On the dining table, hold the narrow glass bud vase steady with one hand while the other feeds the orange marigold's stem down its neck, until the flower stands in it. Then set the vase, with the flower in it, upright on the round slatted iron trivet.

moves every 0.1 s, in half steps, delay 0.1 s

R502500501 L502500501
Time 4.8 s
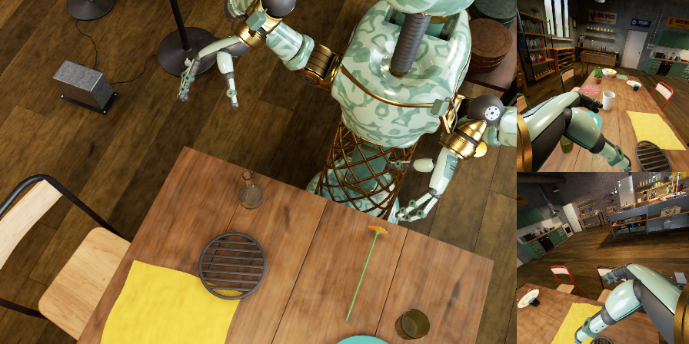C565 R473672360481552416407519533081t513490603i518589604m503590605e487685423 L557706328421562499495496600081t513510603i518411604m503411605e642695342

R502496501 L502496501
R501482502e499484498 L501484502e498484499
R501466504e498468499 L501468502e499466498
R503456503e499456498 L503456503e500458500
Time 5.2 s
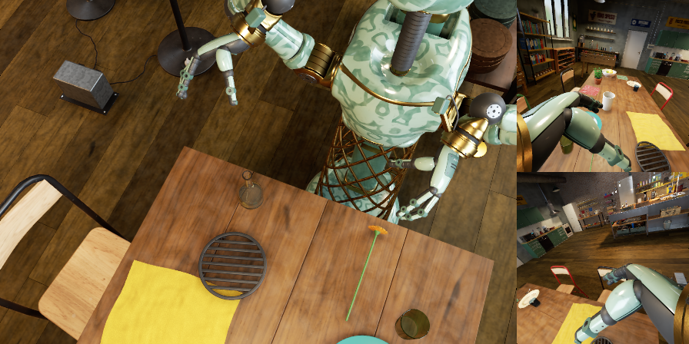C565 R473668360481552417407519533081t513490603i518589604m503590605e487681423 L556702328421562499495496600081t513510603i518411604m503411605e642692342

R503448503e505452497 L503446503e498454501
R502450501e505454497 L502450501e498456499
R502460501e499460498 L502460501e499460498
R501464502e498462499 L501462502e499462498
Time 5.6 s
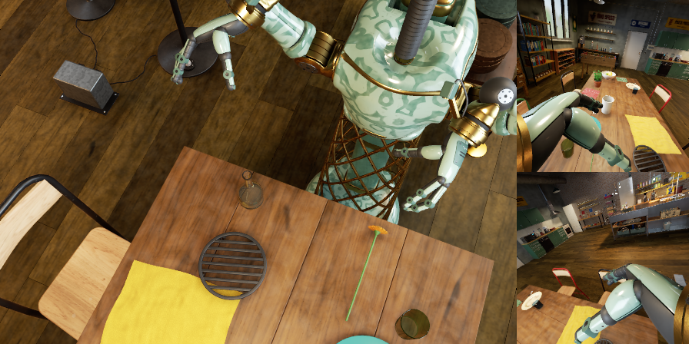C565 R473657360481552417407519533081t513490603i518589604m503590605e488671423 L557691328421562499495496600081t513510603i518411604m503411605e642682342

R501462502e499462498 L501462502e499462498
R501462502e499462498 L501462502e499462498
R502466501e496464499 L502468501e501464498
R503480503e492474502 L502480501e501472498
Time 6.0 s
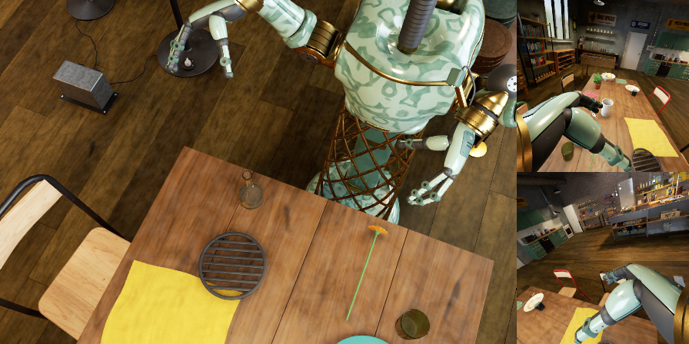C565 R473649360481552417407519533081t513490603i518589604m503590605e487663423 L557683328421562499495496600081t513510603i518411604m503411605e642673342

R503494503
hold
hold
hold
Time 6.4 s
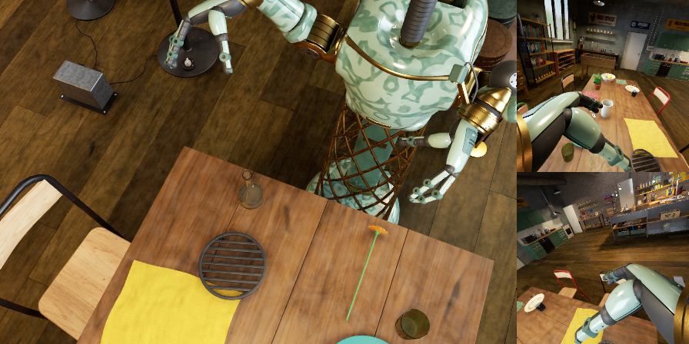C565 R473648360481552417407519533081t513490603i518589604m503590605e487661423 L557682328421562499495496600081t513510603i518411604m503411605e642672342

hold
R499508502 L495496497496500501500t500493501i500507501m500507500
R494522502 L482496488492500502500t500488501i500512501m500512500
R484546500498498501500 L464498472485502500500t500488501i500513501m500512500
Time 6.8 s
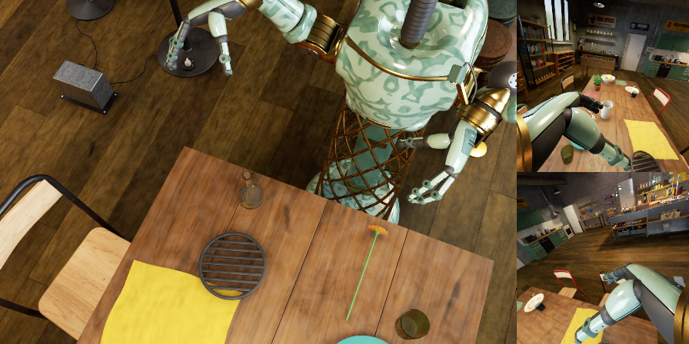C565 R472651360481552417407519533081t513490603i518589604m503590605e485663424 L555681327421561497495499600075t513504604i518418606m503416605e640671342

R474568496499494502500 L448500460479504499500t500488500i500511500m500512500
R469586492501488502500 L433506456472508497500t500489500i500511500m500512500
R468598490501482502500 L427516457468512496500t500496500i500501500m500505500
R470600489499478504500e457590524 L430524469467516494500t500493500i500503500m500502500
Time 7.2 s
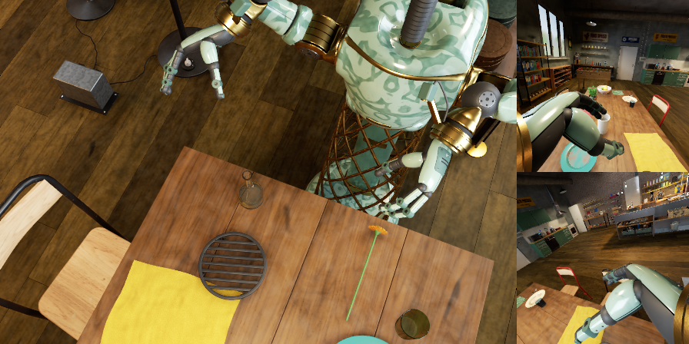C565 R466669358488551415405517524081t513490603i518589604m503590605e476676430 L541683316422562490502518598049t513492605i518430606m504430605e630668337

R472600489499476504500e467594523 L440530483469520492500t500497500i500503500m500503500
R474600488499476504500 L449536493472522489500t500496500i500504500m500505500
R480600489500474506500 L454540500474524486500t500501500i500501500m500502500
R484602494500474506500 L460542506476526486500t500492499i500505499m500502499
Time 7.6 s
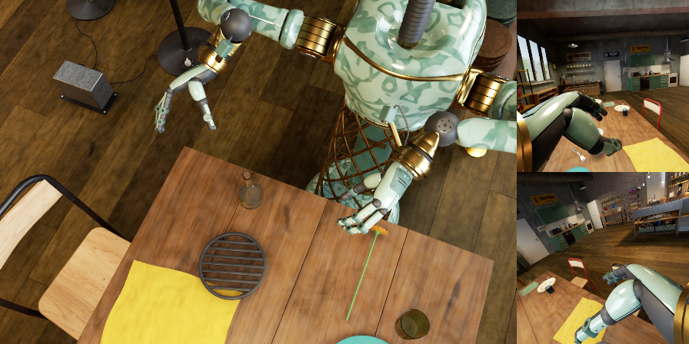C565 R460692354502550413401514505081t513490603i518589604m503590605e472697437 L527691314427567489521538590043t513489605i518432606m504433605e620669332

R483602498499476504500 L464548512479528485500t500498500i500502500m500501500
R486604504499476504500 L467550515481528484500t500493499i500505499m500503499
R492604508499476504500 L472552518483528484500t500502500i500499500m500501500
R500604516499476504500 L479554522485528483500i500499500e473520484
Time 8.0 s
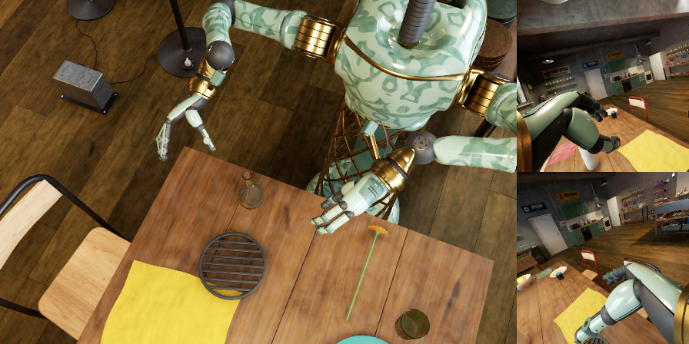C565 R457716354517549414401510486081t513490603i518589604m503590605e477713447 L519703317434574493544546577036t513484604i518436605m504435605e614672329

R504602524499476504500 L484554525485528481500e474520486
R511600528497476505500 L488554526487528481500
R517598533499476504500 L493556529489528480500
R520596538499474504500 L497558530489528480500
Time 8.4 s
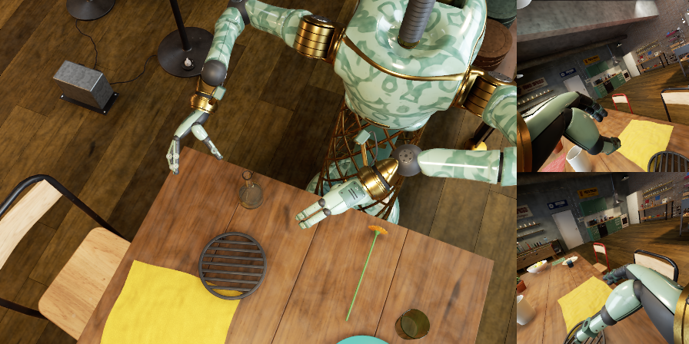C565 R459739361531549418406506468081t513490603i518589604m503590605e486720456 L516715323445583498566545560040t513487604i518434605m504435605e609675327

R525588539499474504500e504466515 L501556527489528480500
R517568533499484504500 L506544521492522484500
R507548525502492506500 L508530514495514489500
R508538521502490506500 L507526513497512490500
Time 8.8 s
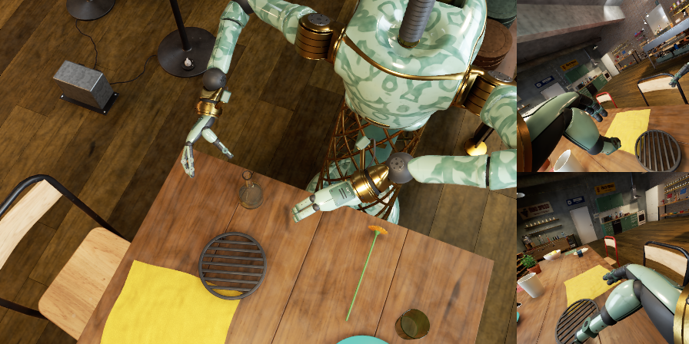C565 R462755368540549423410504456081t513490603i518589604m503590605e489718460 L516726327455589501580540545040t513487604i518434605m504435605e606676326

R515536519499488504500 L507524513497512490500
R518546522499488502500 L510530516495514487500
R519570532501484502500 L514544521492520484500
R523588540499482504500e539560484 L519556524492526479500
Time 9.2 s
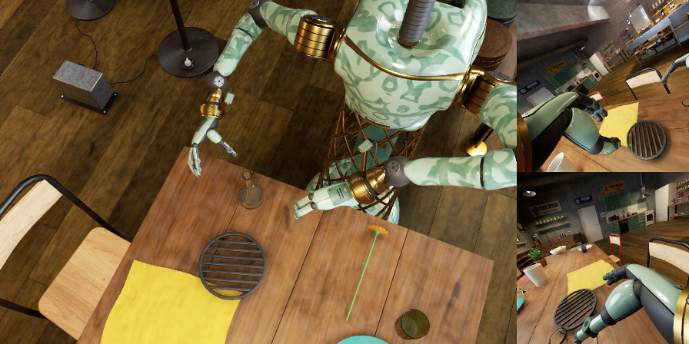C565 R465767374547549427415502447081t513490603i518589604m503590605e499733459 L518733331465594502589533533040t513487604i518434605m504435605e603675327

R522594538499486504500e525542483 L525560524491528475500
R521592532501492504500e513532480 L528558522491526475500
R523584519e508528477 L532558521491526475500
R524568504e503522479 L538560519491528475500
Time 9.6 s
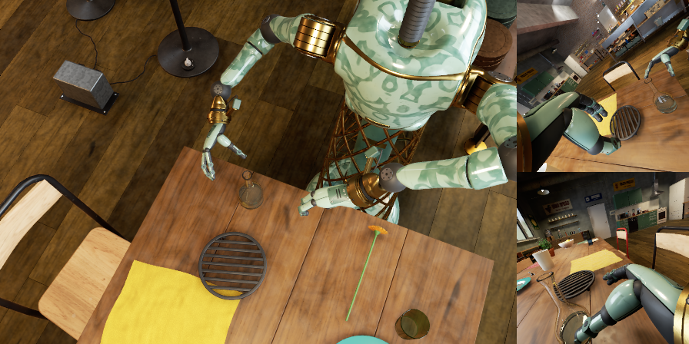C565 R470787380551549429419500442081t513490603i518589604m503590605e504742455 L525747336483599501598517511040t513487604i518434605m504435605e598674328

R521542494e498514484 L543560516491528475500
R514520490e495508489 L545560513491526475500
L546560511491526475500
L550560508491526475500
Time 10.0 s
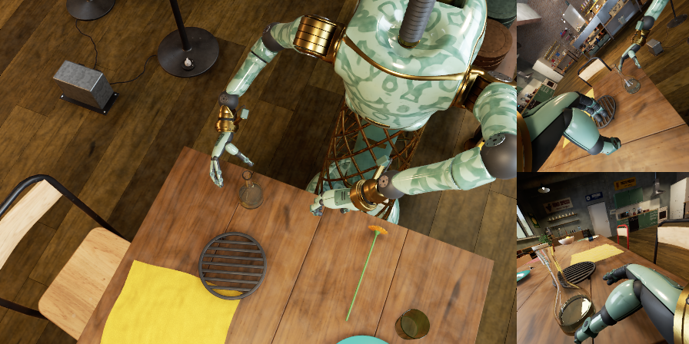C565 R473793378550550429419500442081t513490603i518589604m503590605e504744453 L534761338502600496599498490040t513487604i518434605m504435605e592675330

L553560505491526475500
L554560502491526473500
L557560497491526473500
R504500501 L556560494490524476500
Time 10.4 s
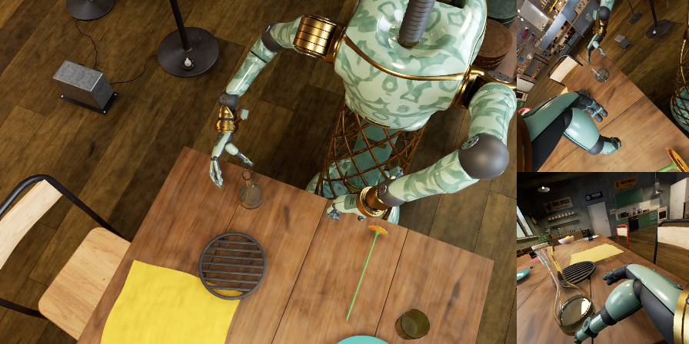C565 R473793378550550430419500442081t513490603i518589604m503590605e504744453 L547774338520597487593477471040t513487604i518434605m504435605e585678331

L551554491491522480500
L541544491494518483500
L530530494495512489500
L518516497496506493500
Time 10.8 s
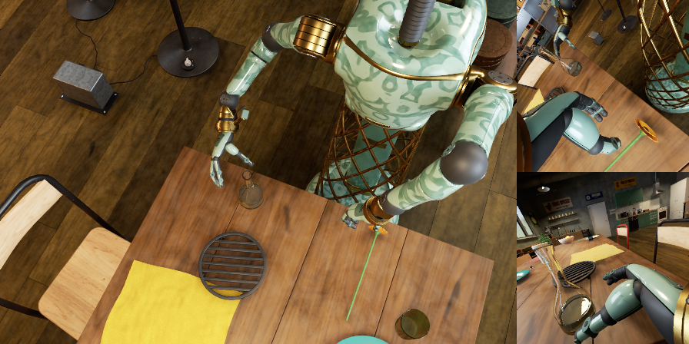C565 R473793378550550430419500442081t513490603i518589604m503590605e504744453 L556784336529593479584464460040t513487604i518434605m504435605e580684331

L508506500
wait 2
R502498499
hold
L504500501
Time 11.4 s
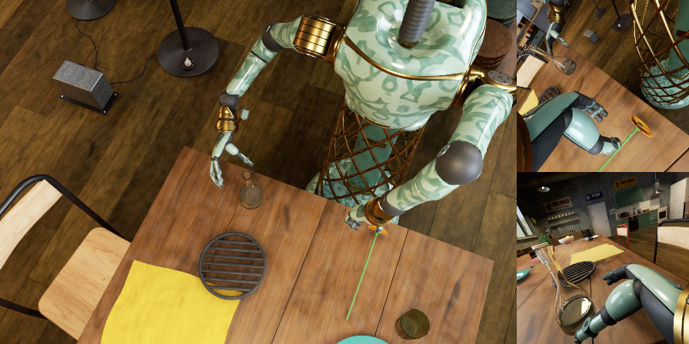C565 R473793378550550430419500442081t513490603i518589604m503590605e504744453 L557785336531593478583463460040t513487604i518434605m504435605e579684331

hold
hold
R504502499 L504504501t500498500i500502500m500502500
R507504496 L508512498t500495500i500505500m500504500
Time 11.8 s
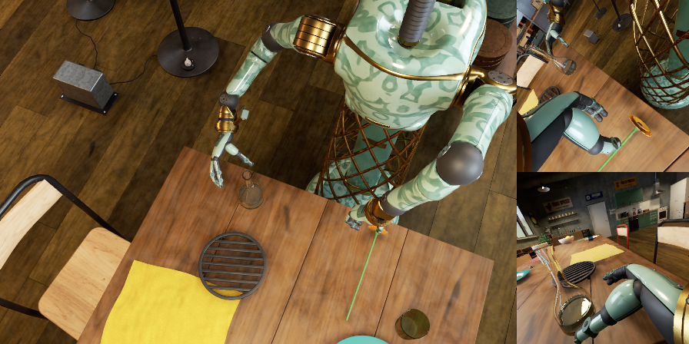C565 R473793378550550430419500442081t513490603i518589604m503590605e504744453 L557785336531593478584463460039t513487604i518435605m504435605e579685331

R513506488e492502494 L511520495m500504500
R518510483500498500500e491502490 L513528495t500496500i500505500m500504500
R521514478e492508486 L514536492502502499500t500496500i500505500m500504500
R522516474e494510483 L516542490m500504500
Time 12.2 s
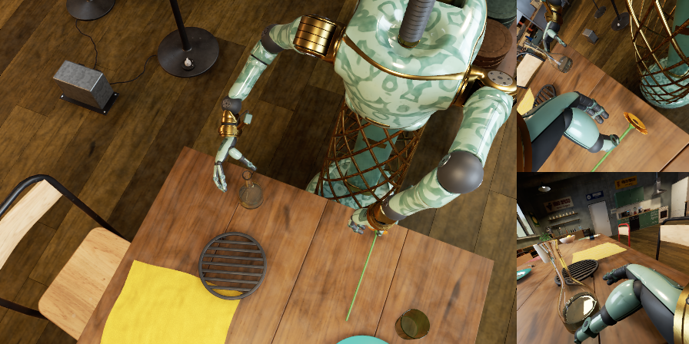C565 R476796374551550430419500441081t513490603i518589604m503590605e504745451 L559791334531593478583463459029t513482604i518441605m504440605e581691328

R524516473e494510483 L514538492t500499500i500501500m500501500
R524516475e495510483 L513532495t500495499i500503499m500501500
R523514477e495512483 L509522496t500498500i500501500m500501500
R520512480500498500500e496510485 L506512498t500495499i500504499
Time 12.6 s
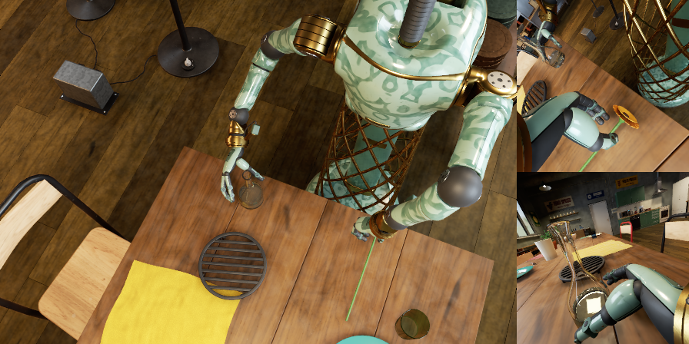C565 R481800368551550430419500441081t513490603i518589604m503590605e503747448 L561798332531593479583463459022t513478604i518444605m504442605e582698326

R513508488e496508486 L504506501t501488497i500508498m500504499
R507504494e496504493 Lt500498500i500501500m500501500
Re497502495 Lt499503501i500497501
R502500501 Lt499507502m500499501
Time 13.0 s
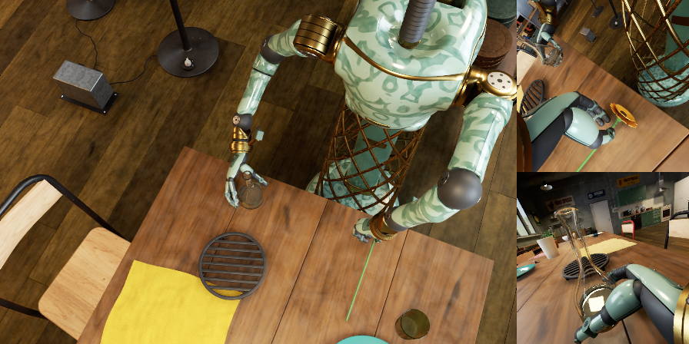C565 R483801366552550431420500440081t513490603i518589604m503590605e503748447 L562799332531593478583463459016t513473603i518447605m504444605e583698326

R504500501 Li500497501
hold
Lt500496500i500504500m500504500
L504506499t500494500i500505500m500505500
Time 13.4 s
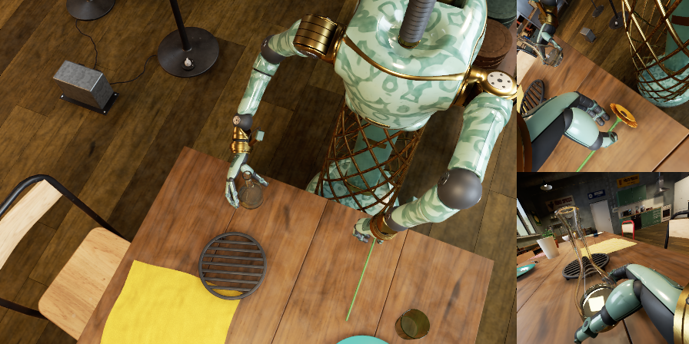C565 R483801366552550431420500440081t513490603i518589604m503590605e503748447 L562799332531593478583463459020t513477605i518444606m504444605e583698326

L505512497i500506500m500505500
L505512497t500495500i500505500m500505500
L506510498t500496500i500505500m500505500
Lt500498499i500502499m500501499
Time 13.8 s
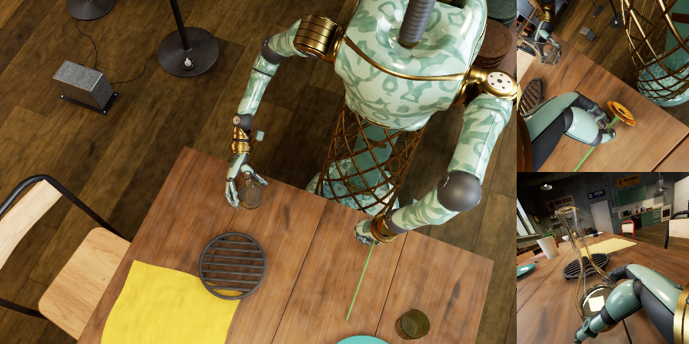C565 R483801366552550431420500440081t513490603i518589604m503590605e503748447 L562802331531593479583463459007t513471605i518451606m504450605e583701325

Lt500495498i500504498m500502499
Lt500499500i500502500m500501500
Lt500496499i500504499m500502500
hold
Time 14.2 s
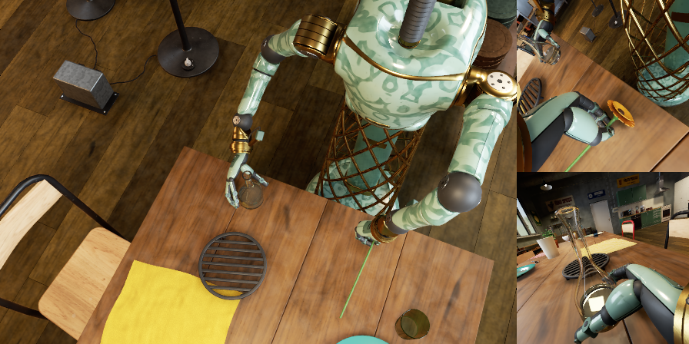C565 R483801366552550431420500440081t513490603i518589604m503590605e503748447 L562802331531593478583463459003t513469604i518453605m504452605e583701325

Lt501496499
L502494501
L505488503i500502500
L505476505
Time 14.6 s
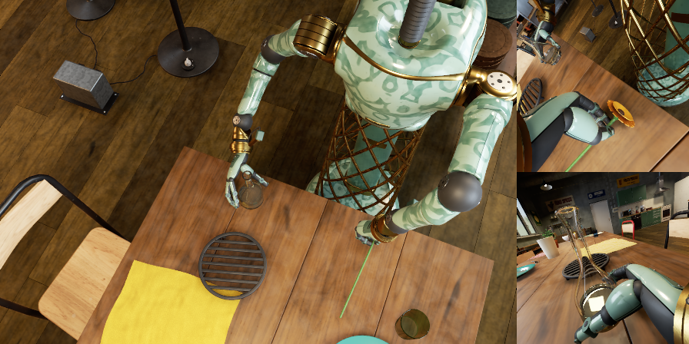C565 R483801366552550431420500440081t513490603i518589604m503590605e503748447 L562800331531593478583463459002t513468604i518454605m504452605e583700325

L505466505
L508464506
L508466506
L507474504
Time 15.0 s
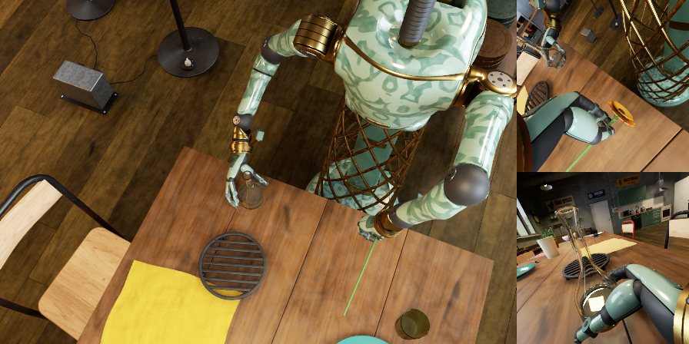C565 R483801366552550431420500440081t513490603i518589604m503590605e503748447 L563793333531593478583463459002t513468604i518454605m504452605e584692326

L505484503
L502492501
hold
hold
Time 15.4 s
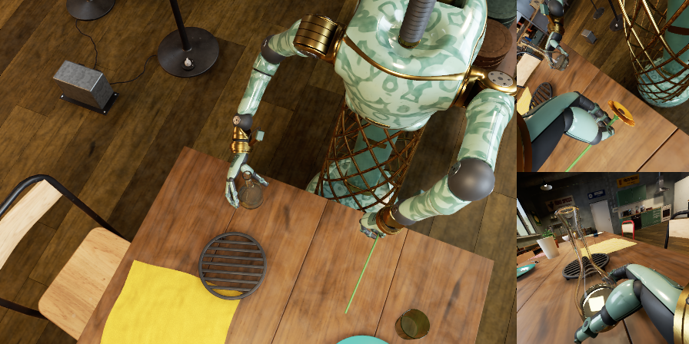C565 R483801366552550431420500440081t513490603i518589604m503590605e503748447 L564790333531593478583463459002t513468604i518454605m504452605e585690326

Rt500504501i500496501m500496500 L505490505501500502500i499503499m500502500
Rm500495500 L507476511503500503500
Rt500504501i500494501m500495500 L505456517509500504500
Rt500507500i500494500m500495500 L500436525518498506500
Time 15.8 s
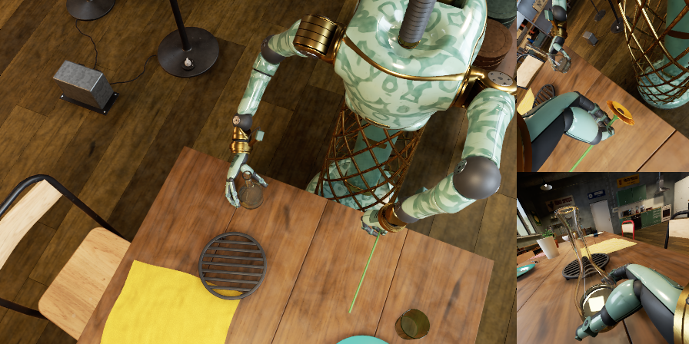C565 R483801366552550431420500440079t513493604i518584605m503585605e503748447 L564785335529594482584466458002t513468604i517454605m504453605e587685327

Rt500506500m500495500 L495422528527496509500
Ri500496500m500495500 L488416526534496512500e535448516
Rt500505500i500495500m500495500 L482416525536494511500
Rt500506500i500495500m500495500 L474418527536492511500
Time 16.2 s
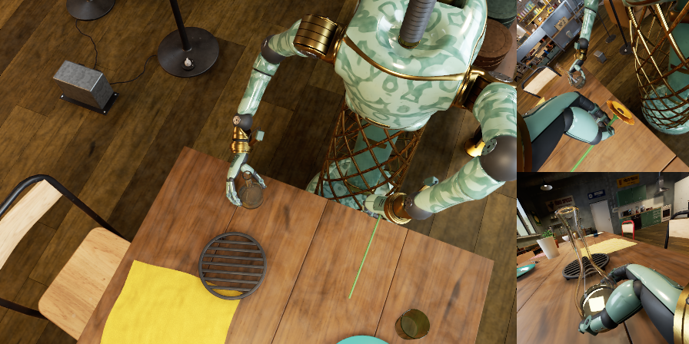C565 R483801366552550431420500440067t513500604i518579605m504580605e503748447 L561767341522597505587483455002t513468604i517454605m504453605e595673330

Rt500501500i501500500m500499500 L468420529536492509500
Rt500509501i500496501m500498500 L466420529537490509500
Rt500517501i500491501m500495500 L462422529537488509500
Rt501523499i499486500m500493500 L456426528536488509500
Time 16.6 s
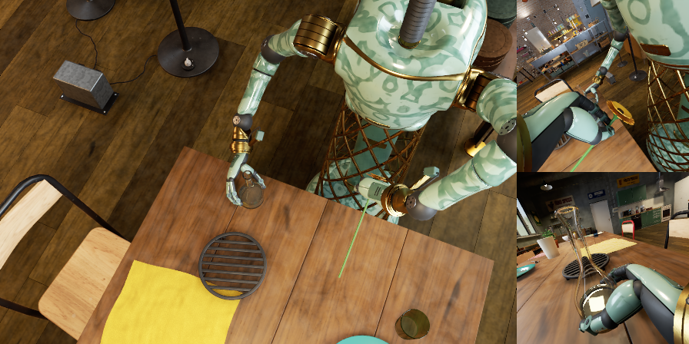C565 R483801366552550431420500440064t513502605i518577606m503579605e503748447 L553749349514594532591501459002t513468604i517454605m504453605e599667333

Rm500492500 L451430527535488507500
Ri499486500 L449432526536486505500
L445434527536484505500
L443438525535484505500t500496499i500504499e482504501
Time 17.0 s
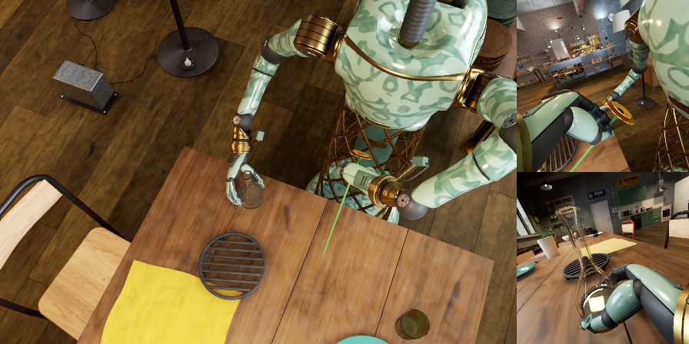C565 R483801366552550431420500440063t513503605i518577605m503579605e503748447 L540733355506582557595514471002t513468604i517454605m504453605e598667334

L442444523534484504500
L440448522533482502500
L439450520533480502500
L439454518533480502500
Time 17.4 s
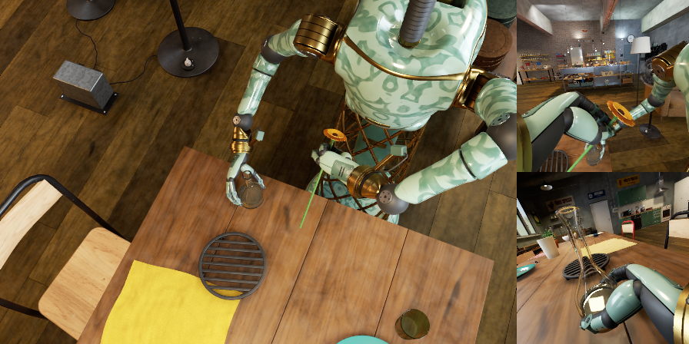C565 R483801366552550430420500440063t513503605i518577605m503579605e503748447 L526720361496565576597520488002t513468604i517455605m504453605e593668334

L438460514533482500500i500503499
L437466512532480496500t500496499
L437470510532478496500i500502499
L436474508532478496500t500497499
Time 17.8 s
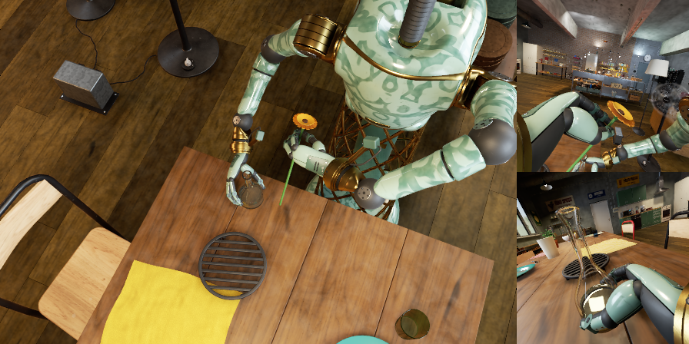C565 R483801366552550431420500440063t513503605i518577605m503579605e503748447 L511711364485544588598518507002t512468604i518455605m504453605e586672334

L437480504530480494500e461522508
L438486502529480490500m500501500e459522511
L442492499530478490500t500496499e463524510
L443498496529478490500t501495499i500503499e465528509
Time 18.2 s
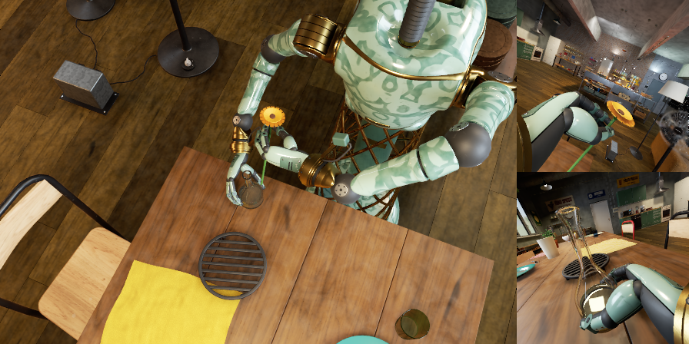C565 R483801366552550431420500440063t513503605i518577605m503579605e503748447 L496707364474524593596508525002t512468604i518455605m504453606e578677336

L446506500524480490500m500501499
L452510506520484491500t501496499
L466512511513490493500t500497499
L481510513505494497500t500498500i500502500
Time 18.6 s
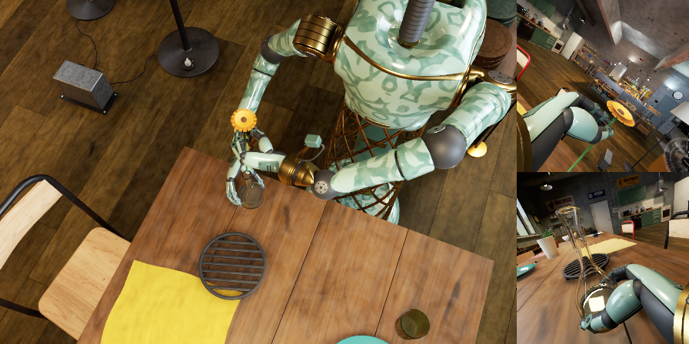C565 R483801366552550431420500440063t513503605i518577605m503579605e503748447 L484708365465512593593496536002t513468604i518455605m504453605e571682339

L494506510
Li499501499
Lt501498499
hold
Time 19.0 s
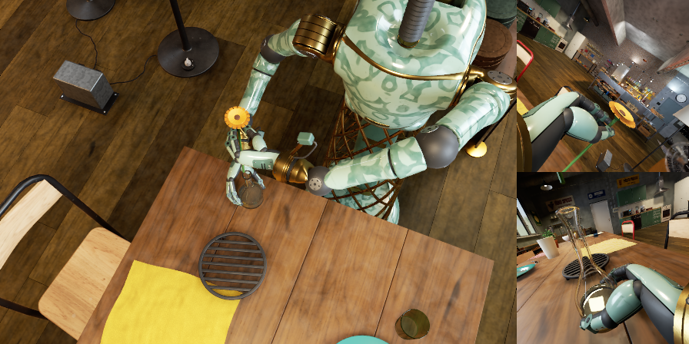C565 R483801366552550431420500440063t513503605i518577605m503579605e503748447 L483709366463511592593496537002t512469605i517455605m504453605e571683339

Lt501499499i500501500
Lt500498499
L505500503t500495499i500503500
Lt500494499i500504499
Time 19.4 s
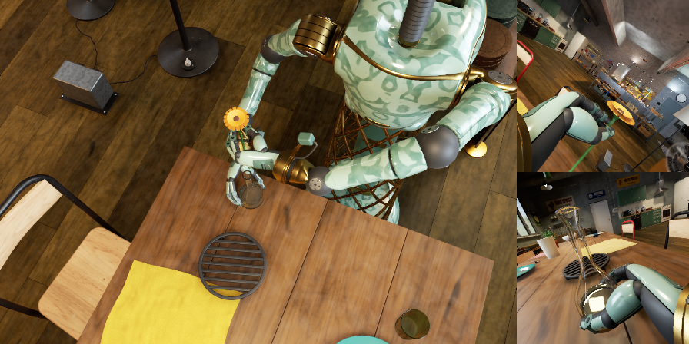C565 R483801366552550431420500440063t513503605i518577605m503579605e503748447 L483709366463512592593496537002t513469604i517454606m504453605e571683339

hold
Lt500496499
Lt500497499i500502499
Lt501498499m500501500
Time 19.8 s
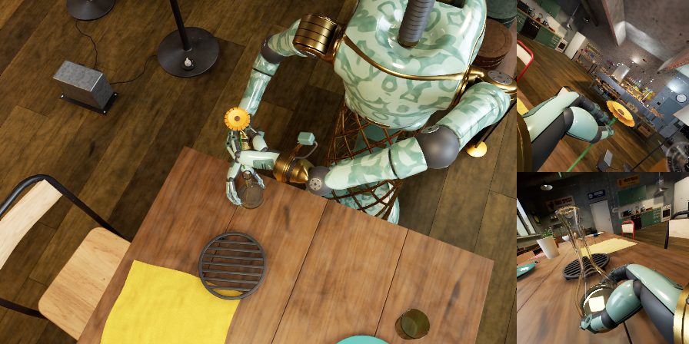C565 R483801366552550431420500440063t513503605i518577605m503579605e503748447 L483709366463512592593496537002t512468605i518455605m504453605e571683339

L504502501i500501499
L504504501t501499500
L503508503499500498500t500499500i500501500
L499512504497500495500
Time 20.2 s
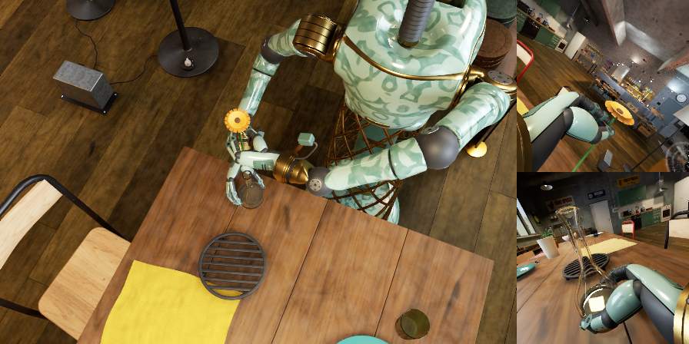C565 R483801366552550431420500440063t513503605i518577605m503579605e503748447 L483710366463512592593495537003t513469605i518455605m504453605e570684339

L499514502
L501510502498500499500
R502498501 L504506501498500499500
hold
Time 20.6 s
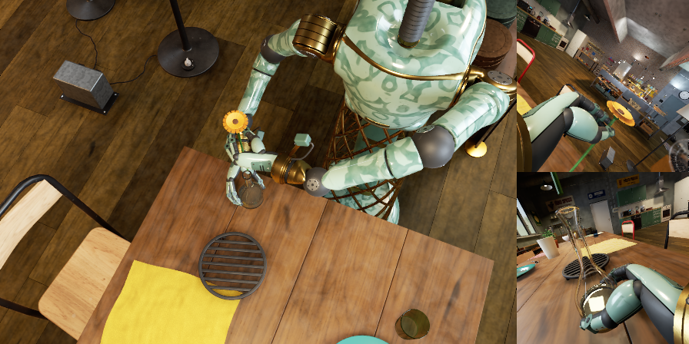C565 R483801366552550431420500440063t513503605i518577605m503579605e503748447 L482713366464515592593494537003t513469605i518455606m504453605e569684340

hold
hold
hold
L500502500
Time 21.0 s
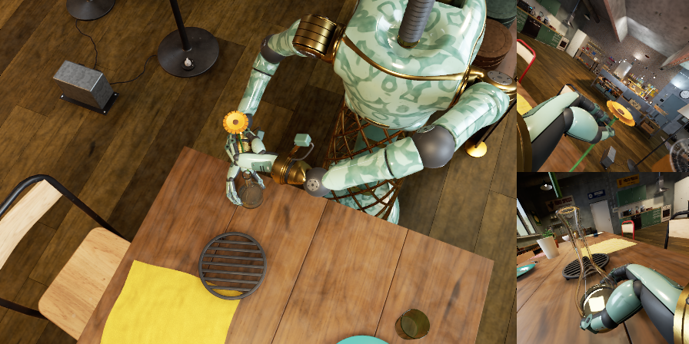C565 R483801366552550431420500440063t513503605i518577605m503579605e503748447 L482713366464515592593494537003t513469605i518455606m504453605e569684340

L499508498499500502500
L500514500
L502516501499500502500e494526493
L504518501499500502500
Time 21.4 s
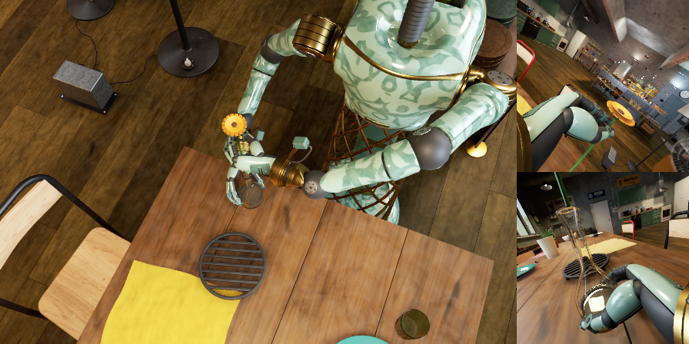C565 R483801366552550431420500440063t513503605i518577605m503579605e503748447 L481715366464515592593496537003t513469605i518455606m504453605e569687339

L506518500
L505522503
L505526503
L505538503
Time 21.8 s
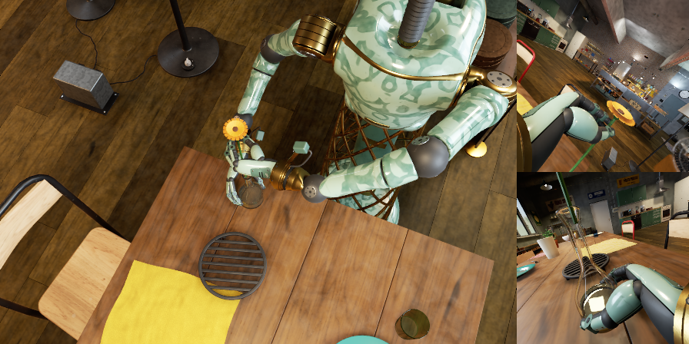C565 R483801366552550431420500440063t513503605i518577605m503579605e503748447 L481720365464515592593496537003t513469605i518455606m504453605e568691338

Rt500521499m501492500 L505550503
L504554501i500499500
L504556501t499500500i500498500
L505558503t500501500
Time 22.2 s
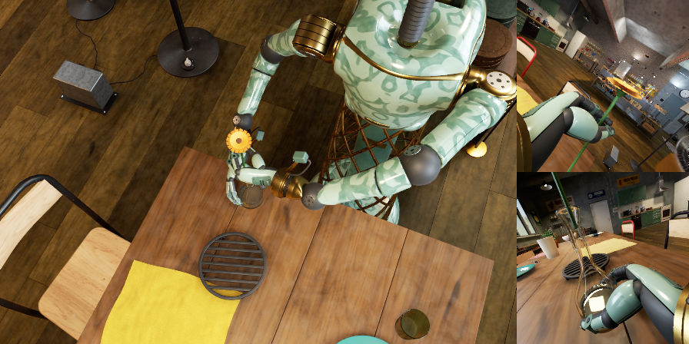C565 R483801366552550431420500440063t513503605i518577605m504579605e503748447 L481732365464515592593496537001t513468605i518455605m504454605e567700338

L505558503
L505556503
L505552503
L505542503e498546515
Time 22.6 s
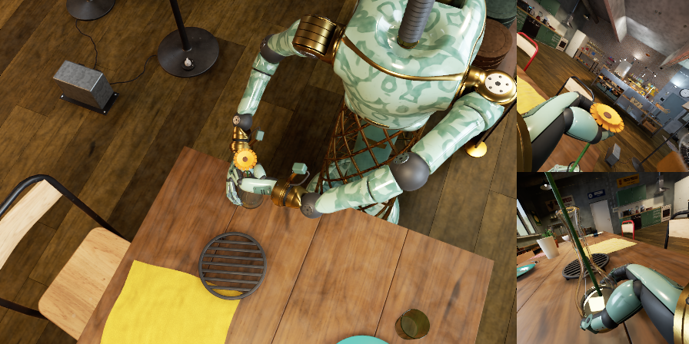C565 R483801366552550431420500440063t513503605i518577605m504579605e503748447 L481745365464515592593496537003t513469605i518454605m504454605e565711340

Rt501523499i499486500 L505530503t500499500e501540512
L506520500
L507514502
hold
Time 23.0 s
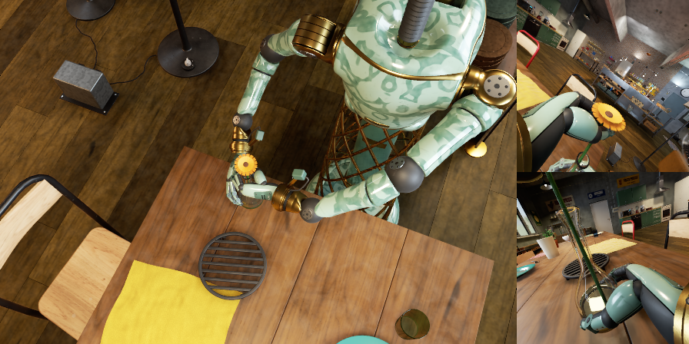C565 R483801366552550431420500440063t513503605i518577605m504579605e503748447 L481751365464515592593496537002t513468605i518454605m504454605e565717342

L505500503
hold
hold
hold
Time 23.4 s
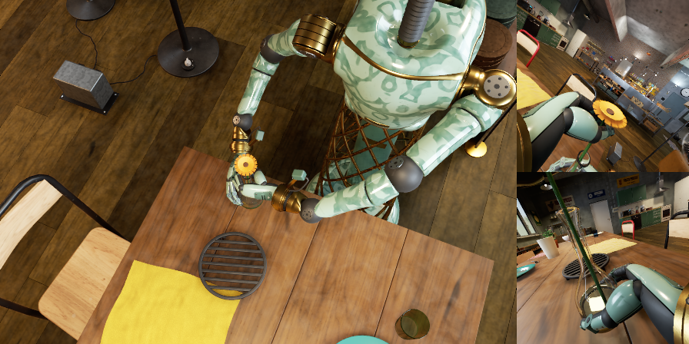C565 R483801366552550431420500440063t513503605i518577605m504579605e503748447 L481751365464515592593496537002t513468605i518454605m504454605e565718342

hold
hold
L507496502
hold
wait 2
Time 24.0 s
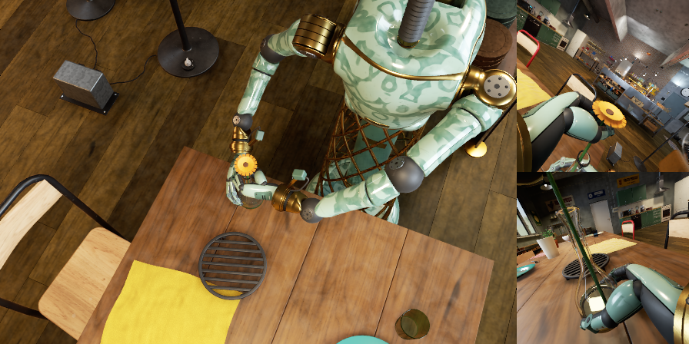C565 R483801366552550431420500440063t513503605i518577605m504579605e503748447 L481751365464515592593496537002t513468605i518454605m504454605e565717342

Lt500508500i500492500m500492500
Lt500517500i500483500m500486500
Lt500521500i500480500m500483500
Li500485500m500484500
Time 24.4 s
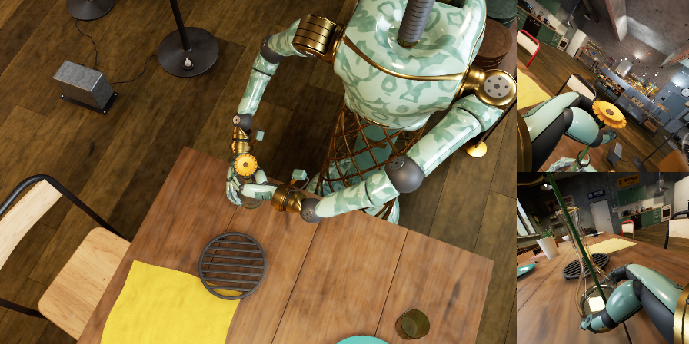C565 R483801366552550431420500440063t513503605i518577605m504579605e503748447 L481751365464515592593496537028t513481605i518440606m504442605e565717342

Lm500490500
hold
hold
hold
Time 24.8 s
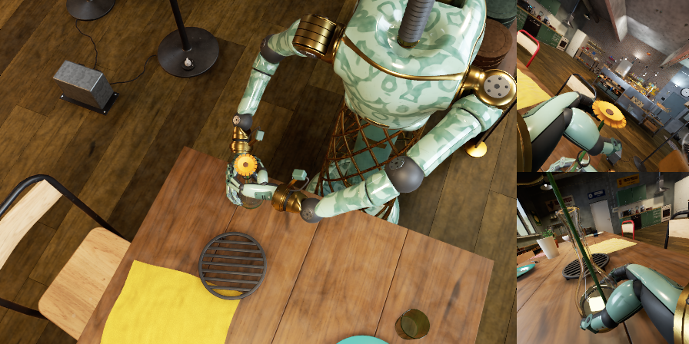C565 R483801366552550431420500440063t513503605i518577605m504579605e503748447 L481751365464515592593496537045t513490605i518432605m503432605e565717342

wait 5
L506498500
hold
hold
L508498498
L510498489
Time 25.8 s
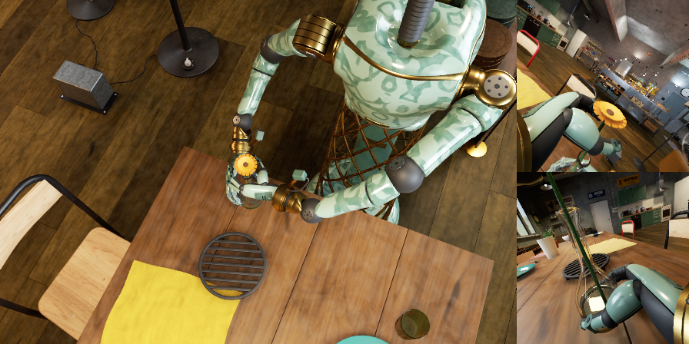C565 R483801366552550431420500440063t513503605i518577605m504579605e503748447 L482751365464515592593496537045t513490605i518432605m503432605e566717341

L516500475
L524500459
L539496444
L554494438
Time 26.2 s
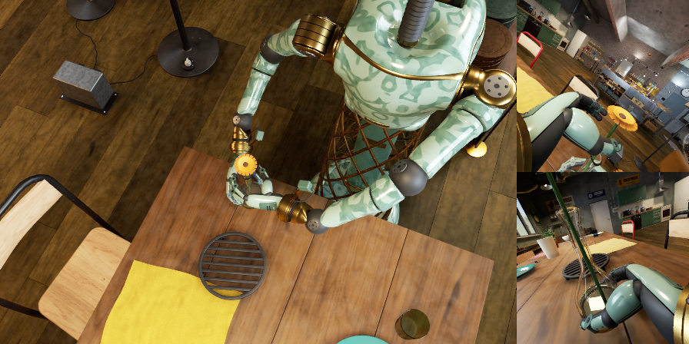C565 R483801366552550431420500440063t513503605i518577605m504579605e503748447 L486750356464515592593496537045t513490605i518432605m503432605e569717338

L569494441
L582492452
L589488460
L588488465
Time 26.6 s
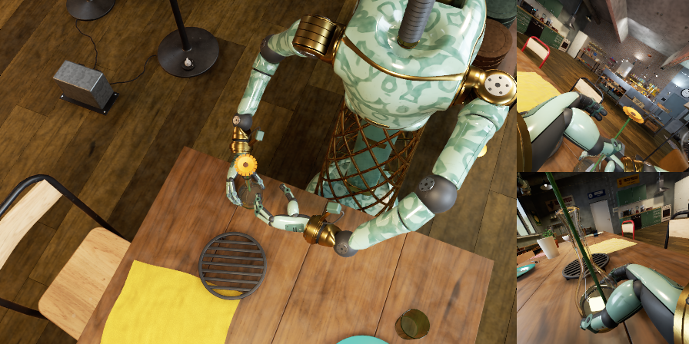C565 R483801366552550431420500440063t513503605i518577605m504579605e503748447 L503749344463515592592496538045t513490605i518432605m503432605e581711327

L581490469
L570492474
L553494482
R502500501 L535496491
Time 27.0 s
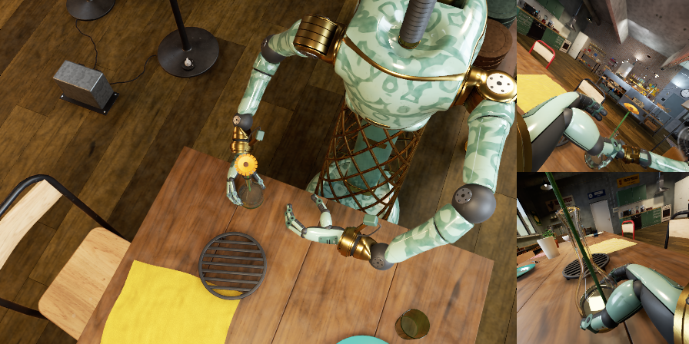C565 R483801366552550431420500440063t513503605i518577605m504579605e503748447 L517747337463515592592496538045t513490605i518432605m503432605e593706322

L519496495
hold
L504500501
hold
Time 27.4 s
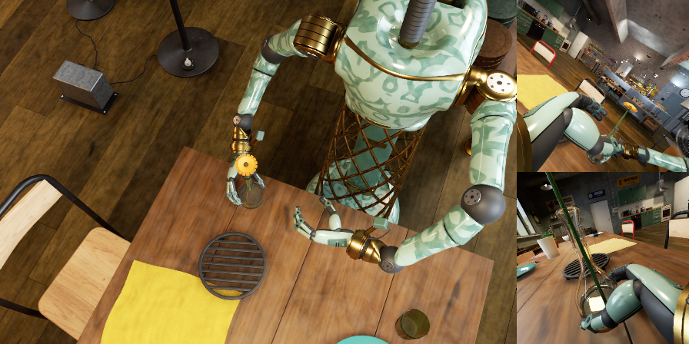C565 R483801366552550431420500440063t513503605i518577605m504579605e503748447 L520747336464515592593496537045t513490605i518432605m503432605e594705321

hold
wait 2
L501500502
hold
L502500501
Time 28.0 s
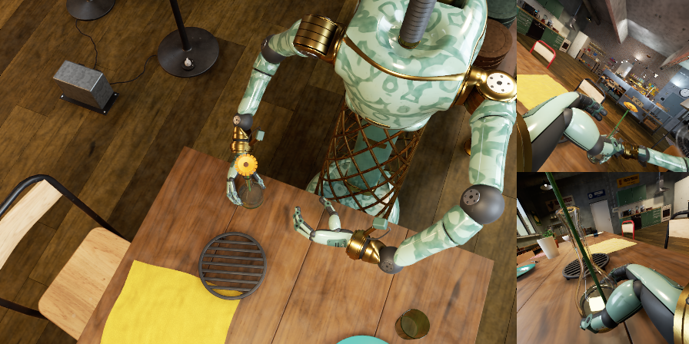C565 R483801366552550431420500440063t513503605i518577605m504579605e503748447 L519747336464515592593496537045t513490605i518432605m503432605e594706321

hold
hold
hold
R502498501
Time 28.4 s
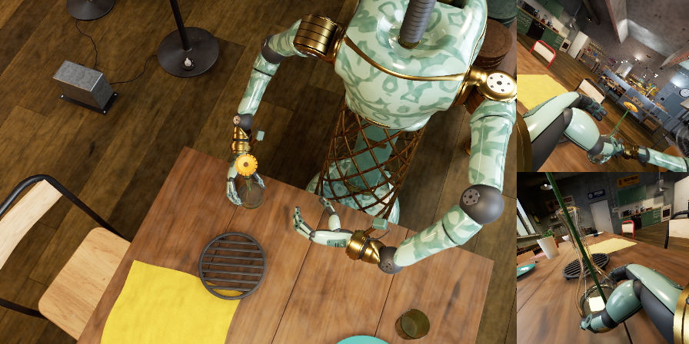C565 R483801366552550431420500440063t513503605i518577605m504579605e503748447 L519747336464515592593496537045t513490605i518432605m503432605e594706321

Re493504504 Le494498502
Re490506509 Le496500501
Re488508509 L502496501e502504499
Re488508509 Le504506499
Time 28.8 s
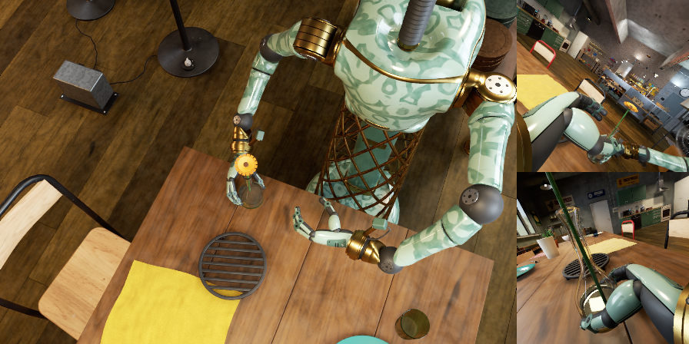C565 R483801367552550431420500440063t513503605i518577605m504579605e502749449 L519747336464515592593496537045t513490605i518432605m503432605e594706321

Re488510511 Le502506499
Re487512514 Le502508501
Re483512515 Le504510501
R502496501e483512513 Le504510501
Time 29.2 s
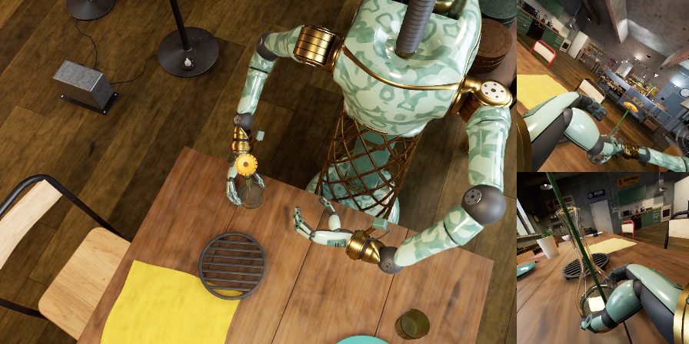C565 R483801367552550431420500440063t513503605i518577605m504579605e499751452 L519747336464516592593496537045t513490605i518432605m503432605e596707321

Re483512513 Le505512503
Re480512511 Le505512503
R502498499e480512509 Le505514505
Re482512509 Le505514505
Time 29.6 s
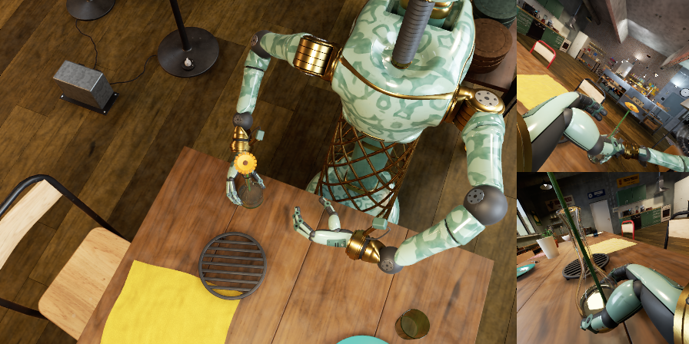C565 R483801367552550431420500440063t512503605i518577605m504579605e496753456 L519747336464516592593496538045t513490605i518432605m503432605e597709322

Re482510509 Le503514505
R502498501e481508507 Le504514507
Re483508506 Le504516507
Re485510506 Le504516507
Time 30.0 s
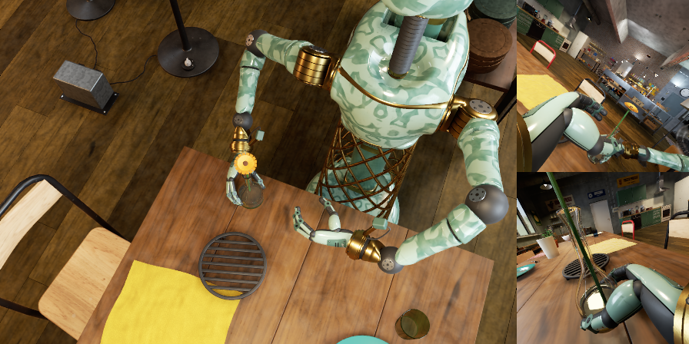C565 R483801366552550431420500440063t512503605i518577605m504579605e492755458 L519747336464516592593496537045t513490605i518432605m503432605e599712323

Re485510504 Le502518508
Re485508504 Le503518510
Re486508504 Le503520510
Re488508503 Le503520510
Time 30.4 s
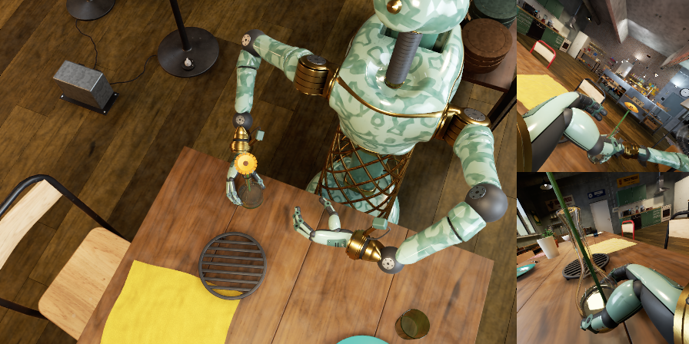C565 R483801367552550431420500440063t512503605i518577605m504579605e489757459 L519747336464516592593496537045t513490605i518432605m503432605e601716325

R502500501e490508501 Le500518508
Re492506500 Le500514506
Re494506500 L503502503e497512505
Re496506499 Le497512505
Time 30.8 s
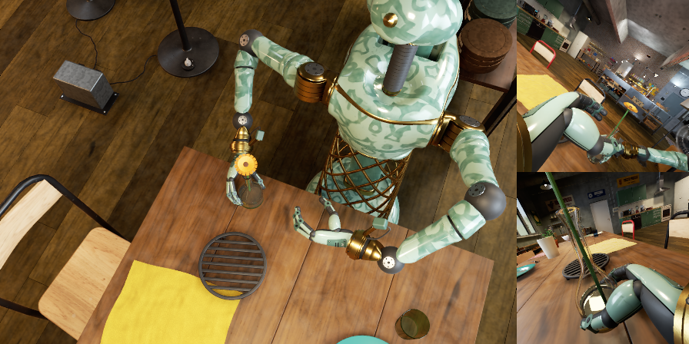C565 R483801367552550431420500440063t512503605i518577605m504579605e488757460 L519747336464515592593496537045t513490605i518432605m503432605e601718327

hold
R504500501
Re498504499 Le496506501
hold
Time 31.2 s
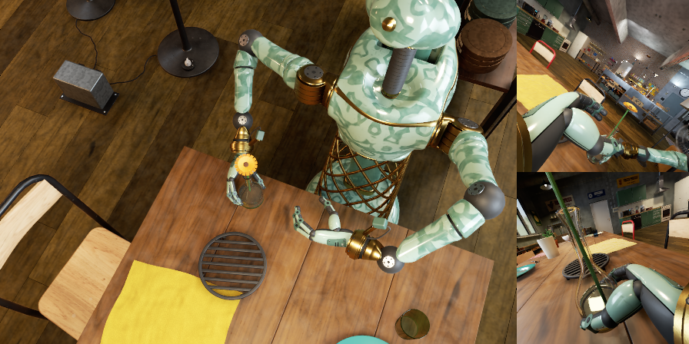C565 R483801367552550431420500440063t513503605i518577605m504579605e487758460 L519747336464515592593496537045t513490605i518432605m503432605e601719328

hold
hold
hold
R500490500
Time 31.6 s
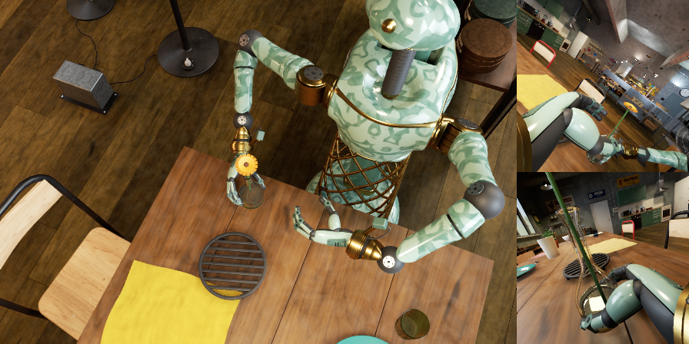C565 R483801366552550431420500440063t513503605i518577605m504579605e487758460 L519747336464515592593496537045t513490605i518432605m503432605e601720328

R499476498
R498460486
R494450470
R490460445500502500500
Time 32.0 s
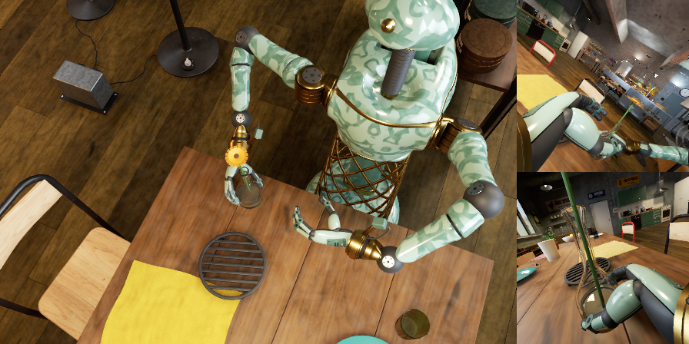C565 R482793363552550431420500440063t512503605i518577605m504579605e483750457 L519747336464515592593496537045t513490605i518432605m503432605e601720328

R486476421498504501500
R481488412498504501500
R479494410498504501500
R479496410498504501500
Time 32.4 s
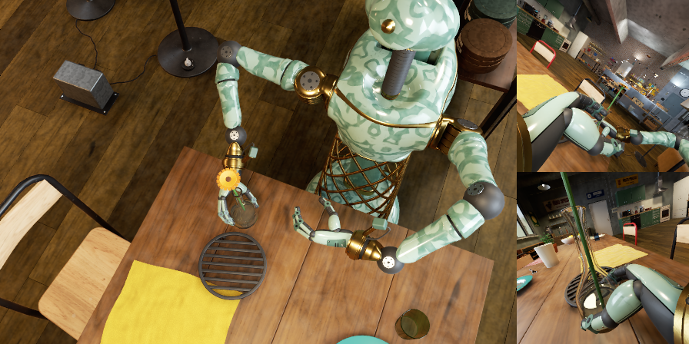C565 R477791344551550430418501442063t512503605i518577605m504579605e472751440 L519747336464515592593496537045t513490605i518432605m503432605e602720328

R479494412499504502500
R480496414499504502500
R481502420499504502500 L504500501
R484512440
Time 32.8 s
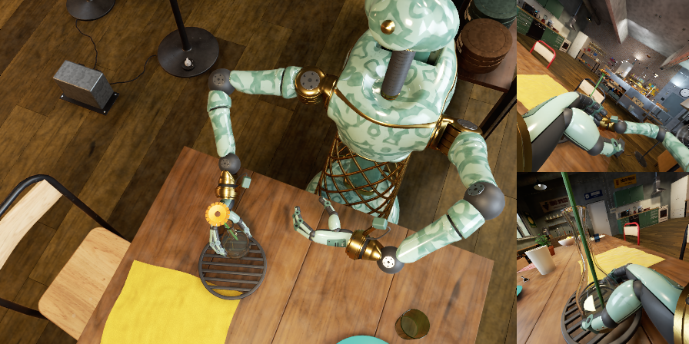C565 R473791325549550428417501444063t512503605i518577605m504579605e468755422 L519747336463515592593496537045t513490605i518432605m503432605e602719328

R490520461
R493520481
R499516496
R501508502500502500500
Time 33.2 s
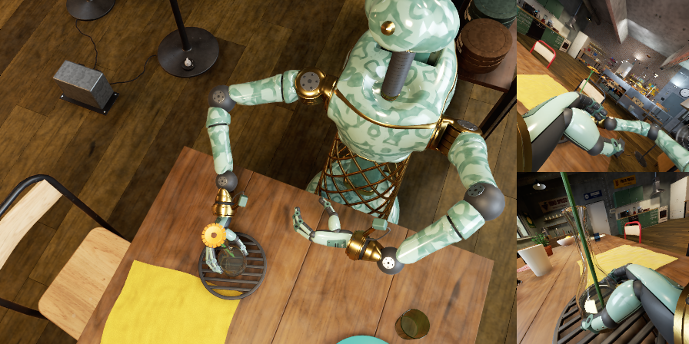C565 R471796319548550428417500444063t512503605i518577605m504579605e469758417 L519747336464515592593496537045t513490605i518432605m503432605e602719328

hold
hold
hold
Rt501519499i500488500m500493500
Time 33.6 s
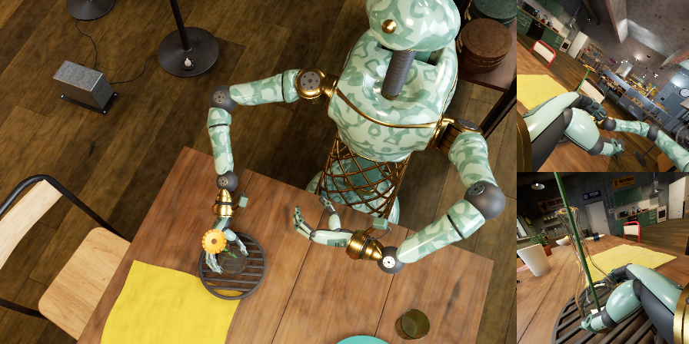C565 R471796319548550428417500445063t513503605i518577605m504579605e469758416 L519747336464515592593496537045t513490605i518432605m503432605e601720328

Rt500508500i500495500m500497500
Rt500499500i500501500m500501500
Rt500498500i499502500m500502500
Rt500497500i499503500m500503500
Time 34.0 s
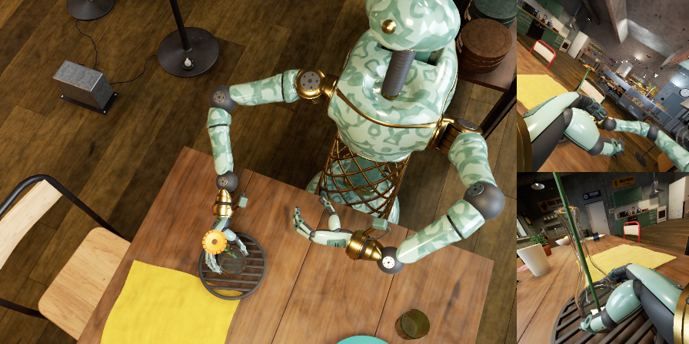C565 R471796319548550428417500445067t513500605i518578605m504580605e469758416 L519747336464515592593496537045t513490605i518432605m503432605e601720328

R504500501t499497500i500504500m500504500
Rt499490499i500509499m500509500
Ri500508499
Ri500506499
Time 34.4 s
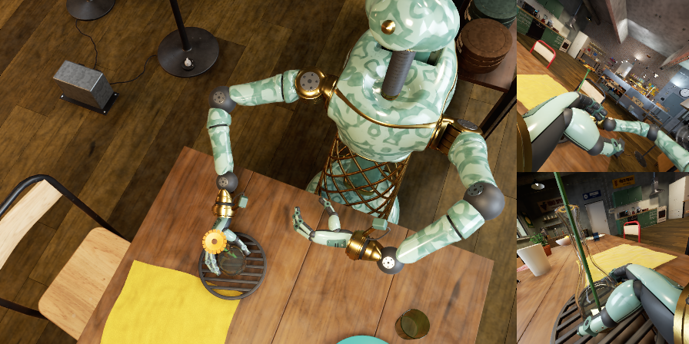C565 R471796319548550428417500445081t512492604i518587605m504588606e469758416 L519747336464515592593496537045t513490605i518432605m503432605e602719328

hold
hold
hold
hold
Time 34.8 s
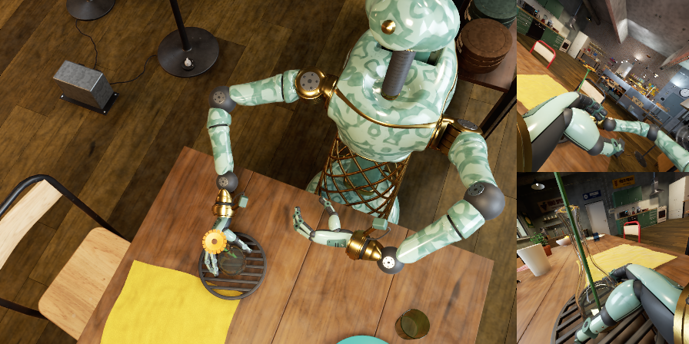C565 R471796319548550428417500445081t512490603i518589604m504590605e469758416 L519747336464515592593496537045t513490605i518432605m503432605e602719328

hold
hold
R498496509
R494490516
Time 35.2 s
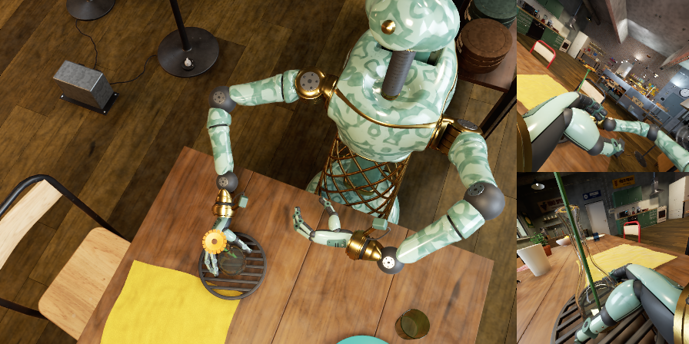C565 R471796320548550428417500445081t512490603i518589604m504590605e469758417 L519747336464515592593496537045t513490605i518432605m503432605e602719328

R485478531
R474466544
R474466544
R479470537
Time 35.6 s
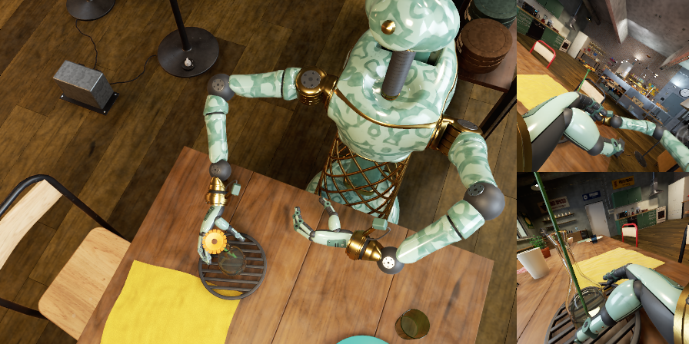C565 R465790328548550428417500445081t512490603i518589604m504590605e468752425 L519747336464515592593496537045t513490605i518432605m503432605e602719328

R483472529
R485474529
R487474528e505476517 Le494502500
R488476524e503476512 Le492502500
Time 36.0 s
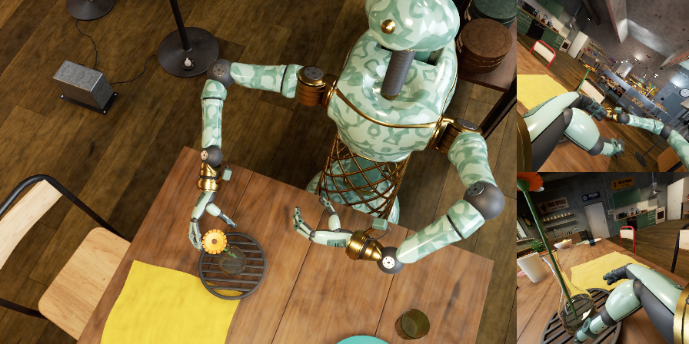C565 R461784334548549428417500445081t512490603i518589604m504590605e469747431 L519747336464515592593496537045t513490605i518432605m503432605e602719328

R496478518500496500500
R494478518500498500500e504444493
R485476522501502502500e509432487
R483476523e512432482
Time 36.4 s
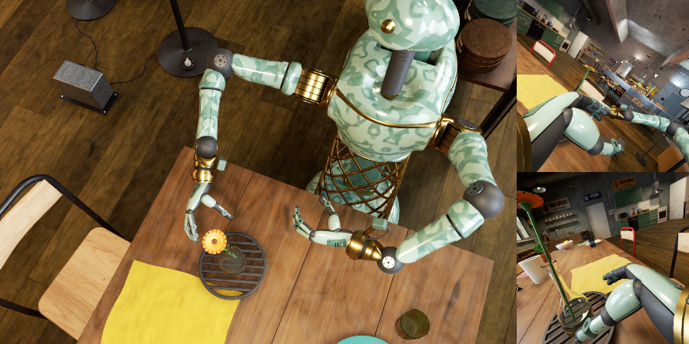C565 R459780338549549428417500444081t512490603i518589604m504590605e471737431 L519747336464515592593496537045t513490605i518432605m503432605e601719328

R489478520e511450487
R498486515e508468490
R503494510e504484491
Re500494494
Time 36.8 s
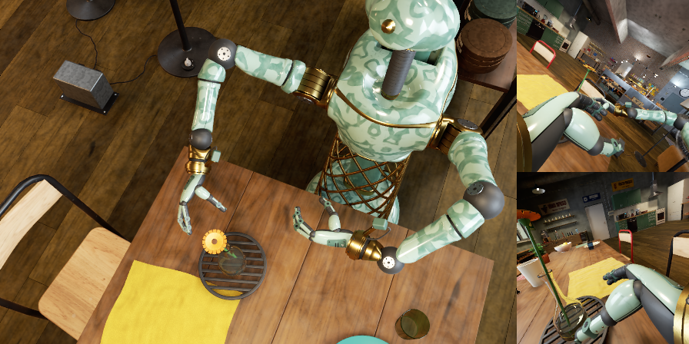C565 R457776341548549428417500444081t512490603i518589604m504590605e473729430 L519747336464515592593496537045t513490605i518432605m503432605e601719328

hold
hold
hold
hold
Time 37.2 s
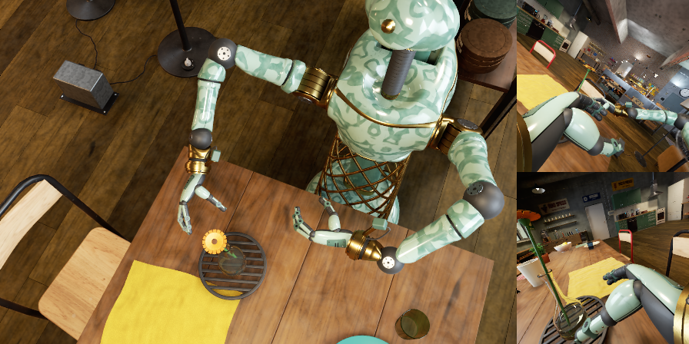C565 R457777341548550428417500444081t512490603i518589604m504590605e473729430 L519747336464515592593496537045t513490605i518432605m503432605e601719328

R505498503
hold
R505498503
hold
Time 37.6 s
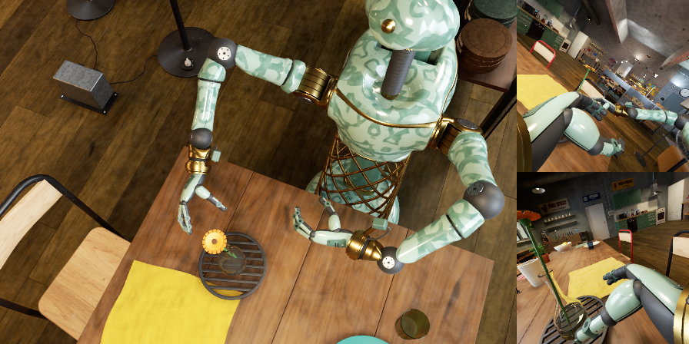C565 R457776341548550428417500444081t512490603i518589604m504590605e473729430 L519747336464515592593496537045t513490605i518432605m503432605e601719328

hold
hold
hold
hold
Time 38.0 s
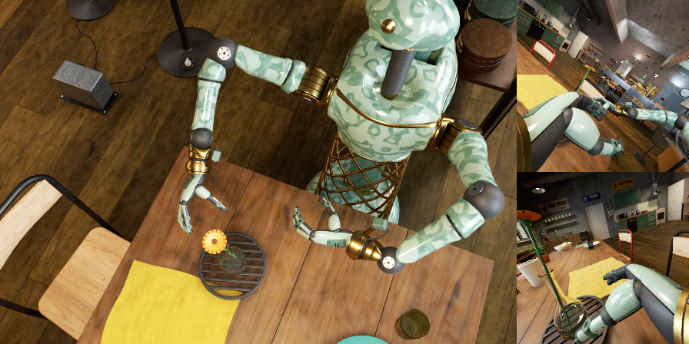C565 R457776341548550428417500444081t512490603i518589604m504590605e473729430 L519747336464515592593496537045t513490605i518432605m503432605e601719328

hold
hold
hold
hold
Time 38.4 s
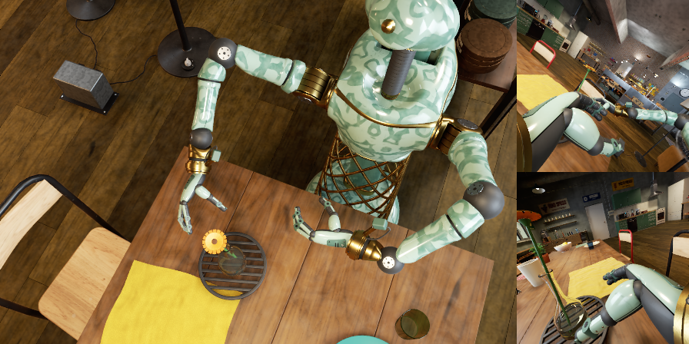C565 R457776341548550428417500444081t512490603i518589604m504590605e473729430 L519747336464515592593496537045t513490605i518432605m503432605e601719328

hold
hold
hold
hold
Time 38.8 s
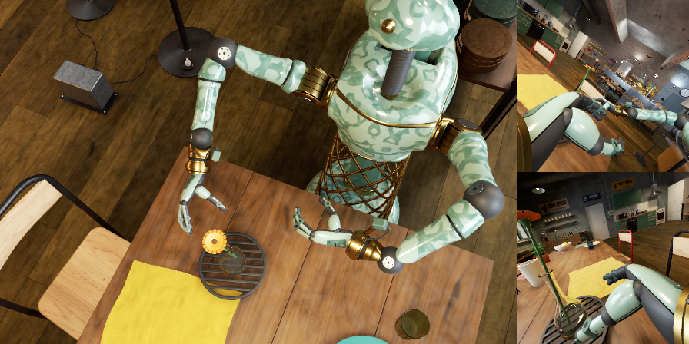C565 R457776341548550428417500444081t512490603i518589604m504590605e473729430 L519747336464515592593496537045t513490605i518432605m503432605e601719328

hold
hold
hold
hold
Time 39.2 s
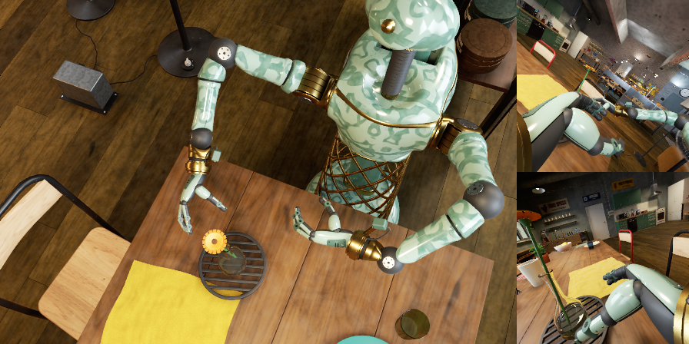C565 R457776341548550428417500444081t512490603i518589604m504590605e473729430 L519747336464515592593496537045t513490605i518432605m503432605e601719328

done
